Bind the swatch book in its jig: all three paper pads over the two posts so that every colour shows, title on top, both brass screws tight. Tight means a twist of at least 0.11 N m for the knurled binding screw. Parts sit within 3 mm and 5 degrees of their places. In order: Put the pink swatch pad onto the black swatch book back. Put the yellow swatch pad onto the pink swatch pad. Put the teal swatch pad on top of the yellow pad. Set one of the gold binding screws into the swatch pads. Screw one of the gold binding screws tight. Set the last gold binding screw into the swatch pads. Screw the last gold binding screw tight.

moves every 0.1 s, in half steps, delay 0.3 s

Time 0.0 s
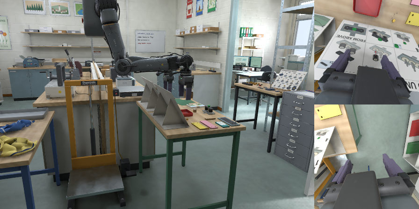C514 R539573574500600500529500404094e449527578 L518584686500600500530500404094e428521694

hold
B500500498
B501500493
B503500486
B505500479
B506499472
B507499466
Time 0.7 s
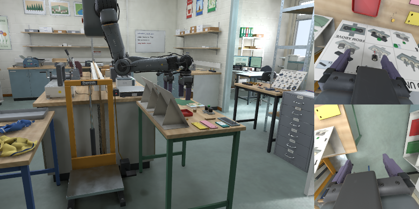C514 R538573572500600500528500404094e448527577 L519585684500600500528500404094e429521694

B508499460
B510499453
B511499447
B512499442
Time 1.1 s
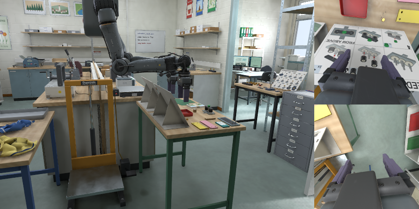C514 R534573560500600500519500402094e446527574 L526585673500600500519500402094e436521691

B513499438
B513499433
B514498430
B515498426
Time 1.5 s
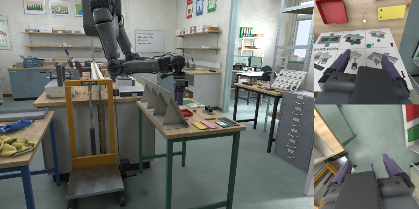C514 R523573536500600500500500400094e438527567 L537585649500600500500500400094e453521683

B516498423
B516498421
B517498419
B517498418
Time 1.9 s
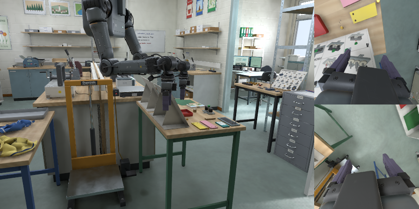C514 R505573512500600500477500403094e429527560 L543584619500600500477500403094e470521671

B517498417
B517498417
B517498417
B516498419
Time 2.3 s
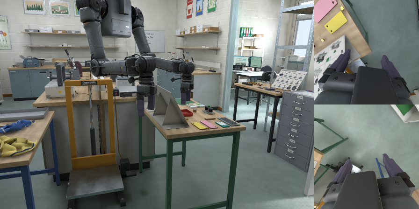C514 R482573493500600500457500410094e420527557 L543584589500600500457500410094e481521658

B516498421
B516498423
B515498426
B514498430
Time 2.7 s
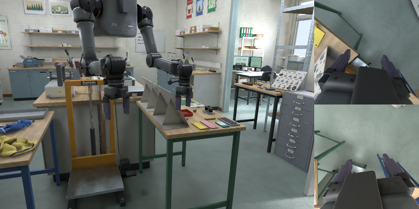C514 R451573477500600500435500424094e407527555 L534584555500600500435500424094e492521638

B514498434
B513499437
B512499442
B511499448
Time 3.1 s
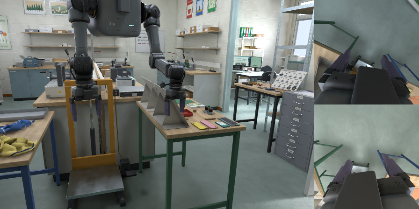C514 R418573470500600500418500442094e393527557 L517585525500600500419500442094e497521613

B509499454
B508499460
B507499466
B506500472
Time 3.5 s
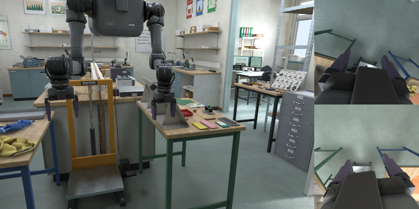C514 R398573470500600500411500455094e387527559 L504584510500600500411500455094e497521601

B504500479
B502500486
B501500493
hold
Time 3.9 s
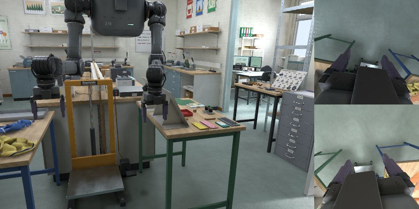C514 R384573472500600500407500464094e381527562 L494584500500600500407500464094e496521590

hold
hold
hold
hold
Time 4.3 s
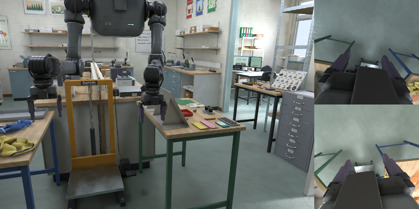C514 R382573472500600500406500465094e381527563 L492584499500600500406500465094e496521589

L502500501
L506502501498502499500
L516506503497504497500
L529510504498504495500
L540514504497506492500
L550518507493510490500
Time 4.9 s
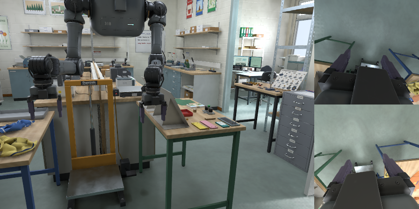C514 R382573472500600500406500465094e381527563 L493585499501600499406500466094e496521590

L559520511491512490500
L568522515492514488500
L578520517492518483500
L586520519493522482500e547506536
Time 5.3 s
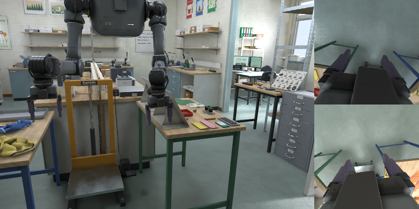C514 R382573472500600500406500465094e381527563 L503588501507600495404505472094e501522592

L592520524493524482500e547504541
L595518527492526479500e556502547
L601514529494530475500e565496551
L601512534496534474500e569492552
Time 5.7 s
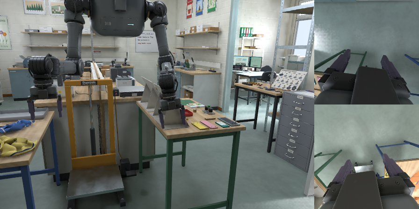C514 R382573472500600500406500465094e381527563 L521593505518598488402516486094e511524599

L601508538496538474500e571486558
L601504543499542473500e571480562
L597502548501544472500e571474562
L591500551504548471500e572466565
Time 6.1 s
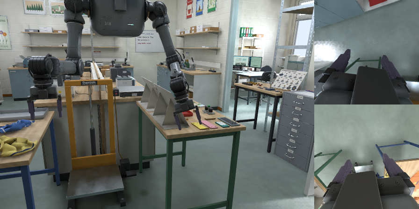C514 R382573472500600500406500465094e381527563 L543596511531592478406534508094e524523610

L586496558506550472500e572458565
L581494564508552473500e572448565
L573492567512556473500e568442563
L563492574516558474500
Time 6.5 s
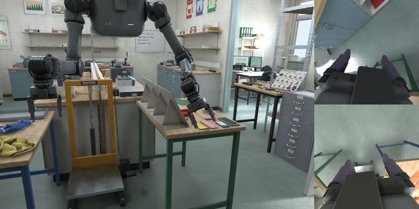C514 R382573472500600500406500465094e381527563 L563596522541585467424552540094e540517623

L555494579520558476500
L549492587521558477500
L543490591525560478500
L537490595526560481500
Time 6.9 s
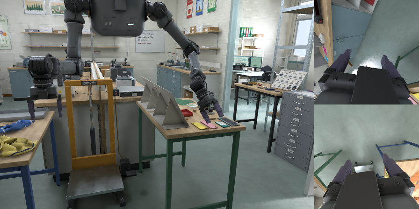C514 R382573472500600500406500465094e381527563 L579594538541581457460558571094e555505637

L531488597526558485500
L527484602528556486500
L524478605527556488500
L519476605527554492500
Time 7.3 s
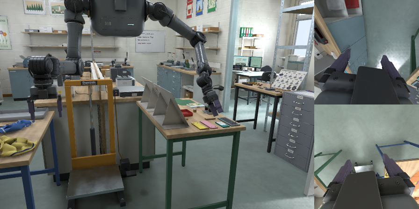C514 R382573472500600500406500465094e381527563 L588592561532584456511543590094e569481649

L519472605527550494500
L515468603528548497500
L512466602527546499500
L510462596524542500500
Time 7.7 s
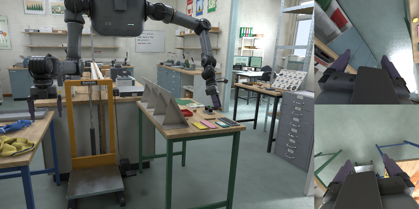C514 R382573472500600500406500465094e381527563 L592587582523589462546525585094e574465652

L507460593523538502500
L506458586523534502500
L504456579523532503500
L504458574520530504500
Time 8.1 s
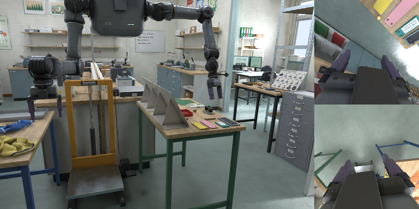C514 R382573472500600500406500465094e381527563 L595579604513596474573509568094e577445651

L503458567517526505500
L501460557515522505500
L500464548515518505500
L502468540514514504500
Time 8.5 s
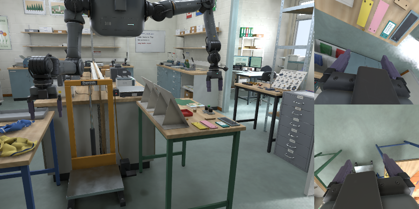C514 R382573472500600500406500465094e381527563 L596568623505599488588501547094e577426646

L501474533509512504500
L499478528507510503500
L500484520505508502500
L501490512504504502500
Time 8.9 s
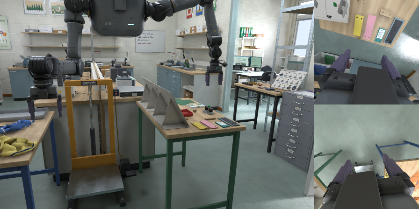C514 R382573472500600500406500465094e381527563 L596561631502600497593499537094e576419643

hold
hold
hold
R500502500 L500504500
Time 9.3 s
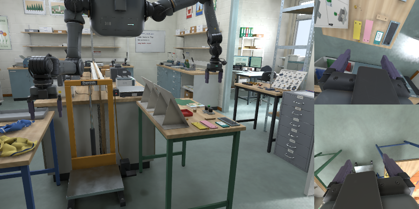C514 R382573472500600500406500465094e381527563 L596558635500600500594500533094e575416641

R500508500e500510500 L500510500e499510506
R500518500e500520500 L500516500e498518505
R500526500e500528500 L500524500e499524502
R500532500e500532500 L500532500e500532500
R500540500e500538500 L500540500e502540501
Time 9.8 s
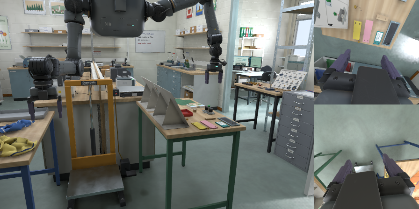C514 R382574472500600500406500465094e381527563 L596560635500600500594500533094e575417642

R500546500e500540500 L500546500e502546501
R500550500e500540500 L501550498e503550503
R500544500e500540500 L498544499e501544503
R500542500e500540500 L498542499e500542500
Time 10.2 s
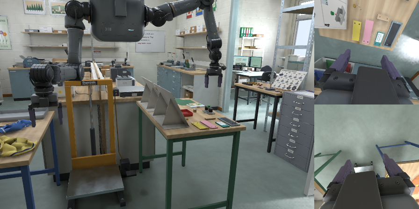C514 R382582472500600500406500465094e381535563 L596568635500600500594500533094e575424642

R500540500e500540500 L500540500e500540500
R500536500e500540500 L500538500e500538500
R500538500e500540500 L500538500e500538500
R500542500e500540500 L500542500e500542500
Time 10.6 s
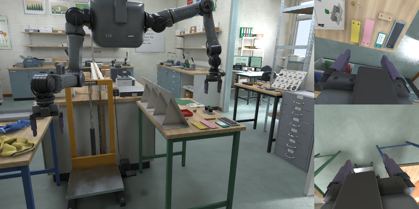C514 R382592472500600500406500465094e381543563 L596578635500600500594500533094e575434643

R500540500e500540500 L500540500e500540500
R500538500e500540500 L500538500e498538499
R500540500e500540500 L500540500e500540500
R500540500e500540500 L500540500e500540500
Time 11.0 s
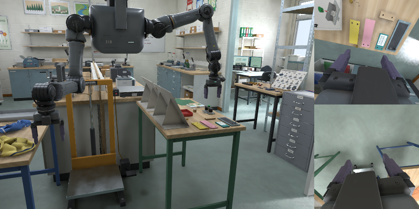C514 R382602472500600500406500465094e381555563 L596588635500600500594500533094e575445643

R500538500e500540500 L500538500e500538500
R500540500e500540500 L500540500e500540500
R500540500e500540500 L500540500e500540500
R500538500e500540500 L500538500e500538500
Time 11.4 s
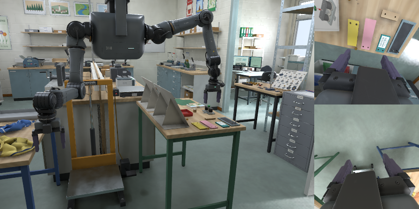C514 R382611472500600500406500465094e381563563 L596597635500600500594500533094e575454643

R500540500e500540500 L500540500e500540500
R500540500e500540500 L500540500e500540500
R500540500e500540500 L500540500e500540500
R500538500e500540500 L500538500e498538499
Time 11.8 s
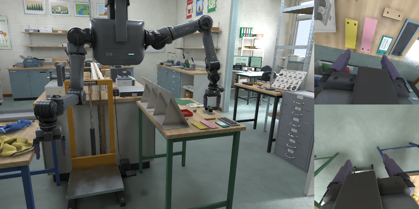C514 R382619472500600500406500465094e381570563 L596604635500600500594500533094e575461643

R500540500e500540500 L500540500e500540500
R500540500e500540500 L500540500e500540500
R500538500e500540500 L500540500e500540500
R500538500e500540500 L500538500e500538500
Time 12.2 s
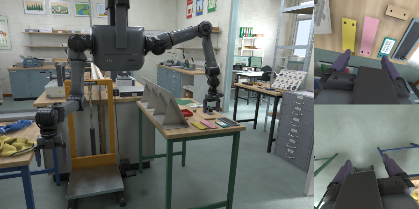C514 R382628472500600500406500465094e381579563 L596613635500600500594500533094e575469643

R500540500e500540500 L500540500e500540500
R500540500e500540500 L500540500e500540500
R500540500e500540500 L500540500e500540500
R500538500e500540500 L500536500e499536497
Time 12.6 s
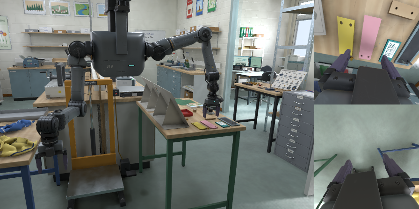C514 R382637472500600500406500465094e381590563 L596623635500600500594500533094e575480643

R500532500e500540500 L500532500e497532497
R500524500e501536498 L500524500e496524498
R500516500e501522498 L500516500e498516499
Re500508500
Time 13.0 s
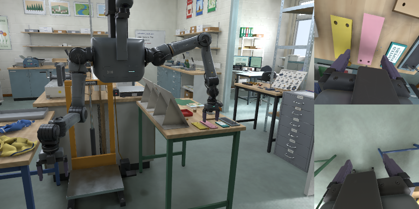C514 R382646472500600500406500465094e381599563 L596631635500600500594500533094e575489642

hold
hold
hold
L500502500500500500478
hold
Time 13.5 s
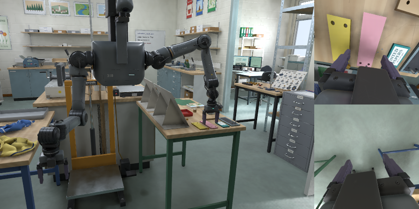C514 R382647472500600500406500465094e381602563 L596633635500600500594500533094e574490642

hold
hold
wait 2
L500502500
L501508503
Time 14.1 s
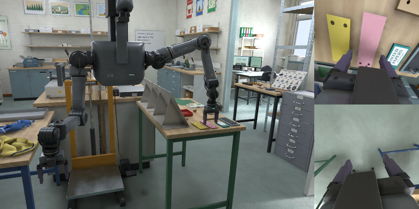C514 R382648472500600500406500465094e381602563 L596633635500600500594500533076e575491642

L501514503
L500520500
L500522500
L499518502
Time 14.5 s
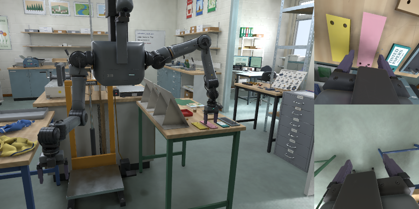C514 R382648472500600500406500465094e381602563 L596634635500600500594500533072e575492643

L499512502
L500506500
hold
hold
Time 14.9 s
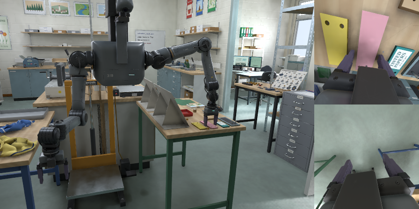C514 R382648472500600500406500465094e381602563 L596638635500600500594500533072e576495644

L500500500500500500468
hold
hold
hold
hold
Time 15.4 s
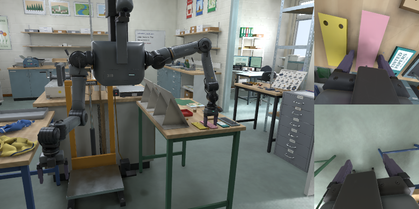C514 R382648472500600500406500465094e381602563 L596639635500600500594500533072e576496644

hold
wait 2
L500488500
L500472500
L500456500
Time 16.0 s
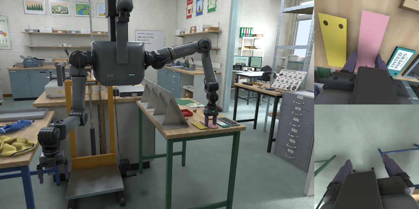C514 R382648472500600500406500465094e381602563 L596639635500600500594500533054e576496644

L504448502
L521448507500502500500
L540456518
L567472527
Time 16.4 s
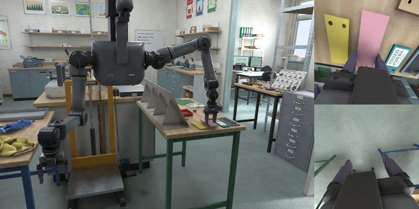C514 R382648472500600500406500465094e381602563 L596633635500600500594500533054e575491642

L587486536500502500500
L593496541
L595500542500502500500
L594502540500502500500
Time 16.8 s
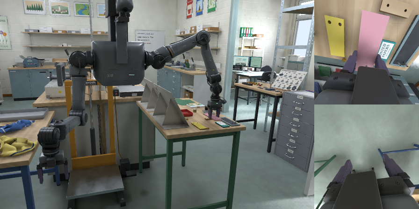C514 R382648472500600500406500465094e381602563 L605624639500600500595500532054e572484641

L590504538501502498500
L576512532501502498500
L555520524
L533522515
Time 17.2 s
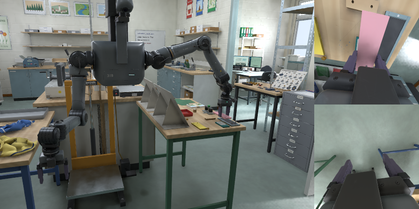C514 R382648472500600500406500465094e381602563 L625624648499600500595501530054e575494643

L515518507
hold
L500502500
L500500500
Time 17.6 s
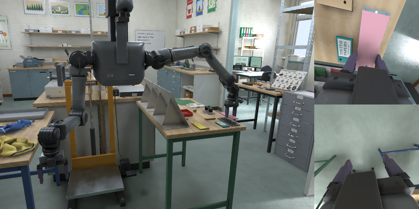C514 R382648472500600500406500465094e381602563 L638627653500600500596500530054e578505646

hold
hold
hold
hold
L500504500
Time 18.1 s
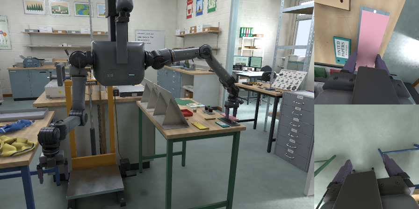C514 R382648472500600500406500465094e381602563 L638629653500600500596500530054e578507646

L501506498500502500500
L500508500
L500508500
L500508500
L500508500
hold
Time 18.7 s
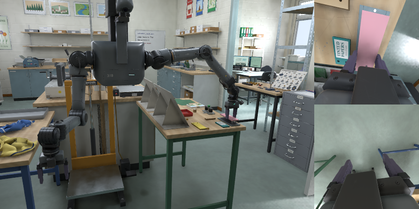C514 R382648472500600500406500465094e381602563 L638630653500600500596500529054e578508646

hold
hold
L501508498
L500518500
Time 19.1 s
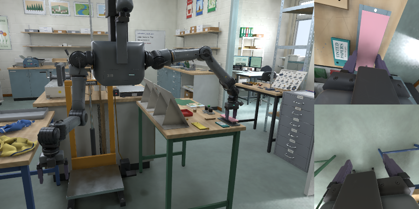C514 R382648472500600500406500465094e381602563 L638631653500600500596500529054e578509646

L500522500
L500520500
L500514500
L499508502500500500514
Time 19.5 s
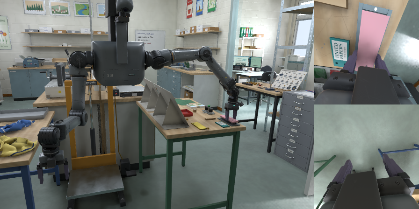C514 R382648472500600500406500465094e381602563 L638633653500600500596500529054e578511647

hold
hold
hold
hold
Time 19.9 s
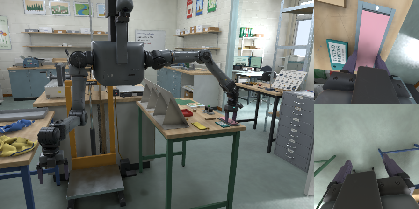C514 R382648472500600500406500465094e381602563 L638637653500600500596500529054e578514648

hold
hold
hold
L500488500
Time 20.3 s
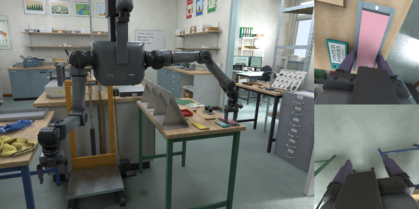C514 R382648472500600500406500465094e381602563 L638637653500600500596500529068e578514648

L500476500
L503462499
L498452499500494500504
L490446498500470500500
L478448495500444500500
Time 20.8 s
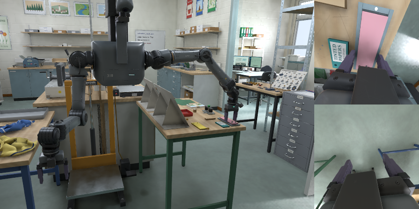C514 R382648472500600500406500465094e381602563 L638633653500600500596500529068e578510646

L456456487499422502500
L434466481499408502500
L420482478499404502500
L417496476502402501500
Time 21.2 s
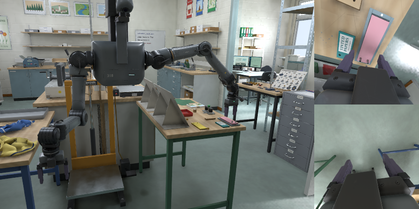C514 R382648472500600500406500465094e381602563 L636623652501600500587499549072e577500646

L415502475502402501500
L417500474499404502500
L417500476499402502500
L417500476500402500500
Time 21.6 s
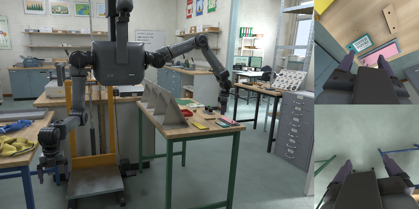C514 R382648472500600500406500465094e381602563 L620618648500600500533500595072e571488652

L417500474500402500500
L417500474499402502500
L418502477499402502500
L418508477500402500500
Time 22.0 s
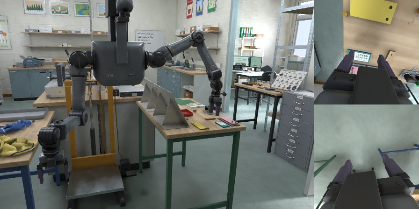C514 R382648472500600500406500465094e381602563 L601618642501600500460500592072e566483659

L426528478500402500500
L440548482499406502500
L462556487499418502500
L481550494500436500500
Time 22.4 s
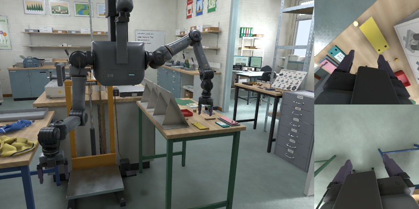C514 R382648472500600500406500465094e381602563 L583619637501600500408501540072e562482665

L492534499500458500500
L498520499500476500500
L501510498500490500500
L500502500
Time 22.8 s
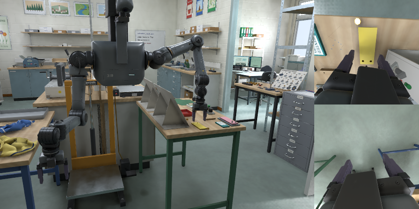C514 R382648472500600500406500465094e381602563 L574631634500600500403500476072e567493665

hold
hold
hold
L500508500
L500516500
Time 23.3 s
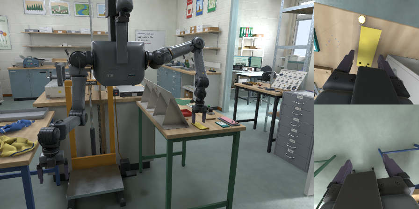C514 R382648472500600500406500465094e381602563 L574633634500600500405500469072e568494665

L500522500500498500500
L502522501
L500518500500500500500
L500512500
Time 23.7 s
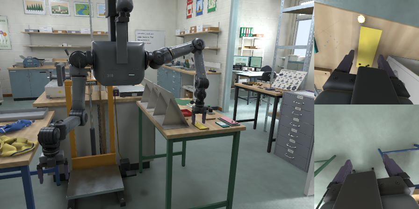C514 R382648472500600500406500465094e381602563 L574635634500600500405500469072e568496665

L502506501
hold
hold
L498500499500500500468
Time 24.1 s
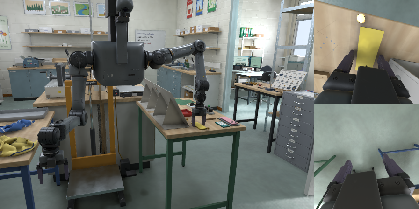C514 R382648472500600500406500465094e381602563 L574638634500600500405500469072e570499663

hold
hold
hold
hold
hold
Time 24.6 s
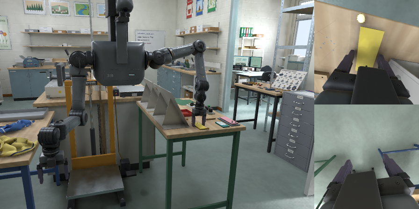C514 R382648472500600500406500465094e381602563 L574638634500600500405500468072e570499663

hold
hold
hold
hold
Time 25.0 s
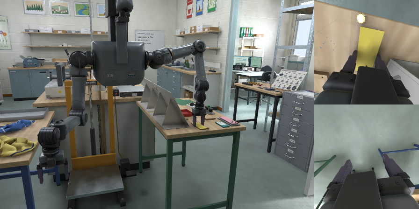C514 R382648472500600500406500465094e381602563 L574638634500600500405500468054e570499663

L500488500
L500474500
L502458501
L502450501500504500500
L507446503500528500500
L518448504500558500500
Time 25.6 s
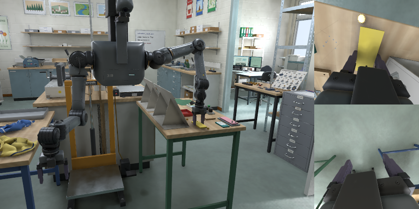C514 R382648472500600500406500465094e381602563 L574635634500600500405500468054e569497664

L541454512500580500500
L562464519500592500500
L574478522500596500500
L577492523500596500500
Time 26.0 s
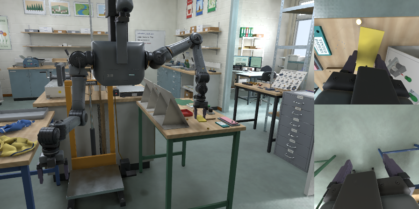C514 R382648472500600500406500465094e381602563 L577623635500600500400500498054e564487666

L578500522500596500500
L578500522500598500500
L580500522501598498500
L579500524501598498500
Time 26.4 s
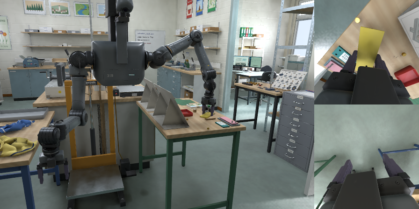C514 R382648472500600500406500465094e381602563 L593619640500600500424500565054e564483662

L579500524500598500500
L580500522500598500500
L579500524501598498500
L579500524499598497500
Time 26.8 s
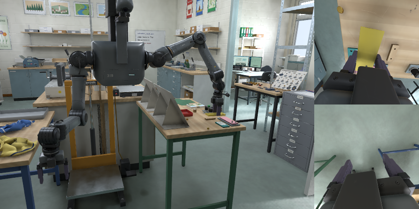C514 R382648472500600500406500465094e381602563 L610619645500600500489500599054e568485656

L577508523498598499500
L572520521500594500500
L552532516501580498500
L531536509501562498500
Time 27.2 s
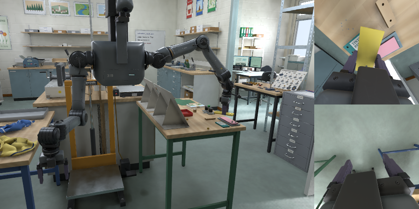C514 R382648472500600500406500465094e381602563 L628620650500600500560500580054e573491650

L515530505500542500500
L507518503500524500500
L502508501501510498500
hold
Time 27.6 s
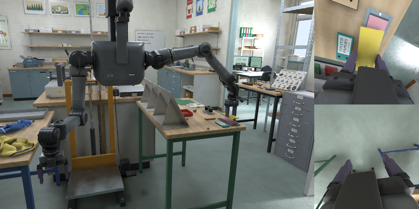C514 R382648472500600500406500465094e381602563 L638626653500600500593500537054e577504646

L501500498500500500500
hold
hold
hold
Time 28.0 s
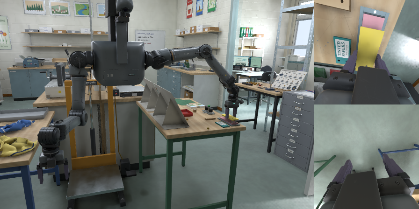C514 R382648472500600500406500465094e381602563 L638628653500600500596500530054e578506646

hold
L500502500
L499506502
L499510502
L500510500500502500500
L500508500
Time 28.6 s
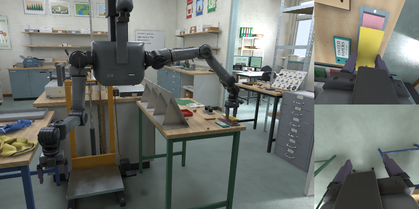C514 R382648472500600500406500465094e381602563 L638629653500600500595500530054e578507646

L500508500
hold
hold
hold
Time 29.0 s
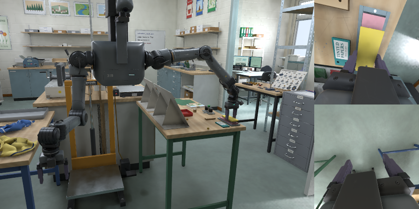C514 R382648472500600500406500465094e381602563 L638631653500600500596500529054e578508646

L500508500
L500516500
L500516500
L500510500500500500514
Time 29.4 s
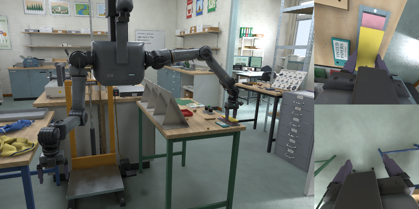C514 R382648472500600500406500465094e381602563 L638631653500600500596500529054e578509646

hold
hold
hold
hold
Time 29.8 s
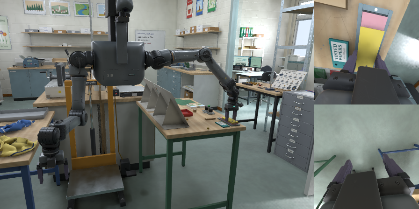C514 R382648472500600500406500465094e381602563 L638634653500600500596500529054e578512647

hold
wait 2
L500492500
L500482500
L502472501
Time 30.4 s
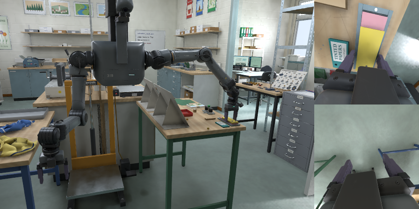C514 R382648472500600500406500465094e381602563 L638634653500600500596500529068e578512647

L496466498500500500496
L478466486
L455472473
L434488462
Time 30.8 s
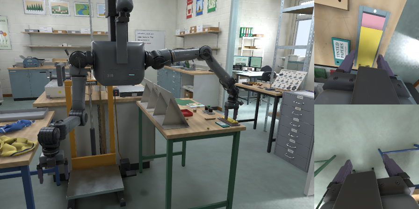C514 R382648472500600500406500465094e381602563 L638630653500600500596500529068e578509646

L425506458
L437526465
L460536478
L478532490
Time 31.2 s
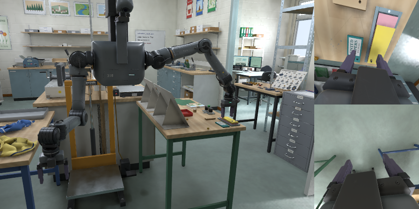C514 R382648472500600500406500465094e381602563 L625626646500600500596500529064e576495643

L494522495
hold
L500502500
hold
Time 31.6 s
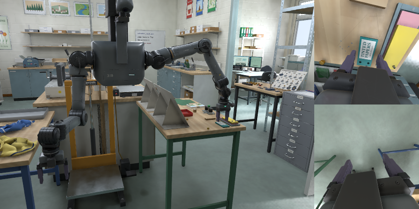C514 R382648472500600500406500465094e381602563 L619632642500600500596500529064e576498644

L500500500
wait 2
L500508500
L500516500
L500522500
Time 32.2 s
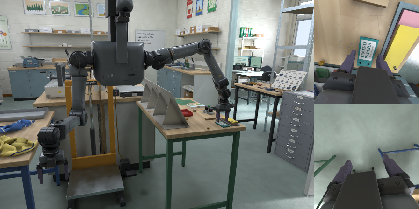C514 R382648472500600500406500465094e381602563 L619633642500600500596500529064e577498644

L499522502
L499518502
L500512500
L500508500
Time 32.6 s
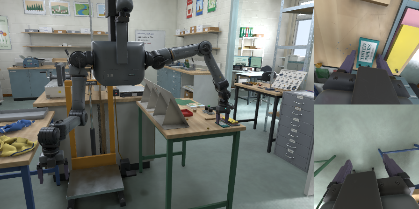C514 R382648472500600500406500465094e381602563 L619636642500600500596500529064e577501644

hold
hold
L500498500500498500476
hold
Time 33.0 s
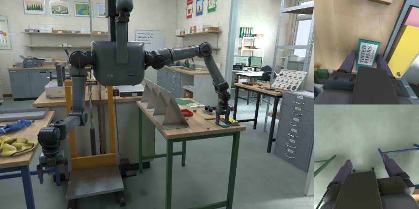C514 R382648472500600500406500465094e381602563 L619639643500600500596500529064e578504645

L501500498500500500500
hold
hold
hold
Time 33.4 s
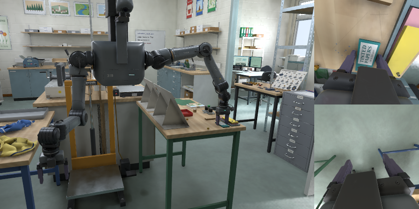C514 R382648472500600500406500465094e381602563 L619638642500600500596500530063e578503645

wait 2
L499488502
L499474502
L500458500
L504450500
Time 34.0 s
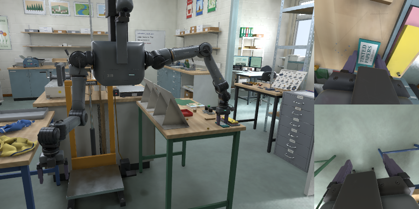C514 R382648472500600500406500465094e381602563 L619639642500600500596500529054e578504645

L520456509
L537468521
L556480532
L568492539
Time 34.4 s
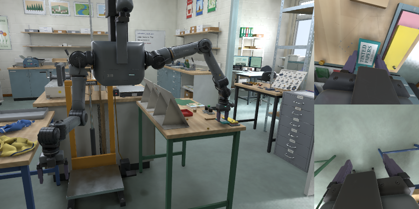C514 R382648472500600500406500465094e381602563 L620630643500600500596500529054e576496643

L561504536
L549510528
L530510516
L514510508
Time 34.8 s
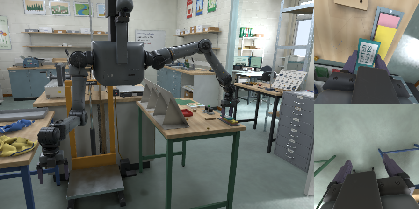C514 R382648472500600500406500465094e381602563 L631625649500600500596500529054e577498644

L505506502
L502502501
hold
hold
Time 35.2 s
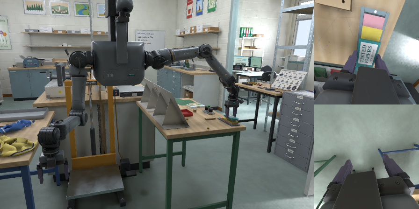C514 R382648472500600500406500465094e381602563 L638628653500600500596500529054e578506646

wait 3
L500504500
L500510500
L500510500
L500508500
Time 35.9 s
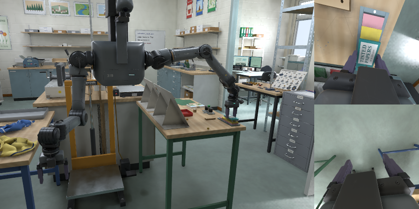C514 R382648472500600500406500465094e381602563 L638628653500600500596500529054e578506646

L500512500
L500514500
L500508500
L500502500
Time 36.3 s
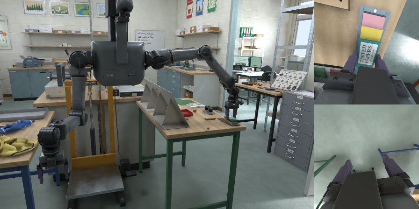C514 R382648472500600500406500465094e381602563 L638631653500600500596500529054e578509646

hold
hold
L500500500500500500510
hold
hold
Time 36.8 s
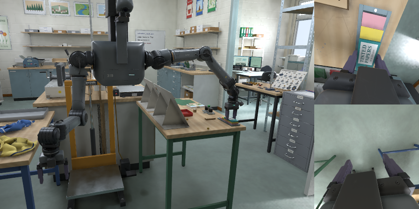C514 R382648472500600500406500465094e381602563 L638632653500600500596500529054e578510647

hold
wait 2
L500496500
L500490500
L500480500
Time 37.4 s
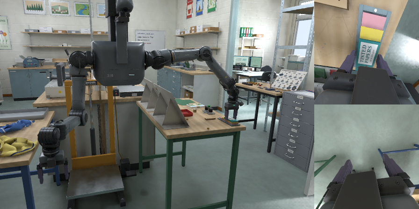C514 R382648472500600500406500465094e381602563 L638632653500600500596500529064e578510647

L500472500
L497468497500484500466
L492466492500456500500
L482466486500430500500
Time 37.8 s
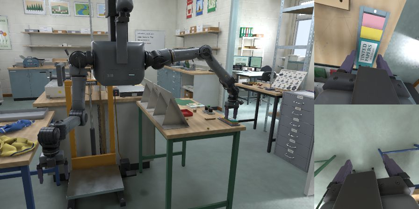C514 R382648472500600500406500465094e381602563 L638629653500600500596500529064e578507646

L469470477500412500500
L458478471499404502500
L454488466499402502500
L453496464500402500500
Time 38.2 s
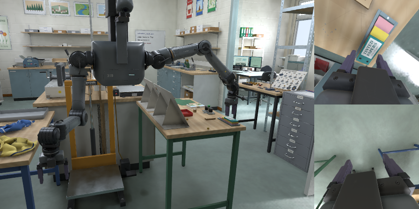C514 R382648472500600500406500465094e381602563 L635621651501600500577500564057e576500647

L453500464502402501500
L452500465499402502500
L453500464499402502500
L455500464500400500500
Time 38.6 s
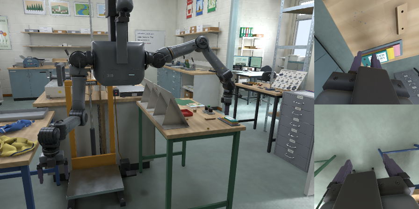C514 R382648472500600500406500465094e381602563 L624619642500600500504500600030e572492653

L455500464500400500500
L452500465499402502500
L453500464499402502500
L453500464502400501500
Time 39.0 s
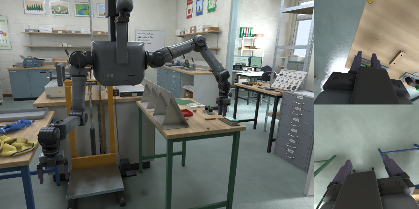C514 R382648472500600500406500465094e381602563 L615619635501600500441500581030e570491657

L453500464502402501500
L453500464500402500500
L452500465500400500500
L454506466499400502500
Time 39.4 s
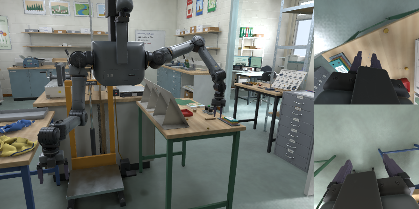C514 R382648472500600500406500465094e381602563 L603619626500600500401500510030e568493663

L456514465497402501500
L459524469500402500500
L466536474500400500500
L476542480500410500500
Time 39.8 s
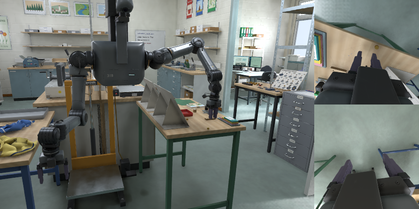C514 R382648472500600500406500465094e381602563 L594620620500600500415500447030e568495664

L485538489500426500500
L494528495500446500500
L498518499500466500500
L500510500500484500500
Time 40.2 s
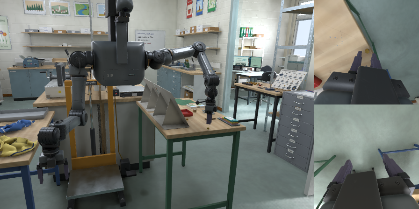C514 R382648472500600500406500465094e381602563 L588628614500600500475500403030e572504662

hold
hold
L500500500500500500500
hold
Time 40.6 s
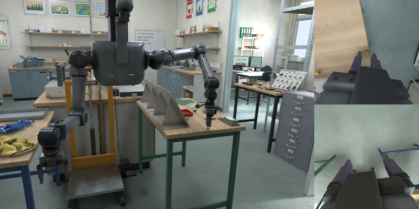C514 R382648472500600500406500465094e381602563 L587631614500600500492500400030e572506662

hold
L500510500
L501518503
L499520502
L500518500
L500514500
L500508500
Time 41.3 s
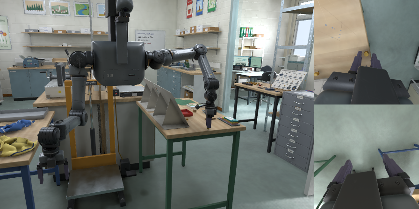C514 R382648472500600500406500465094e381602563 L587633614500600501491501400030e573507661

hold
hold
L500500500500500500470
hold
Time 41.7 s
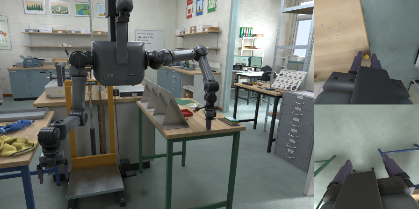C514 R382648472500600500406500465094e381602563 L587636615500600501491501400030e574509660

hold
hold
hold
hold
hold
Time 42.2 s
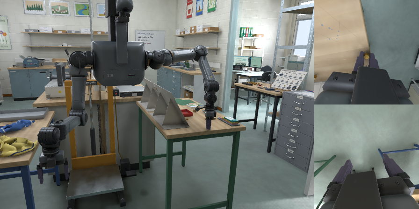C514 R382648472500600500406500465094e381602563 L587636615500600501491501400016e574509660

hold
L500488500
L500476500
L500464500
L504454502500498500500
L513446506499492502500
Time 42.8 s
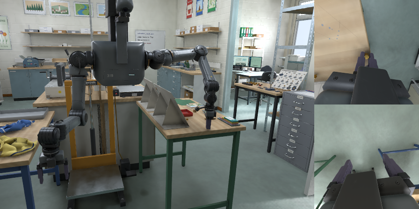C514 R382648472500600500406500465094e381602563 L587635615500600501491501400014e573509660

L528442515500484500500
L553452528500478500500
L578470541500476500500
L591486547500476500500
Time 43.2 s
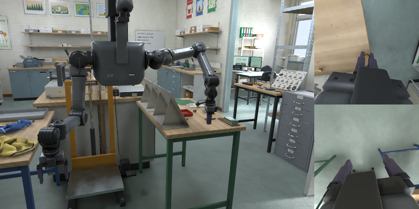C514 R382648472500600500406500465094e381602563 L588626615500600500494500400014e571502664

L594496550500474500500
L594500550500474500500
L594502550501474498500
L594502549501474498500
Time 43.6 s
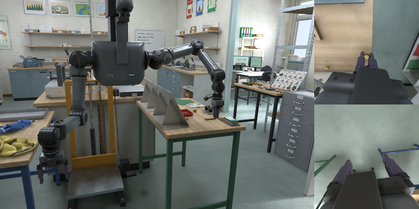C514 R382648472500600500406500465094e381602563 L604618623500600500512500401014e569498666

L591504547500476500500
L574512540500480500500
L557518530501482498500
L533520519501488498500
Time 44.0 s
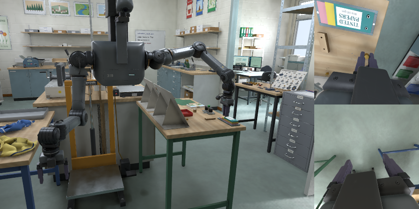C514 R382648472500600500406500465094e381602563 L625618634500600500531500405014e571504663

L514516508501494498500
L505508502
hold
hold
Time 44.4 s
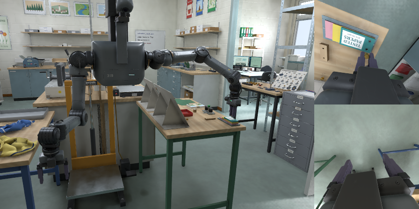C514 R382648472500600500406500465094e381602563 L637622641499600500544500410014e575512658

hold
hold
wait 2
L500512500
L500522500
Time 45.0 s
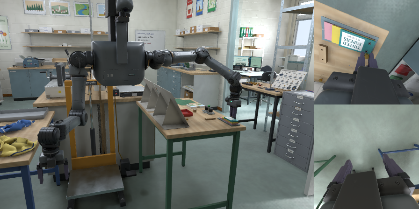C514 R382648472500600500406500465094e381602563 L638623641500600500544500410014e575513657

L498522499
L500514500
L500508500
L500506500
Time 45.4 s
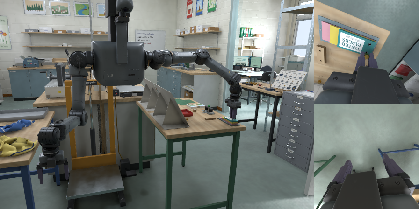C514 R382648472500600500406500465094e381602563 L638626641500600500544500410014e576515656

L498504499
hold
hold
L501500498
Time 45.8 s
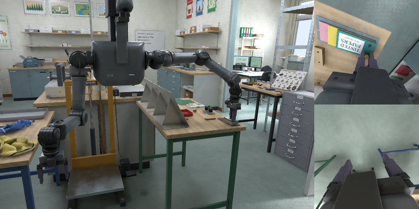C514 R382648472500600500406500465094e381602563 L638628641500600500544500410014e576516656

hold
L503500499
L502502501
L501500503
L498500504
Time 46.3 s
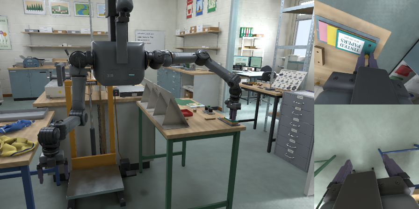C514 R382648472500600500406500465094e381602563 L638628641500600500544500410014e576516656

hold
L498502499
hold
hold
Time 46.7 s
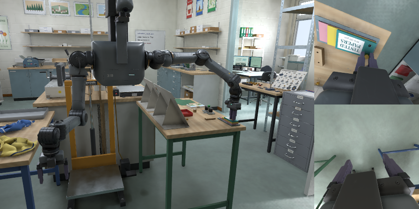C514 R382648472500600500406500465094e381602563 L638628641500600500544500410014e576516656

hold
L501504498
L503506499500506500500
L502504501500544500500
L500502500500584500500
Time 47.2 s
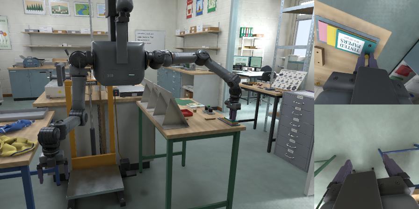C514 R382648472500600500406500465094e381602563 L638628641500600500544500410014e576516656

L500502500500602500500
L500504500500604500500
L500504500500604500500
L500502500500606500500
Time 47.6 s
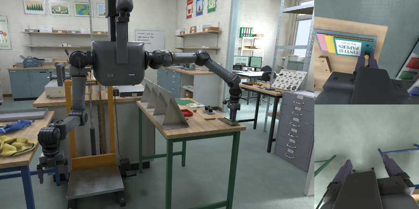C514 R382648472500600500406500465094e381602563 L638629641500600500514500401014e576516655

L500504500500606500500
L501504498500606500500
L501504498500606500500
L500502500500604500500
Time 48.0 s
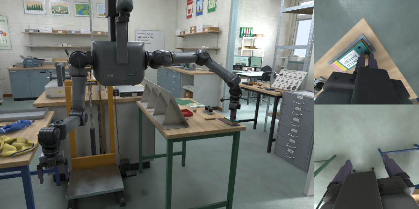C514 R382648472500600500406500465094e381602563 L638629641500600500439500421014e576516655

L500504500500604500500
L498504499500606500500
L498502499500604500500
L498502499500604500500
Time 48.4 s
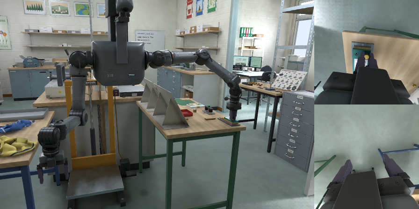C514 R382648472500600500406500465094e381602563 L638629641500600500401500488014e577515654

L498504499500604500500
L498504499499604502500
L498504499499604502500
L498502499500604500500
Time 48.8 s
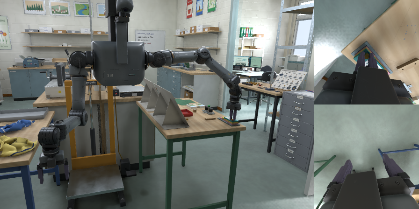C514 R382648472500600500406500465094e381602563 L638629641500600500422500562014e577513653

L498504499500604500500e501498498
L498504499500604500500
L498502499500604500500
L497502501500604500500
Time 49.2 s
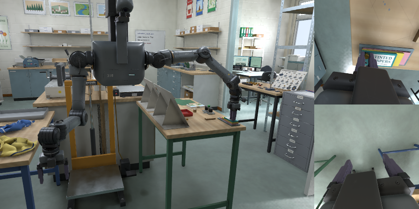C514 R382648472500600500406500465094e381602563 L638629641500600500489500599014e577512651

L499502502500604500500
L499502502500604500500
L500502500500604500500
L500502500500604500500
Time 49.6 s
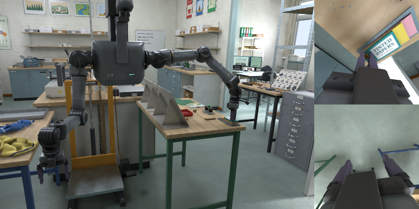C514 R382648472500600500406500465094e381601563 L638629641500600500564500577014e578510650

L499502502500604500500
L499502502500604500500
L499502502500604500500
L499502502500604500500
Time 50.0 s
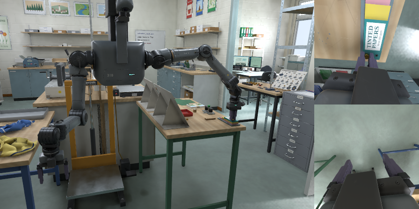C514 R382648472500600500406500465094e381601563 L638629641500600500600500509014e578507646

L500502500501604498500
L500502500501596498500
L500502500500560500500
L500502500500520500500
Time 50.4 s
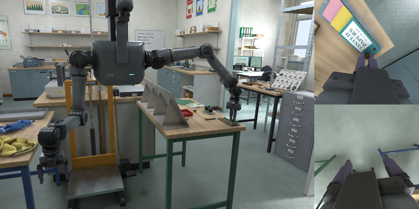C514 R382648472500600500406500465094e381601563 L638629641500600499576500435014e579505640

hold
hold
L500502500500498500510
L500502500500498500506
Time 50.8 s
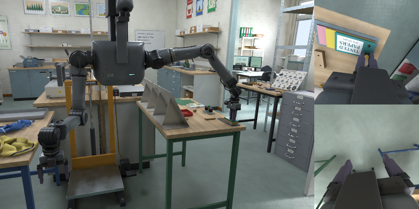C514 R382648472500600500406500465094e381601563 L638629641500600500538500408014e579505635

hold
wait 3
L502496501500492500500
L502488501500476500500
L500486500500448500500
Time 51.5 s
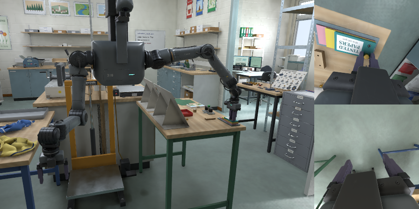C514 R382648472500600500406500465094e381601563 L638629641500600500538500408020e580505635

L500490500500416500500
L499496502500398500500
L500500500500392500500
L501500498500392500500
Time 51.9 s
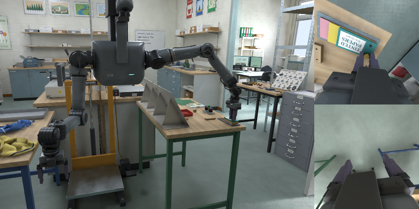C514 R382648472500600500406500465094e381601563 L638627641500600500556500417020e579504637

L500500500500390500500
L500500500502390501500
L500500500502392501500
L500500500500392500500
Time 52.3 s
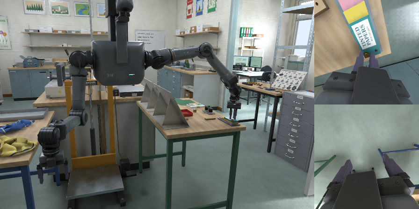C514 R382648472500600500406500465094e381601563 L638627641500600499600500494020e578505645

L500500500500392500500
L500500500500392500500
L500500500500392500500
L500500500500392500500
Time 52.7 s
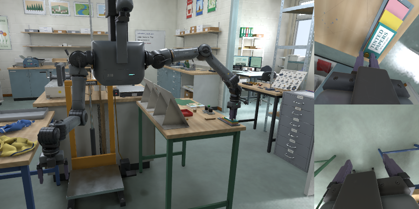C514 R382648472500600500406500465094e381601563 L638627641500600500578500562020e577507648

L500500500500392500500
L500500500502390501500
L500500500502390501500
L500500500500390500500
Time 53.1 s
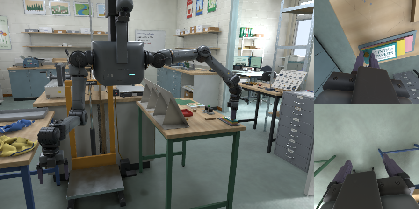C514 R382648472500600500406500465094e381601563 L638627641500600500508500600020e577510652

L500500500500392500500
L500500500500392500500
L500500500500392500500
L500500500500390500500
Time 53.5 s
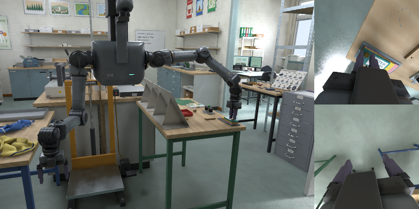C514 R382648472500600500406500465094e381601563 L638627641500600500431500572020e576512654

L500500500500390500500
L500500500500392500500
L500502500500392500500
L500506500500408500500
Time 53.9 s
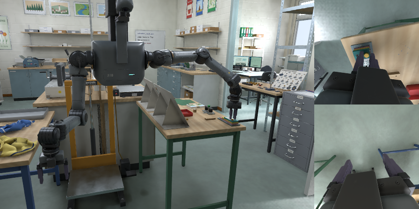C514 R382648472500600500406500465094e381601563 L638627641500600500400500498020e576513655

L500512500500436500500
L498512499500464500500
L498506499500486500500
hold
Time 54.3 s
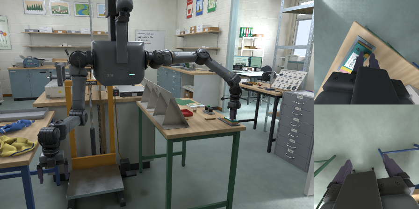C514 R382648472500600500406500465094e381601563 L638627641500600500430500428020e576515655

hold
L500500500500500500480
hold
hold
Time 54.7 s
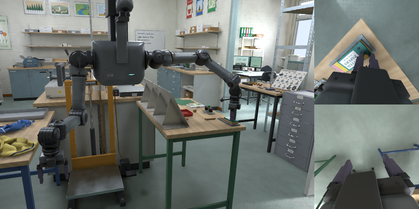C514 R382648472500600500406500465094e381601563 L638629641500600500443500418020e576516655

hold
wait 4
L500500500499544502500
L500502500499586502500
L500504500500600500500
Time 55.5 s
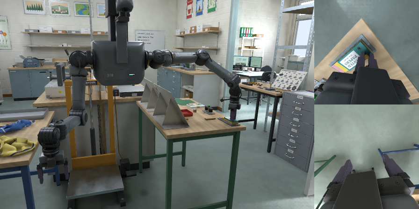C514 R382648472500600500406500465094e381601563 L638629641500600500443500418015e576516655

L500504500500602500500
L500504500500602500500
L500504500500602500500
L500504500500602500500
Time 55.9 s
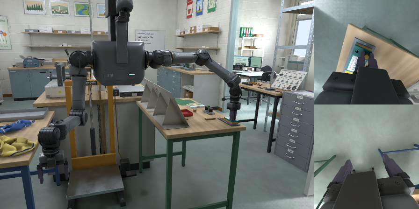C514 R382648472500600500406500465094e381601563 L638629641500600500410500456015e576516655

L500504500500602500500
L500504500500600500500
L500504500498602499500
L500504500498602499500
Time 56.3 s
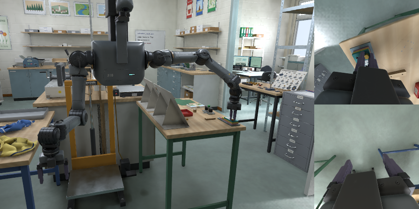C514 R382648472500600500406500465094e381601563 L638629641500600500405500532015e577515654

L500504500500602500500
L500504500500602500500
L500504500500600500500
L500504500501600498500
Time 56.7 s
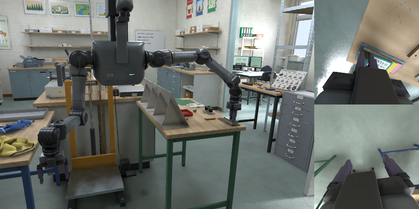C514 R382648472500600500406500465094e381601563 L638629641500600500454500589015e577514653

L500504500500602500500
L500504500500602500500
L500504500500602500500e500492496
L499504502500602500500
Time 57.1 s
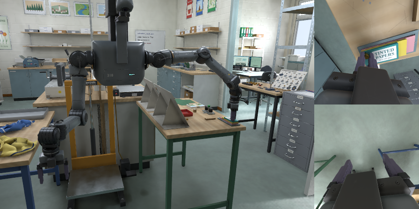C514 R382648472500600500406500465094e381601563 L638629641500600500529500596015e577512652

L499504502500602500500
L500504500500602500500
L500504500500602500500
L499504502500602500500
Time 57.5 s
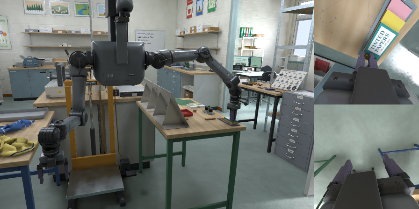C514 R382648473500600500406500465094e381602563 L638629641500600500588500548015e577511650

L499504502500600500500
L499504502500600500500
L499504502500594500510
L499504502500560500506
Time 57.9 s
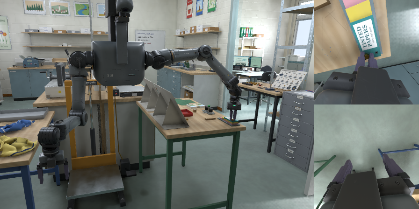C514 R382648472500600500406500465094e381602563 L638629641500600500596500472015e578508646

hold
hold
hold
L500500500
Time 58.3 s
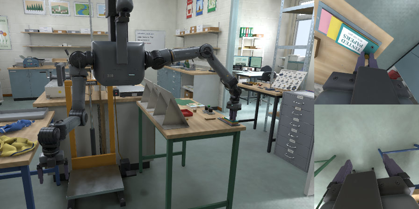C514 R382648472500600500406500465094e381602563 L638629641500600500561500421015e579506641

L501496498500498500500
L501490498500484500500
L500486500500464500500
L502488501500434500500
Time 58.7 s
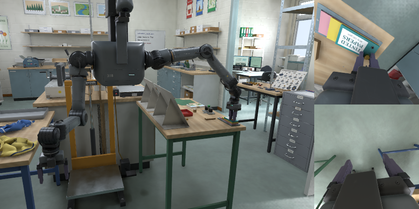C514 R382648472500600500406500465094e381602563 L638629641500600500560500420021e579506641

L502494501500408500500
L500498500500396500500
L498500499500394500500
L498500499500394500500
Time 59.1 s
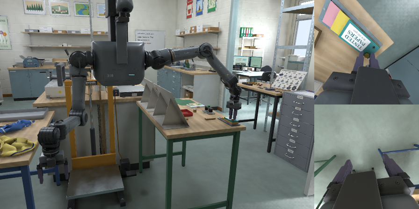C514 R382648472500600500406500465094e381602563 L638627641500600500586500448021e578505644

L500502500500394500500
L500500500500394500500
L500500500500394500500
L500500500500394500500
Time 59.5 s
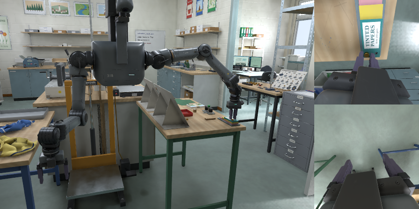C514 R382648472500600500406500465094e381602563 L638627641500600500599500516021e577507648

L500500500500394500500
L500500500500394500500
L500502500502394501500
L500500500502394501500
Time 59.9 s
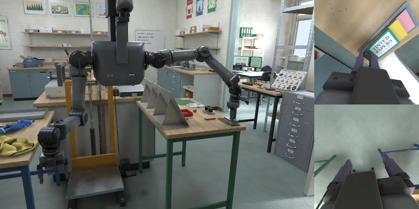C514 R382648472500600500406500465094e381602563 L638627641500600500556500583021e577510652

L500500500500394500500
L499500502500392500500
L500500500500394500500
L500500500500394500500
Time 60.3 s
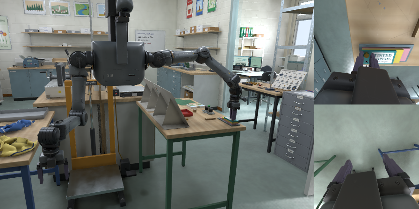C514 R382648472500600500406500465094e381602563 L638627641500600500479500598021e576512653

L500500500500394500500
L500500500500394500500
L500500500500394500500
L500500500500394500500
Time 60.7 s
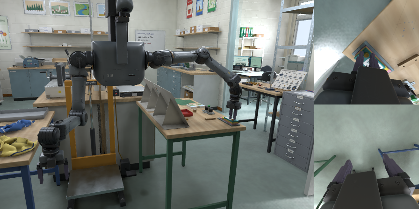C514 R382648472500600500406500465094e381602563 L638627641500600500409500542021e576514655

L500500500500394500500
L500500500500392500500
L500504500500398500500
L500510500500424500500
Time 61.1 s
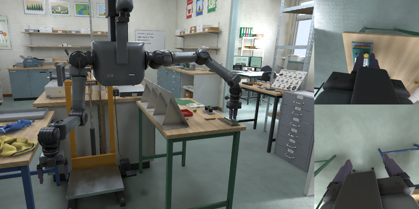C514 R382648472500600500406500465094e381602563 L638627641500600500404500473021e576515655

L498512499500450500500
L498508499500476500500
hold
hold
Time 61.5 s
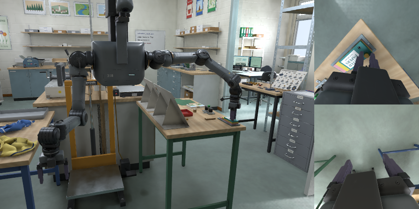C514 R382648472500600500406500465094e381602563 L638628641500600500445500416021e576516656

L502500501500500500480
hold
hold
hold
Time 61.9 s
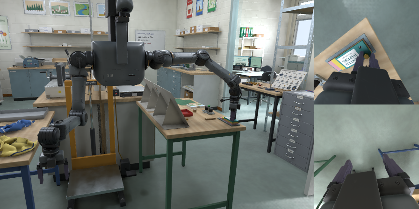C514 R382648472500600500406500465094e381602563 L638629641500600500455500411021e576517656

hold
hold
hold
hold
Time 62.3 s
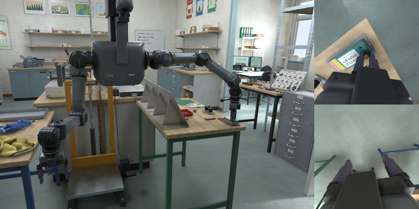C514 R382648472500600500406500465094e381602563 L638629641500600500455500411015e576517655

L500500500500544500500
L500502500500588500500
L500502500500602500500
L500504500500602500500
L498504499500602500500
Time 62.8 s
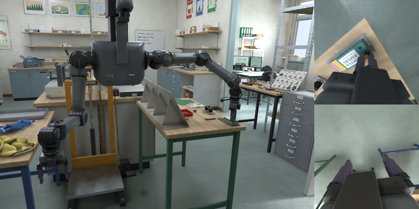C514 R382648472500600500406500465094e381602563 L638629641500600500443500418015e576517655

L498504499500602500500
L498504499500602500500
L498504499500602500500
L498504499500602500500
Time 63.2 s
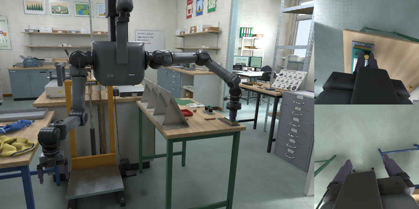C514 R382648472500600500406500465094e381602563 L638629641500600500402500481015e576516655

L498504499500604500500
L498504499500604500500
L498504499500602500500e500504500
L498504499500602500500
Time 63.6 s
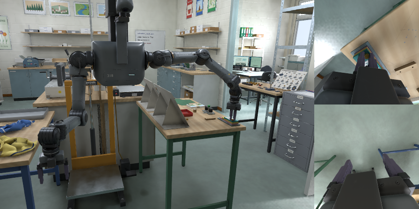C514 R382648472500600500406500465094e381602563 L638629641500600500417500555015e576515654

L498504499500604500500
L498504499500602500500
L497504501500602500500
L497504501500602500500
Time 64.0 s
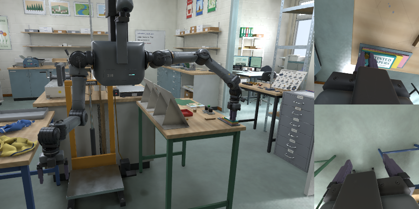C514 R382648472500600500406500465094e381602563 L638629641500600500480500598015e577515654

L497504501500604500500
L497504501500604500500
L497504501500602500500
L497504501502602501500
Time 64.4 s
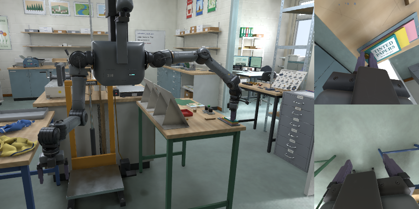C514 R382648472500600500406500465094e381602563 L638629641500600500555500584015e577513653

L499504502502602501500
L499504502500602500500
L499504502500602500500
L499504502500602500500
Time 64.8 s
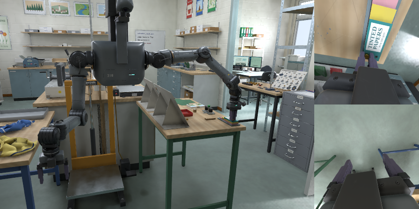C514 R382648472500600500406500465094e381602563 L638629641500600500598500521015e577512651

L499504502500596500510
L499504502500560500506
hold
hold
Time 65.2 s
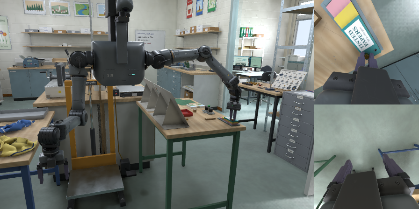C514 R382648472500600500406500465094e381602563 L638629641500600500584500446015e578509648

L500498500
L500490500500484500500
L500484500500464500500
L502488501500434500500
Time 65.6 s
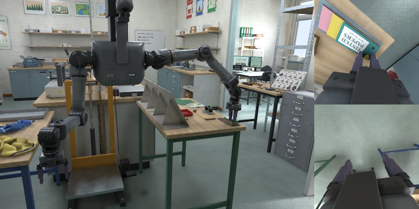C514 R382648472500600500406500465094e381602563 L638630641500600500567500426025e578509646

L500494500500406500500
L500498500500394500500
L500500500500392500500
L500500500502394501500
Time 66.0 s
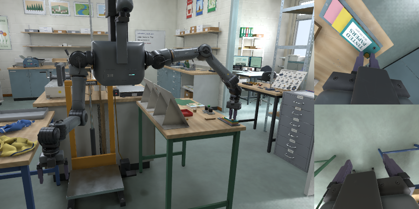C514 R382648472500600500406500465094e381602563 L638627641500600500585500447021e578507647

L500500500502394501500
L498500499500392500500
L498500499500392500500
L500500500500394500500
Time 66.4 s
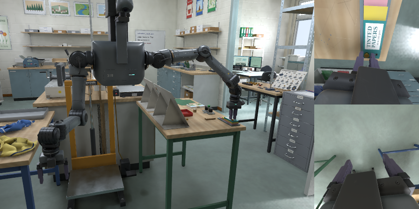C514 R382648472500600500406500465094e381602563 L638627641500600500597500525021e577510651

L502500501500394500500
L500500500500394500500
L500502500500394500500
L500502500500392500500
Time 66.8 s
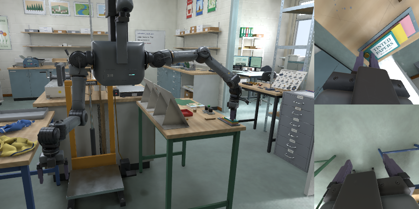C514 R382648472500600500406500465094e381602563 L638627641500600500538500592021e576512653

L500500500500392500500
L500498500502394501500
L500500500502394501500
L500500500500392500500
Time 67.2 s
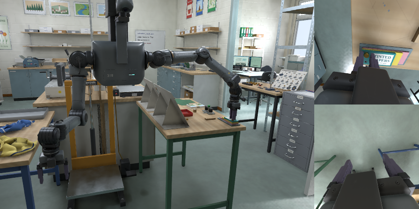C514 R382648472500600500406500465094e381602563 L638627641500600500459500591021e576513655

L500500500500392500500
L500500500500392500500
L500500500500394500500
L498500499500394500500
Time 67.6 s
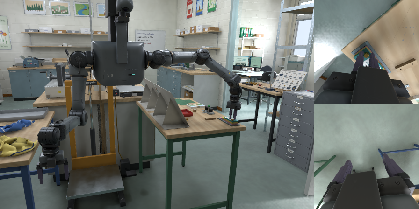C514 R382648472500600500406500465094e381602563 L638627641500600500405500532021e576515655

L498500499500394500500
L500502500500394500500
L500504500500396500500
L500508500500422500500
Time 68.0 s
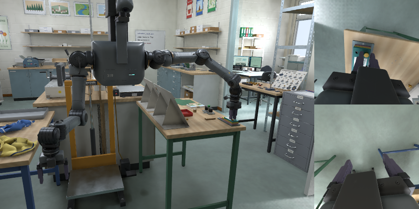C514 R382648472500600500406500465094e381602563 L638627641500600500412500453021e576515656

L500512500500452500500
L500510500500476500500
hold
hold
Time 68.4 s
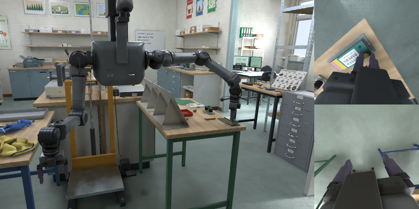C514 R382648472500600500406500465094e381602563 L638628641500600500459500409021e576517656

L500498500500500500480
hold
hold
hold
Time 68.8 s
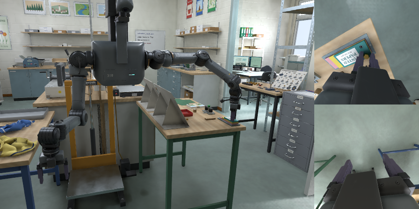C514 R382648472500600500406500465094e381602563 L638629641500600500465500406021e576517656

hold
hold
hold
hold
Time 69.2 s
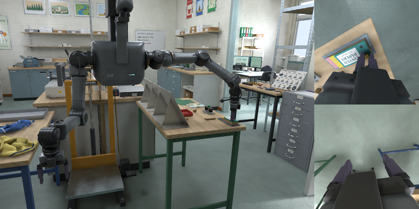C514 R382648473500600500406500465094e381602563 L638629641500600500465500406014e576517656

L501502498500544500500
L501502498500588500500
L501504498500602500500
L501504498500602500500
L501504498500602500500
L499504497500602500500
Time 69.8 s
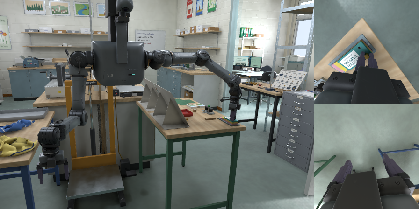C514 R382648473500600500406500465094e381602563 L638629641500600500437500422014e576517655

L499504497500604500500
L499504497500604500500
L499504497499602502500e502504501
L499504497499604502500
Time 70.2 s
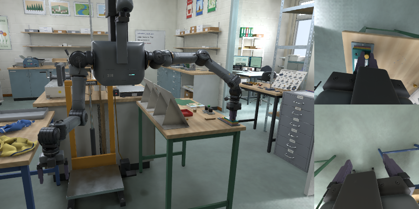C514 R382648473500600500406500465094e381602563 L638629642500600501401500488014e576516655

L498504499498604499500
L498504499500602500500
L498504499500602500500
L498504499500602500500
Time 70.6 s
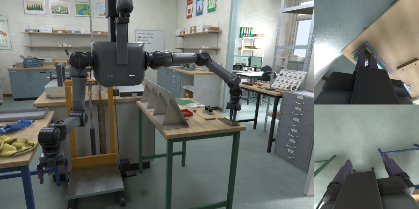C514 R382648473500600500406500465094e381603563 L638629642500600500422500562014e576516655

L498504499500602500500e501502498
L498504499499602502500
L498504499500604500500
L497504501500604500500
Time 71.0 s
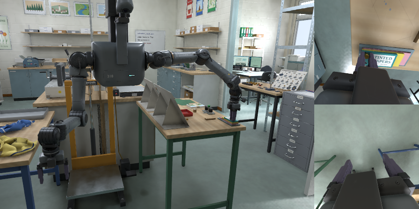C514 R382648472500600500406500465094e381603562 L638629641500600500488500599014e576515654

L497504501500602500500
L497504501500602500500
L497504501500602500500
L499504502500602500500e501502498
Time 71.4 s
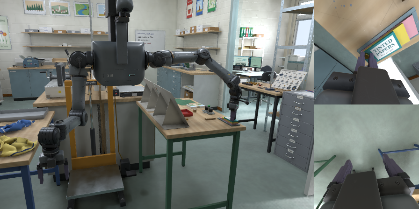C514 R382648472500600500406500465094e381602563 L638629641500600500569500572014e577514653

L499504502500604500500
L499504502500604500500
L499504502502602501500
L499504502501594498510
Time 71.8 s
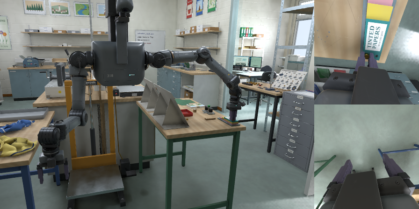C514 R382648472500600500406500465094e381602563 L638629641500600500599500513014e577513652

L499504502500560500506
hold
hold
L500500500501496498500
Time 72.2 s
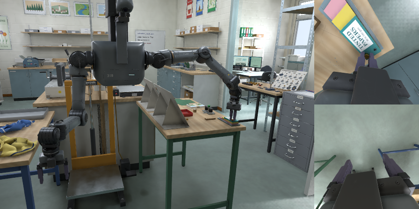C514 R382648472500600500406500465094e381602563 L638629641500600500577500437014e577511650

L500490500501484498500
L500484500500466500500
L503486499500434500500
L500494500500404500500
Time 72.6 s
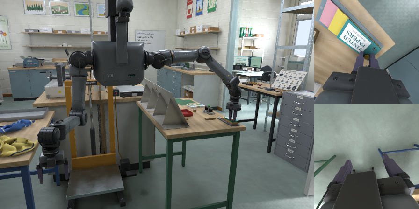C514 R382648472500600500406500465094e381602563 L638630641500600500576500435020e577512650

L498500499500392500500
L500500500500392500500
L500500500500392500500
L500500500500390500500
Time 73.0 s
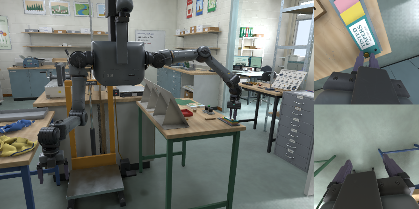C514 R382648472500600500406500465094e381602563 L638627641500600500599500487020e577511652

L500500500500390500500
L500500500500390500500
L500500500500390500500
L500500500500392500500
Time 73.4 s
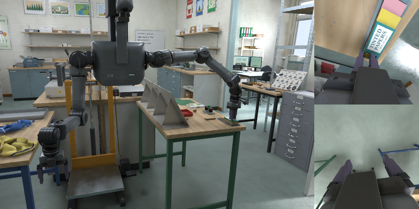C514 R382648472500600500406500465094e381602563 L638627641500600500583500556020e577512653

L500500500500392500500
L500500500500392500500
L500500500500390500500
L500500500500390500500
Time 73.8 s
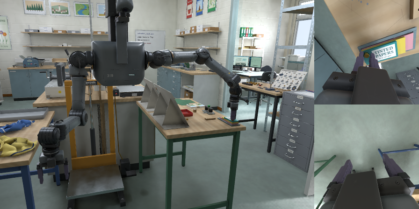C514 R382648472500600500406500465094e381602563 L638627641500600500514500599020e576514655

L500500500500392500500
L500500500500392500500
L500500500500390500500
L500500500502390501500
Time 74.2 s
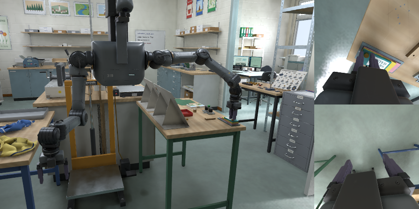C514 R382648472500600500406500465094e381602563 L638627641500600500436500577020e576515655

L500500500500392500500
L500500500500392500500
L500500500500390500500
L500502500500390500500
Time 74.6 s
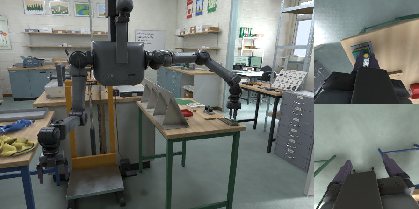C514 R382648472500600500406500465094e381602563 L638627641500600500400500494020e576516656

L498502499500392500500
L498504499500396500500
L500508500500420500500
L500512500500450500500
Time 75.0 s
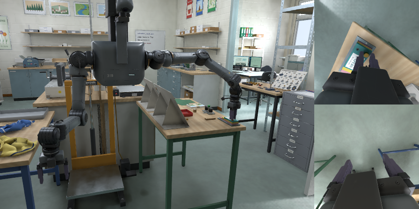C514 R382648472500600500406500465094e381602563 L638627641500600500429500429020e576516656

L500508500498476499500
hold
hold
L500500500500500500480
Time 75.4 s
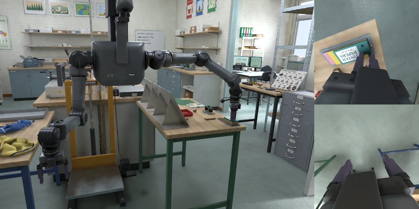C514 R382648472500600500406500465094e381602563 L638629641500600500484500401020e576518656

hold
hold
hold
hold
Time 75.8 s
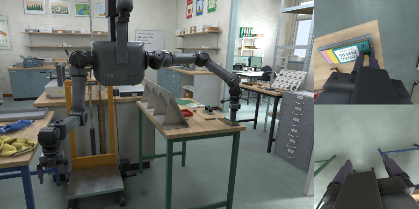C514 R382648472500600500406500465094e381602563 L638629641500600500485500401016e576518656

hold
L500502500500546500500
L500502500500590500500
L501504498500604500500
L501504498500604500500
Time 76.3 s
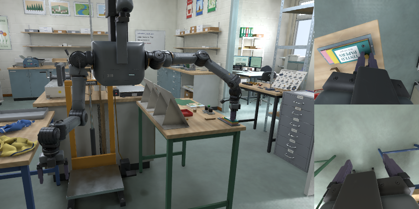C514 R382648472500600500406500465094e381602563 L638629641500600500481500402014e576518656

L501504498500604500500
L501504498500606500500
L499504497500606500500e502506501
L499504497500606500500
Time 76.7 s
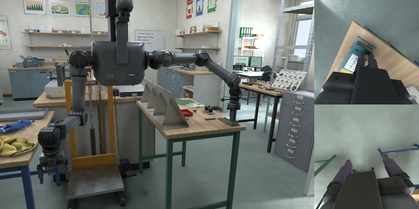C514 R382648473500600500406500465094e381602563 L638629642500600500412500452014e576517656

L499504497500604500500
L499504497500604500500
L497504497500606500500
L496504498500606500500
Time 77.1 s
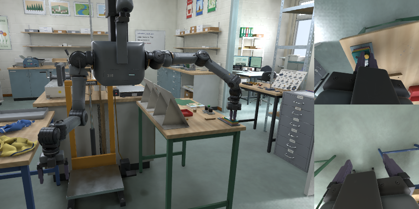C514 R382648473500600500406500465094e381602563 L638629642500600500405500530014e576517655

L496504498499604502500
L496504498499604502500
L496504498500606500500
L498504499500606500500
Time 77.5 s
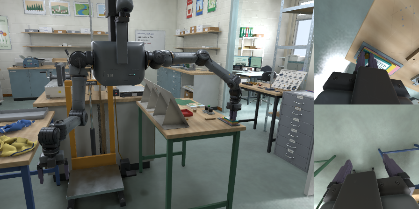C514 R382648472500600500406500465094e381602563 L638629641500600500455500589014e576517655

L498504499500606500500
L497504501500604500500
L497504501500604500500
L497504501500606500500
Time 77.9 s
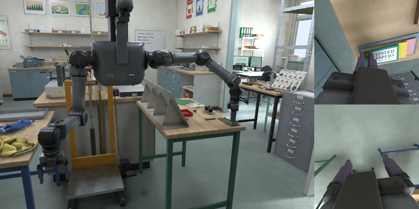C514 R382648472500600500406500465094e381602563 L638629641500600500533500595014e576516654

L497504501500606500500e499506502
L497504501502606501500
L500504500500606500500
L499504502500606500500
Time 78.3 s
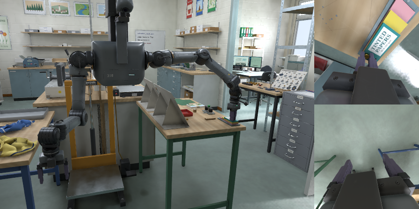C514 R382648472500600500406500465094e381602563 L638629641500600500590500543015e576515654

L499502502500606500500
L500502500500598500500
L500502500500562500500
hold
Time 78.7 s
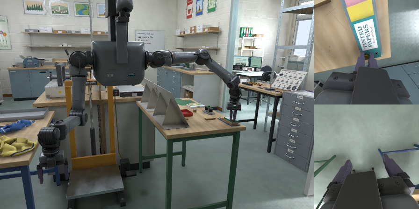C514 R382648472500600500406500465094e381602563 L638630641500600500594500465015e577515653

hold
hold
L500502500500500500510
L500502500500500500506
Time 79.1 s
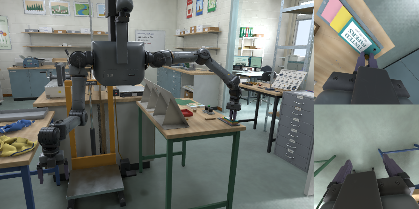C514 R382648472500600500406500465094e381602563 L638630641500600500581500442015e577514653

hold
hold
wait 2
L500492500
L500478500
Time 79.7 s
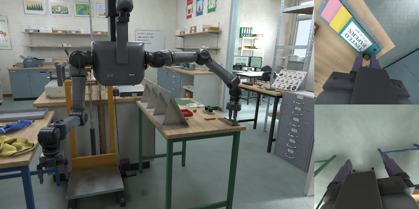C514 R382648472500600500406500465094e381602563 L638630641500600500581500441021e577515653

L497468501500486500510
L490462502500458500500
L475462506500430500500
L459466513500412500500
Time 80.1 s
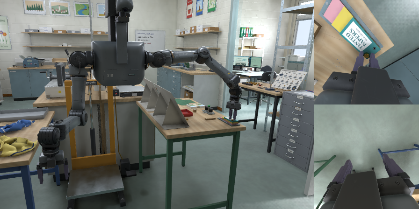C514 R382648472500600500406500465094e381602563 L638627641500600500582500443021e577513653

L447476516500406500500
L440486517500404500500
L437496518499402502500
L437500518499402502500
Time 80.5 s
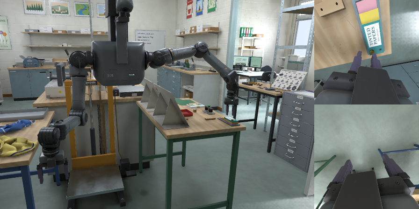C514 R382648472500600500406500465094e381602563 L631619643501600500600499494031e574502657

L440500517500402500500
L440500517500402500500e470488543
L438500516500402500500e470494543
L437500518499402502500e469492541
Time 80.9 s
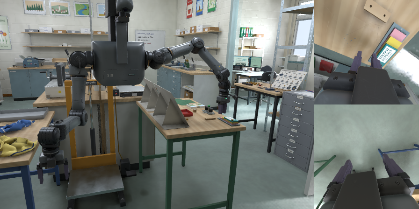C514 R382648472500600500406500465094e381602563 L618618647500600500578500563031e568495666

L439500519499402502500e467492540
L440500517500402500500e465494539
L438500516500404500500e463496538
L437500518500402500500e464500537
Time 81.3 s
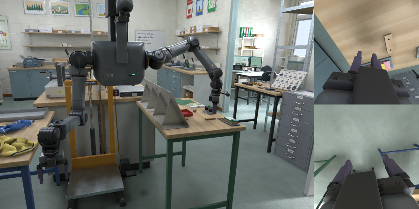C514 R382648472500600500406500465094e381602563 L604618651500600500514500599031e561493675

L439500519499402502500e461500538
L440500517499402502500e459502539
L438500516500402500500
L437500518500404500500
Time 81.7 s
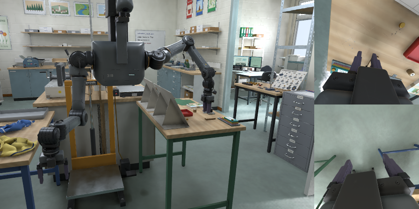C514 R382648472500600500406500465094e381602563 L590618655501600500443500582031e552492684

L437500518499404502500
L437500518499402502500e452506533
L440504517500402500500e458502525
L441512515500402500500e489476495
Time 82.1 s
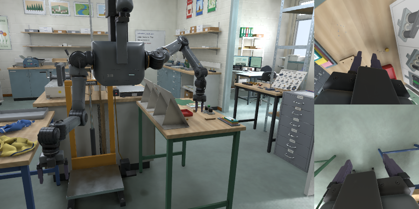C514 R382648472500600500406500465094e381602563 L577618658501600500402501522031e543492692

L448524514499402502500e518468475
L458538512499404502500e530488476
L470546509500412500500e530514487
L480542506500426500500
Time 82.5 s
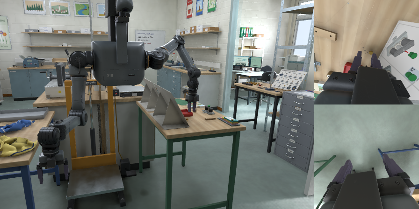C514 R382648473500600500406500465094e381602563 L563620662500600500414500449031e535490696

L492532503500448500500
L497520501500468500500
L500510500500482500500
hold
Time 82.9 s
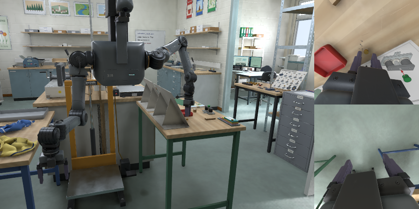C514 R382648472500600500406500465094e381602563 L557629664500600500459500409031e541491693

hold
hold
hold
hold
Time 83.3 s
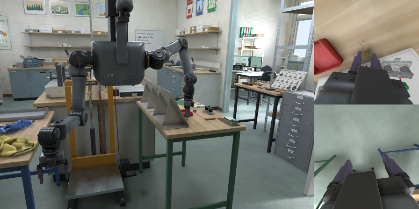C514 R382648472500600500406500465094e381602563 L557631664500600500470500405031e542494694

L499510502
L498518504
L497520501
L500518500
L500514500
L500508500
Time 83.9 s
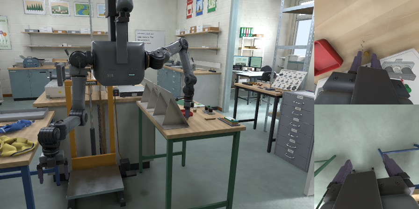C514 R382648472500600500406500465094e381602563 L557634664500600500469500405031e543496693

hold
hold
L500500500500500500470
hold
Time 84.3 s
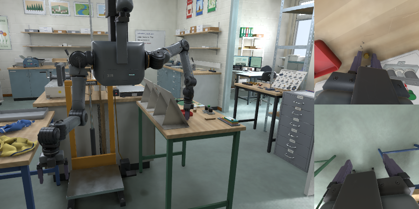C514 R382648472500600500406500465094e381602563 L557636664500600500469500405031e545498693

hold
hold
hold
hold
hold
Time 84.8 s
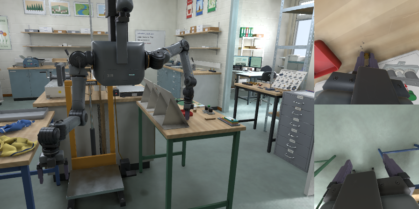C514 R382648472500600500406500465094e381602563 L557636664500600500469500405015e545498693

hold
L500488500
L500476500
L500464500
L502456501500498500500
L510444498500492500500e483448488
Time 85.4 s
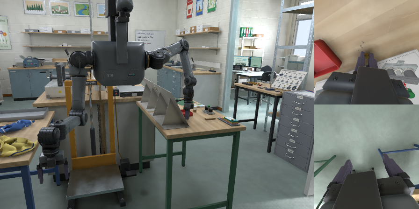C514 R382648472500600500406500465094e381602563 L557634664500600500469500405014e544497693

L524436495500484500500e486444483
L554444487500476500500
L581460481499470502500
L597478478499470502500
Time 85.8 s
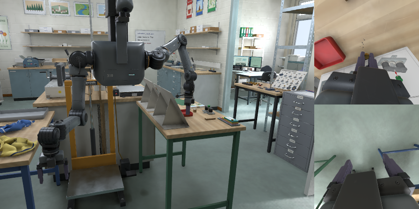C514 R382648472500600500406500465094e381602563 L560622664500600500475500403014e539485692

L604492474500470500500
L606500473501470498500e546542485
L605502475501470498500e544548485
L605500476500470500500
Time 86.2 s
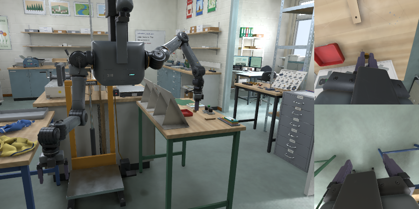C514 R382648472500600500406500465094e381602563 L580616659499600500498500400014e545486688

L605500476500470500500
L605500475501470498500
L604500474501472498500
L603500476500472500500
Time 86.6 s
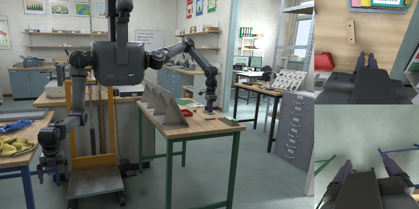C514 R382648472500600500406500465094e381602563 L603616654499600500521500402014e556496682

L605500475500470500500
L605502475501470498500
L600508477501472498500
L580522483501476498500
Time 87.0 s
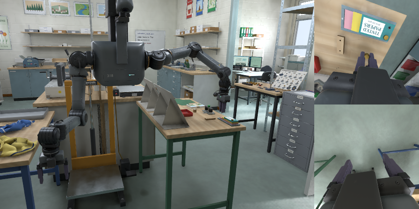C514 R382648472500600500406500465094e381602563 L623616649499600499540500408014e564503675

L556532488503480499500
L531528494503488499500
L513522499501494498500
L505510502
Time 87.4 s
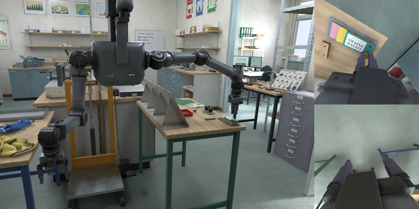C514 R382648472500600500406500465094e381602563 L642619644499600499558500418014e575516659

hold
L500500500500500500500
hold
L500500500
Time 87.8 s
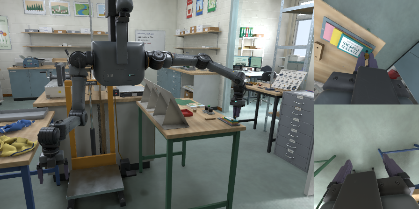C514 R382648473500600500406500465094e381602563 L645623644500600500561500421014e577522652

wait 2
L500510500
L500520500
L500522500
L500514500
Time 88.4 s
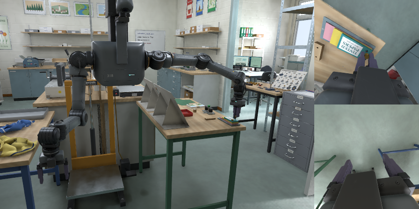C514 R382648472500600500406500465094e381602563 L645623644500600500561500421014e577522652

L500508500
L500506500
L498504499
hold
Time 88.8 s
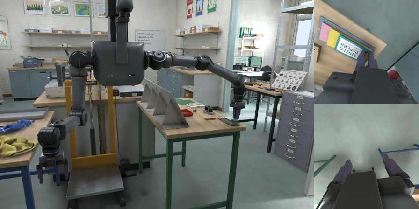C514 R382648472500600500406500465094e381602563 L645627644500600500561500421014e578524651

hold
L501502498
hold
L503500499
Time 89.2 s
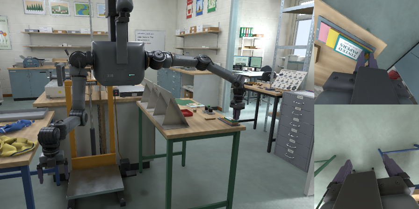C514 R382648472500600500406500465094e381602563 L645628643500600500561500421014e577524651

L502500501
L501500503
hold
L499500502
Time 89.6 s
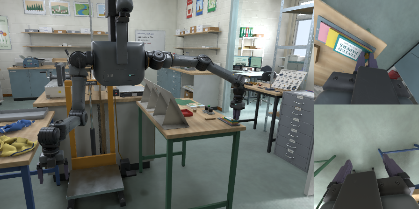C514 R382648472500600500406500465094e381602563 L645628643500600500561500421014e578525650

hold
L498502499
hold
hold
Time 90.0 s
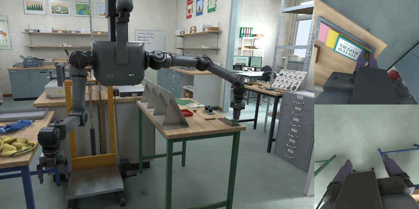C514 R382648472500600500406500465094e381602563 L645628644500600500561500421014e578525650

hold
L500502500
L502504501500506500500
L502504501500544500500
L502502501500584500500
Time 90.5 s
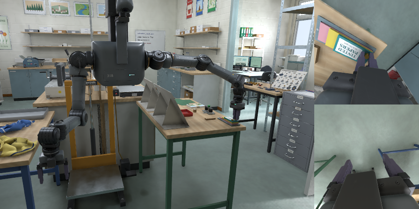C514 R382648472500600500406500465094e381602563 L645628644500600500561500421014e578525651

L502502501500602500500
L500502500500604500500
L500502500501606498500
L501502498500606500500
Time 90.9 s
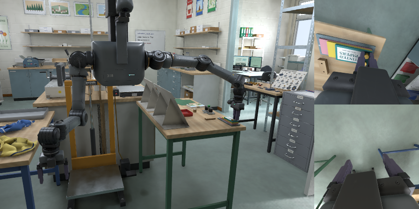C514 R382648472500600500406500465094e381602563 L645628644499600500524500403014e578525650

L501502498500606500500
L501502498500606500500
L501502498498604499500
L501502498498604499500
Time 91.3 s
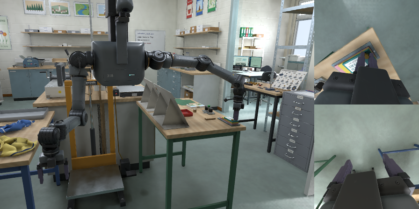C514 R382648473500600500406500465094e381602563 L645629644500600500447500415014e578526650

L501502498500604500500
L501502498500604500500
L501502498500604500500
L501502498500606500500
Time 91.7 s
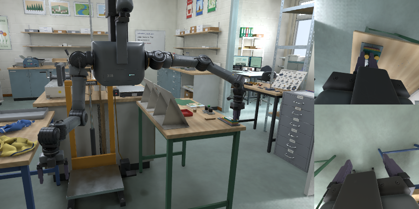C514 R382648473500600500406500465094e381602563 L645629644500600500402500478014e578525650

L500502500500606500500
L498502499500604500500
L498502499500604500500
L498502499500604500500
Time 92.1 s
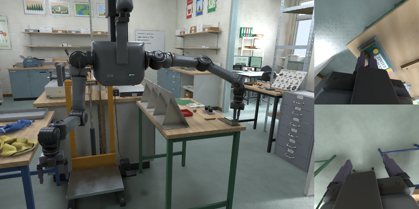C514 R382648473500600500406500465094e381602563 L646629644500600500416500555014e578526650

L498502499500604500500
L498502499499604502500
L498502499499604502500
L498502499500604500500
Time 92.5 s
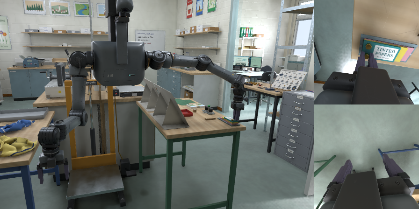C514 R382648472500600500406500465094e381602563 L646629644500600500480500598014e578525650

L500502500500606500500
L500502500500606500500
L500502500500604500500
L500502500500604500500
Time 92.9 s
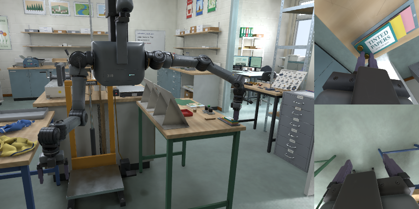C514 R382648472500600500406500465094e381602563 L645629643500600500556500583014e578525650

L500502500500604500500
L500502500500596500500
L499502502500560500500
hold
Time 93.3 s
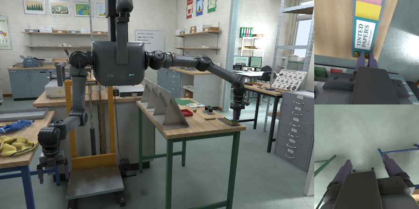C514 R382648472500600500406500465094e381602563 L645629643500600500598500517014e578526650

L500502500500504500500
hold
hold
L500502500500498500510
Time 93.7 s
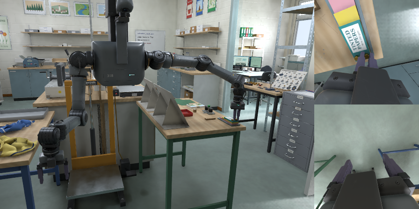C514 R382648472500600500406500465094e381602563 L645629643500600500598500480014e578525650

L500502500500498500506
hold
hold
L499500502500496500500
L501492503500484500500
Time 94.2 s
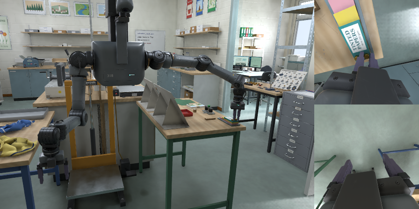C514 R382648472500600500406500465094e381602563 L646629643500600500598500480024e578526650

L501484503500464500500
L500486500500436500500
L500494500500412500500
L498500499500402500500
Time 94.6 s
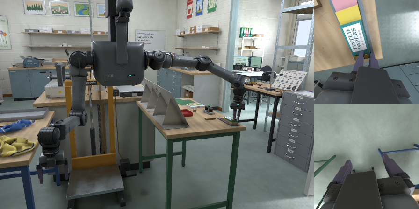C514 R382648472500600500406500465094e381602563 L645627644500600500600500494020e578525650

L500500500500398500500
L500500500500398500500
L500500500500398500500
L500500500500400500500
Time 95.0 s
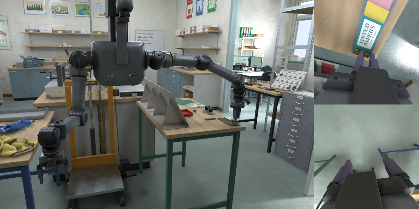C514 R382648472500600500406500465094e381602563 L645627644500600500585500553020e578524651

L500500500500400500500
L500500500500398500500
L500500500500398500500
L500500500500398500500
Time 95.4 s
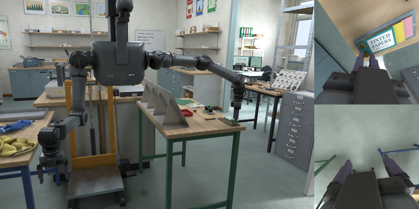C514 R382648472500600500406500465094e381602563 L645626644500600500524500597020e578524651

L500500500500400500500
L500500500500400500500
L500500500500398500500
L500500500500398500500
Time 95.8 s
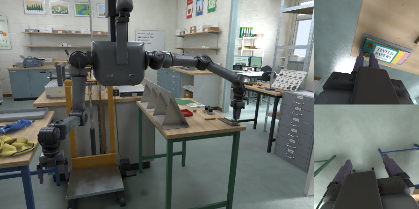C514 R382648472500600500406500465094e381602563 L645626644500600500449500586020e577524651

L500500500500400500500
L500500500500400500500
L500500500500398500500
L500500500500398500500
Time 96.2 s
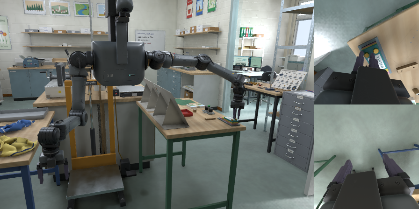C514 R382648472500600500406500465094e381602563 L645627644500600500403500526020e577524651

L500500500500398500500
L500500500499398502500
L500500500499400502500
L501500498500400500500
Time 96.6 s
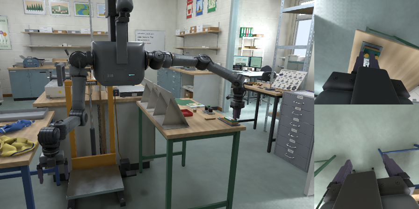C514 R382648472500600500406500465094e381602563 L645627644500600500413500451020e577524651

L500500500500398500500
L500502500500398500500
L500504500500404500500
L498508499500426500500
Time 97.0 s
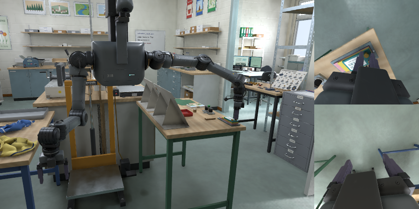C514 R382648472500600500406500465094e381602563 L646626644500600500481500402020e578524651

L498512499500452500500
L500510500500476500500
hold
hold
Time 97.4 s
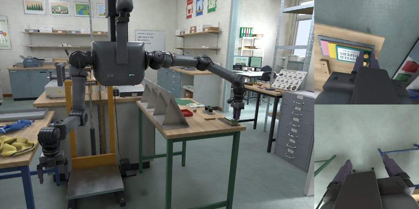C514 R382648472500600500406500465094e381602563 L645628643500600500534500406020e578525651

L500498500500502500480
hold
L500500500500500500500
hold
hold
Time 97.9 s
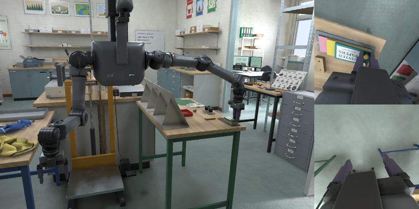C514 R382648472500600500406500465094e381602563 L645629643500600500539500408020e578525650

hold
L500502500500546500500
L500502500500590500500
L500504500500606500500
L500504500500608500500
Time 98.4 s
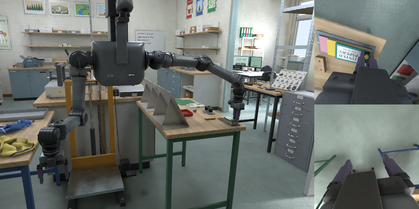C514 R382648472500600500406500465094e381602563 L645628644500600500535500406014e578525650

L500504500500608500500
L500504500500610500500
L500504500500610500500
L500504500500608500500
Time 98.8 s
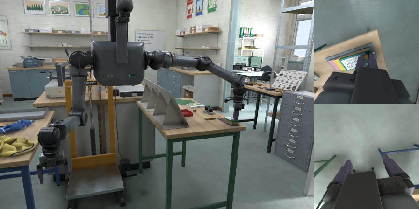C514 R382648472500600500406500465094e381602563 L645629643500600500458500409014e578525650

L500504500500608500500
L500504500500608500500
L500504500500608500500
L500504500500610500500
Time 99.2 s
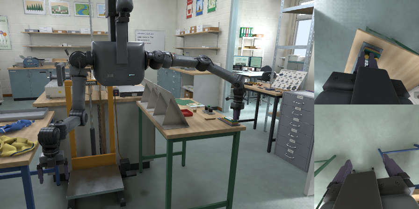C514 R382648472500600500406500465094e381602563 L645629643500600500408500460014e578526650

L500504500500610500500
L500504500500608500500
L500504500500608500500
L500504500500608500500
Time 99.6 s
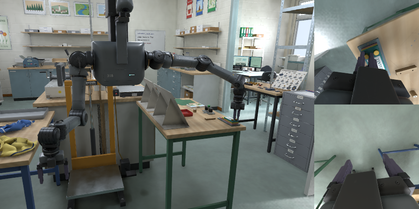C514 R382648472500600500406500465094e381602563 L645629644500600500408500540014e578526650

L500504500500608500500
L500504500500610500500
L500504500500610500500
L500504500500608500500
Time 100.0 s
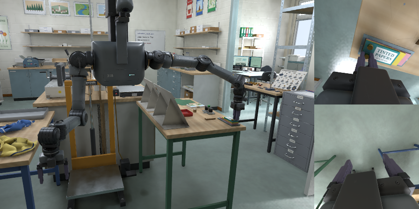C514 R382648473500600500406500465094e381602563 L645629644500600500476500597014e578526650

L500504500500608500500
L500504500498610499500
L500504500498608499500
L500504500500608500500
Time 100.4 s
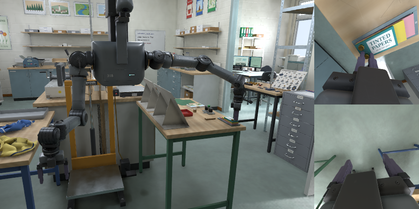C514 R382648472500600500406500465094e381602563 L645629644500600500546500589015e578526650

L500504500500608500500
L500504500500602500510
L500504500500564500506
hold
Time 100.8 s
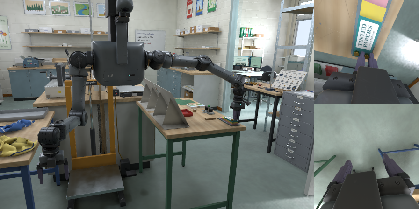C514 R382648472500600500406500465094e381602563 L645629644500600500596500527015e578526650

L500504500500504500500
L498502499500498500500
L498494499500484500500
L500484500500466500500
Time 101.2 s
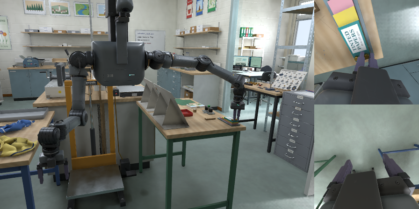C514 R382648472500600500406500465094e381602563 L646629644500600500598500479024e578526650

L500486500500436500500
L500494500500410500500
L498500499500400500500
L500500500500398500500
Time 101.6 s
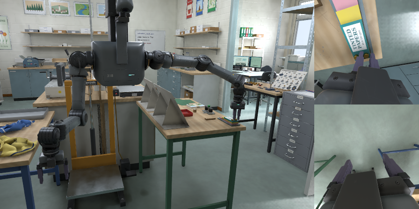C514 R382648472500600500406500465094e381602563 L645627643500600500600500491021e578525650

L500498500500398500500
L500500500500398500500
L500500500500398500500
L500500500500398500500
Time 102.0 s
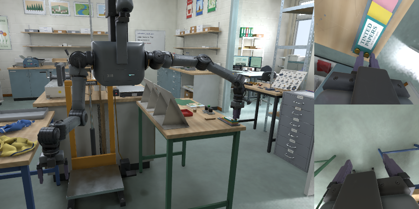C514 R382648472500600500406500465094e381602563 L645627644500600500581500559021e578524651

L500500500500400500500
L500500500500400500500
L500500500500398500500
L501500503500398500500
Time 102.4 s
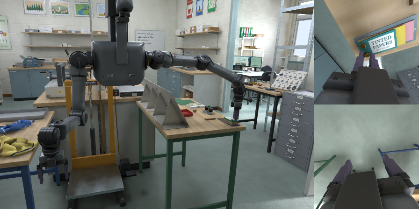C514 R382648472500600500406500465094e381602563 L645627643500600500516500599021e578524651

L501500503500398500500
L500500500500398500500
L498500499500398500500
L500500500500398500500
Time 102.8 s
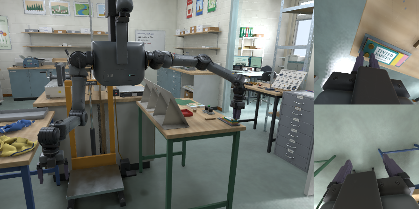C514 R382648472500600500406500465094e381602563 L645627644500600500442500582021e577524651

L500500500500400500500
L500500500499400502500
L500500500499398502500
L500500500500398500500
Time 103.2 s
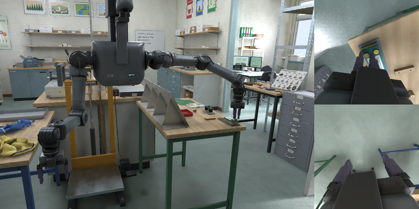C514 R382648472500600500406500465094e381602563 L645627644501600500400501508021e577524651

L498500499500398500500
L500500500500398500500
L500500500500398500500
L501500498500398500500
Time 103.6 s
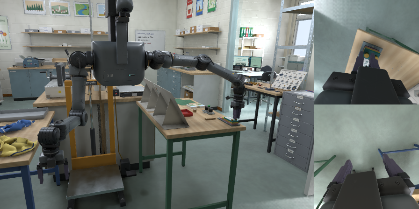C514 R382648472500600500406500465094e381602563 L645627644500600500417500444021e578524651

L500502500500398500500
L500504500500404500500
L500508500500426500500
L500512500500452500500
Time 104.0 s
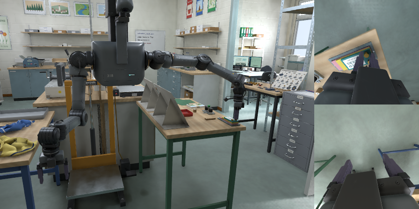C514 R382648472500600500406500465094e381602563 L646627643500600500490500401021e578524651

L500510500500476500500
hold
hold
L500498500500500500480
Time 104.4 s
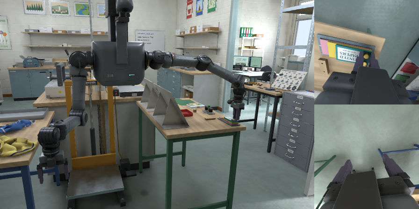C514 R382648472500600500406500465094e381602563 L645628644500600500536500407021e578525650

hold
L500500500
hold
hold
hold
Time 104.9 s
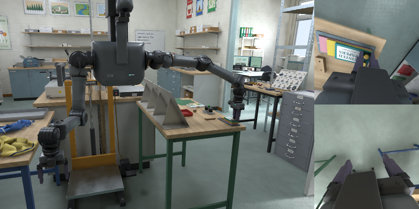C514 R382648472500600500406500465094e381602563 L645629644500600500539500408021e578526650

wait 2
L500502500500546500500
L500502500500592500500
L500504500500606500500
L500504500500608500500
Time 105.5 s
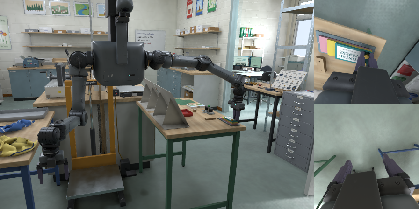C514 R382648472500600500406500465094e381602563 L645629644500600500535500406015e578526650

L500504500500608500500
L500504500500608500500
L500504500500608500500
L500504500500608500500
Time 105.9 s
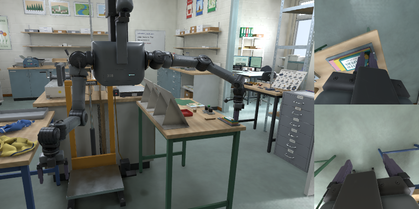C514 R382648472500600500406500465094e381602563 L645629644500600500456500410015e578525650

L500504500500608500500
L500504500500608500500
L500504500500608500500
L500504500500608500500
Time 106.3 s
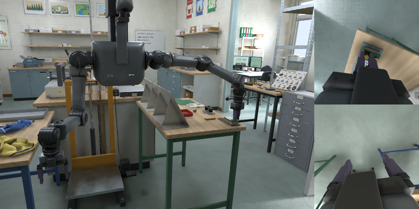C514 R382648472500600500406500465094e381602563 L645629643500600500408500461015e578526650

L500504500500606500500
L500504500501606498500
L500504500501608498500
L502504501500608500500
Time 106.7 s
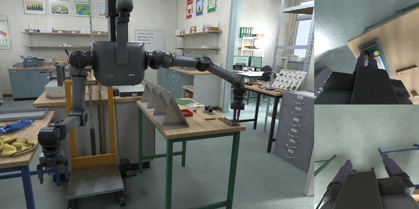C514 R382648472500600500406500465094e381602563 L645629643500600500409500541015e578526650

L500504500500608500500
L500504500500608500500
L500504500500608500500
L500504500500608500500
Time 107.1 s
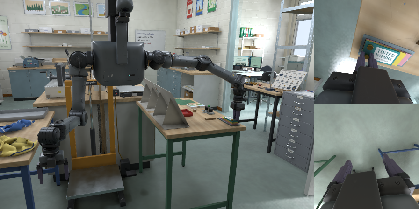C514 R382648472500600500406500465094e381602563 L645629644500600500467500594015e578526650

L500504500500608500500
L501504498500608500500
L501504498500608500500
L501504498500608500500
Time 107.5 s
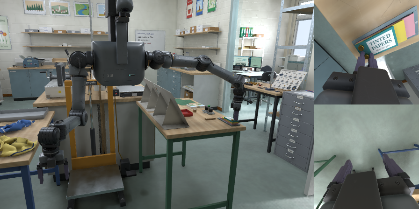C514 R382648472500600500406500465094e381602563 L645629644500600500546500589015e578526650

L501504498498608499500
L501504498498600499510
L499504497500562500506
L499504497500522500500
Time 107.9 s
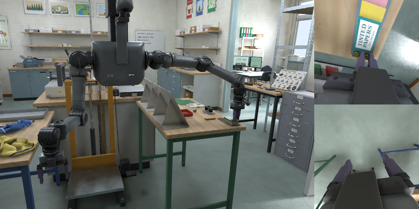C514 R382648473500600500406500465094e381602563 L645629644500600500596500526015e578526649

hold
hold
hold
L499500502500496500500
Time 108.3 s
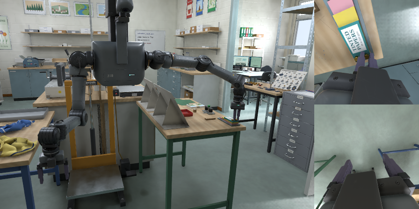C514 R382648473500600500406500465094e381602563 L646629643500600500598500478024e578526650

L499492502500484500500
L500484500500466500500
L500486500500436500500
L500494500500412500500
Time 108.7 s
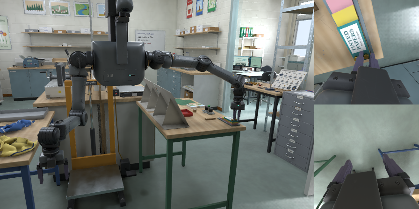C514 R382648472500600500406500465094e381602563 L645629643500600500598500480021e578526650

L500500500500402500500
L500500500500398500500
L500500500500398500500
L500500500500398500500
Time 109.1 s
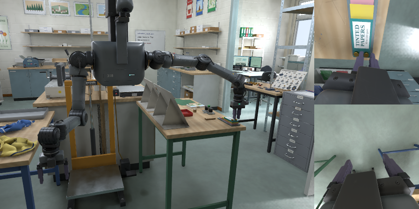C514 R382648472500600500406500465094e381602563 L645627644500600500597500524021e578524651

L500500500500398500500
L500500500500398500500
L500500500500400500500
L500500500500400500500
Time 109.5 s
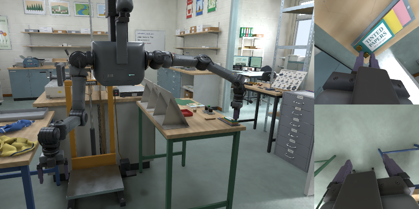C514 R382648472500600500406500465094e381602563 L645627644500600500552500585021e578524651

L500500500500398500500
L500500500500398500500
L500500500500398500500
L500500500500398500500
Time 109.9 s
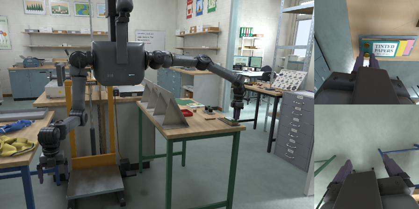C514 R382648472500600500406500465094e381602563 L645627644500600500478500598021e578524651

L500500500500400500500
L500500500500400500500
L500500500500398500500
L500500500500398500500
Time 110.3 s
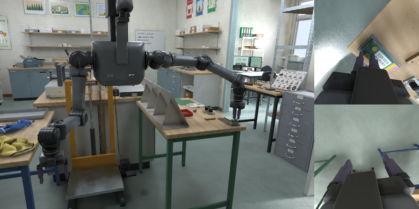C514 R382648472500600500406500465094e381602563 L645627643500600500411500546021e578524651

L500500500500398500500
L499500502500398500500
L499500502499400502500
L500500500499400502500
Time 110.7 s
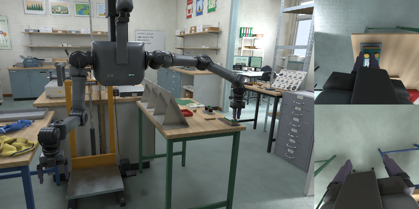C514 R382648472500600500406500465094e381602563 L646627643500600500404500471021e578524651

L501500498500398500500
L498500499500398500500
L499500502500398500500
L500504500500402500500
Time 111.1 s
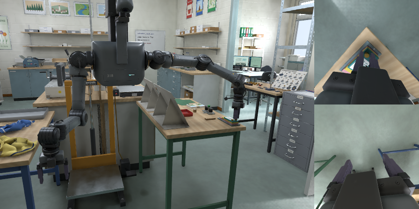C514 R382648472500600500406500465094e381602563 L646627643500600500452500413021e578525650

L501510498500426500500
L500512500500452500500
L500508500500476500500
hold
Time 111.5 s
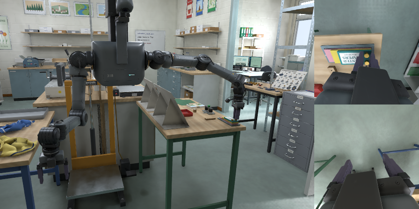C514 R382648472500600500406500465094e381602563 L645627644500600500523500403021e578525650

hold
L500500500500502500480
hold
L500500500500500500500
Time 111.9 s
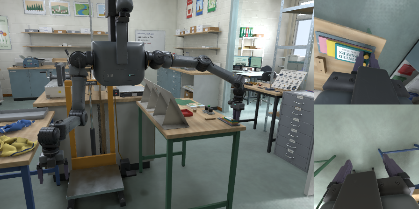C514 R382648472500600500406500465094e381602563 L645629644500600500538500407021e578526650

hold
hold
hold
hold
hold
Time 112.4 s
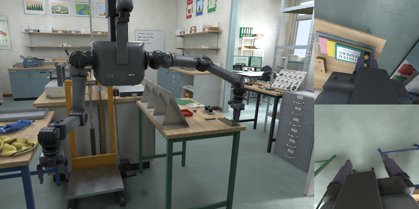C514 R382648472500600500406500465094e381602563 L645629644500600500538500407015e578526650

L500500500500546500500
L500502500500590500500
L500502500500606500500
L500504500500608500500
L500504500500606500500
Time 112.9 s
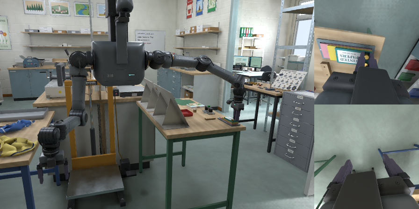C514 R382648472500600500406500465094e381602563 L645629644500600500505500400014e578526650

L500504500500606500500
L500504500500608500500
L500504500500608500500
L499504502500608500500
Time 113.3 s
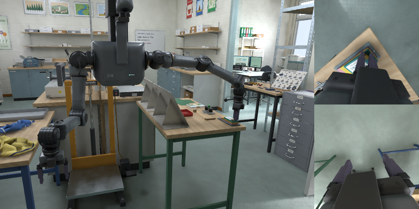C514 R382648472500600500406500465094e381602563 L645629643500600500439500421014e578526650

L499504502500608500500
L499504502501608498500
L500504500501606498500
L502504501500606500500
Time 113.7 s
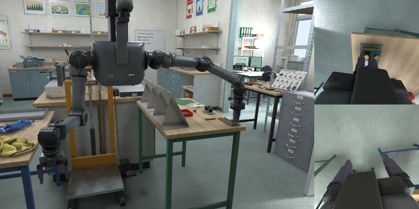C514 R382648472500600500406500465094e381602563 L645629643500600500400500502014e578526650

L502504501500608500500
L500504500500608500500
L500504500500608500500
L500504500500606500500
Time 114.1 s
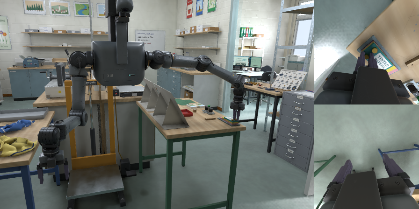C514 R382648472500600500406500465094e381602563 L645629643500600500432500574014e578526650

L500504500500606500500
L500504500500608500500
L501504498500608500500
L501504498500608500500
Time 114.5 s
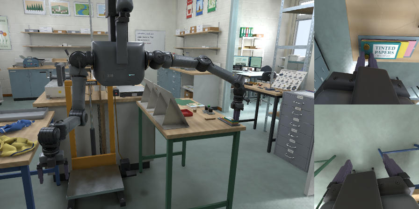C514 R382648472500600500406500465094e381602563 L645629644500600500497500600014e578526649

L499504497498608499500
L499504497498608499500
L499504497500606500500
L499504497500606500500
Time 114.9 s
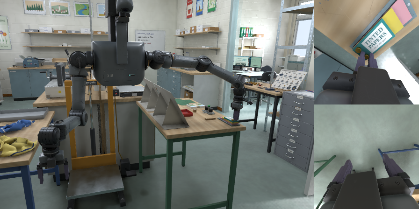C514 R382648473500600500406500465094e381602563 L646629644500600500571500570014e578527649

L499504497500600500510
L499504497500562500506
L499504497500522500500
hold
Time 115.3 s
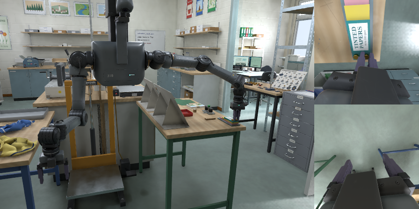C514 R382648473500600500406500465094e381602563 L646629644500600500599500489014e578526650

L498500499500498500500
L499492502500484500500
L499484502500464500500
L500486500500432500500
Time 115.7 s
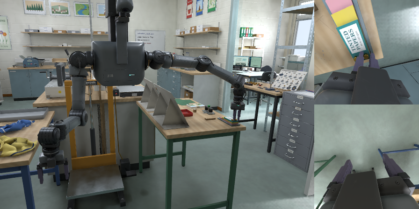C514 R382648472500600500406500465094e381602563 L646630643500600500598500479020e578526649

L500494500500404500500
L500500500500394500500
L500500500500392500500
L500500500500390500500
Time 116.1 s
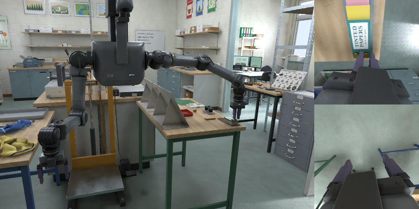C514 R382648472500600500406500465094e381602563 L646627644500600500598500517020e578524651

L500500500500390500500
L500500500500390500500
L500500500500390500500
L500500500500392500500
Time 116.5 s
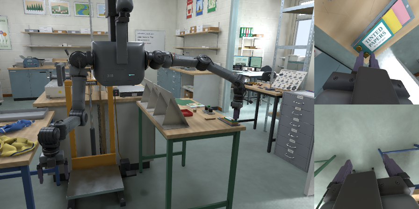C514 R382648472500600500406500465094e381602563 L645627644500600500545500589020e578525650

L500500500500390500500
L500500500500390500500
L500500500500392500500
L500500500500392500500
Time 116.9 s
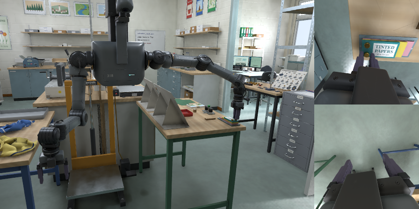C514 R382648472500600500406500465094e381602563 L645627644500600500474500596020e578525650

L500500500500390500500
L500500500500390500500
L500500500500390500500
L500500500500392500500
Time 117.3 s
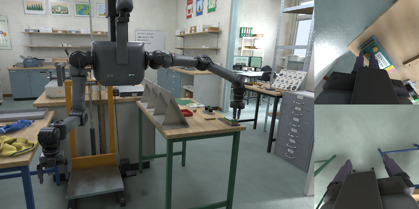C514 R382648472500600500406500465094e381602563 L646627644500600500411500545020e578524650

L500500500502392501500
L500500500500390500500
L498500499500390500500
L499500502500390500500
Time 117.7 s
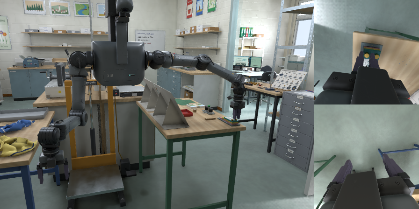C514 R382648472500600500406500465094e381602563 L646627644500600500406500465020e578524651

L501500498500390500500
L500500500500390500500
L501504498500396500500
L500510500500422500500
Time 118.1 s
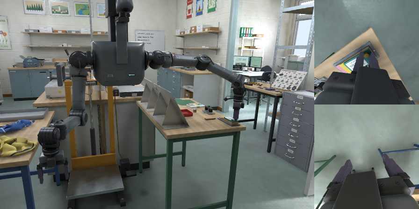C514 R382648472500600500406500465094e381602563 L645627644500600500464500407020e578524651

L498514499500450500500
L499508502500476500500
hold
hold
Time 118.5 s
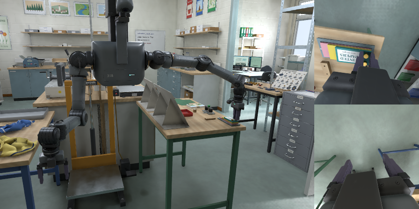C514 R382648472500600500406500465094e381602563 L645629643500600500533500406020e578526650

L500500500500500500480
hold
hold
hold
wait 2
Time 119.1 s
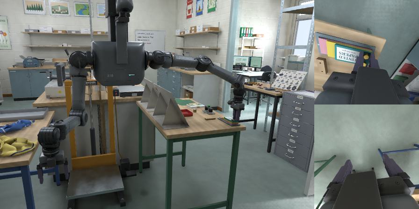C514 R382648472500600500406500465094e381602563 L645629644500600500536500407020e578526650

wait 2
L500500500500546500500
L500502500500590500500
L500502500500604500500
L500504500500606500500
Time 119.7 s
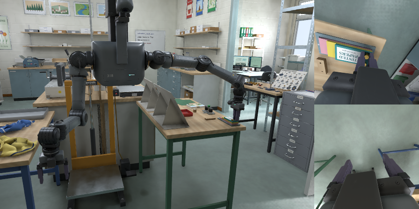C514 R382648472500600500406500465094e381602563 L645629644500600500536500407014e578526650

L500504500500606500500
L500504500500606500500
L500504500500606500500
L500504500500606500500
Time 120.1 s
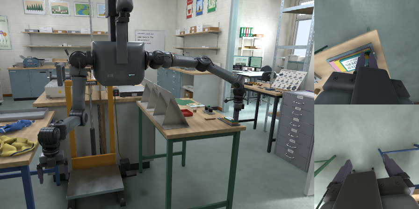C514 R382648472500600500406500465094e381602563 L645629644500600500464500407014e578526650

L500504500500606500500
L500504500500606500500
L500504500500608500500
L502504501501606498500
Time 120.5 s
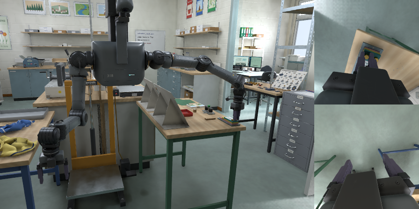C514 R382648472500600500406500465094e381602563 L645629643500600500408500462014e578526650

L502504501501606498500
L502504501500606500500
L500504500500606500500
L500504500500606500500
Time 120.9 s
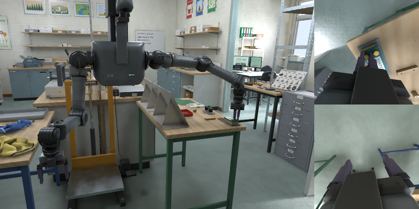C514 R382648472500600500406500465094e381602563 L645629643500600500413500550014e578526650

L500504500500606500500
L500504500500606500500
L500504500500606500500
L501504498500606500500
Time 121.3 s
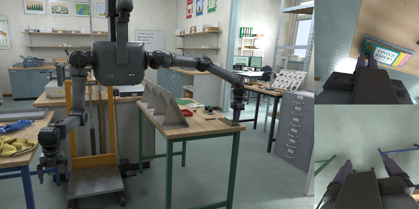C514 R382648472500600500406500465094e381602563 L645629644500600500476500597014e578526650

L501504498500608500500
L499504497500608500500
L498504499500606500500
L498502499500606500500
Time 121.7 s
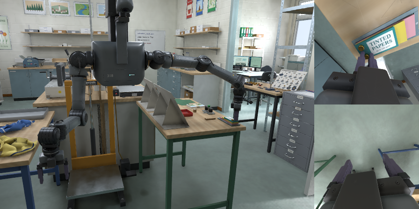C514 R382648472500600500406500465094e381602563 L646629644500600500544500590014e578527649

L498502499500608500500
L500502500500602500500
L500502500500562500500
L500502500500522500500
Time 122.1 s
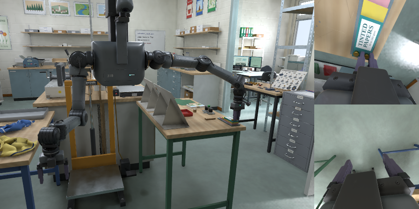C514 R382648472500600500406500465094e381602563 L646629644500600500595500530015e578526650

hold
hold
L500502500500500500510
L500502500500500500505
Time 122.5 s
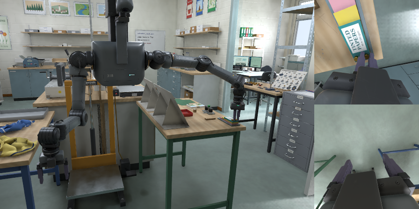C514 R382648472500600500406500465094e381602563 L645629644500600500598500482014e578526650

hold
hold
hold
hold
L500496500
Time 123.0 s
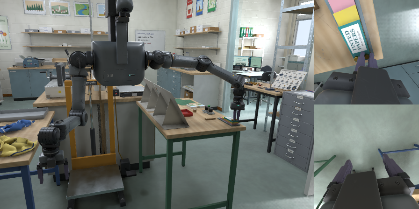C514 R382648472500600500406500465094e381602563 L645630644500600500598500482019e578526649

L500480500
L496462498500498500531
L477454498500496500500
L450454495500494500500e479416552
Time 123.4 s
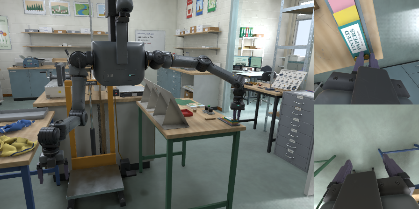C514 R382648472500600500406500465094e381602563 L645629643500600500598500482019e578526650

L428448494500490500500e467412564
L418442492499488502500
L427448492499490502500
L442460494499492502500
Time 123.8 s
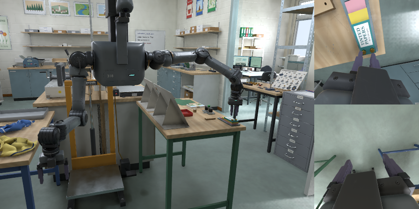C514 R382648472500600500406500465094e381602563 L636617642501600501599499486039e573509661

L462472496499494502500
L479484497
L492494499
L498498499
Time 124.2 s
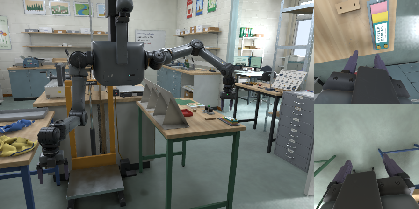C514 R382648472500600500406500465094e381602563 L624609641500600500600500492050e567499668

hold
hold
hold
hold
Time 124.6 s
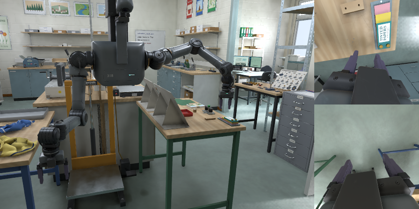C514 R382648472500600500406500465094e381602563 L622607641500600500600500493050e566497670

hold
hold
hold
hold
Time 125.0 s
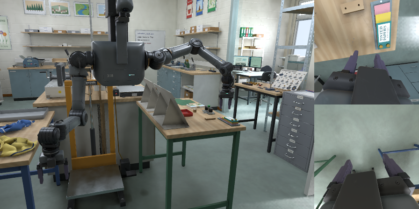C514 R382648472500600500406500465094e381602563 L622607641500600500600500493050e566497670

hold
hold
hold
hold
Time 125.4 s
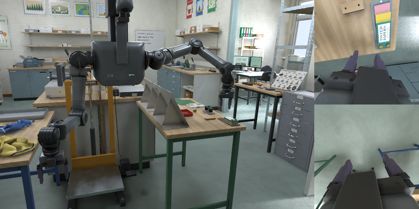C514 R382648472500600500406500465094e381602563 L622607641500600500600500493050e566497670

done
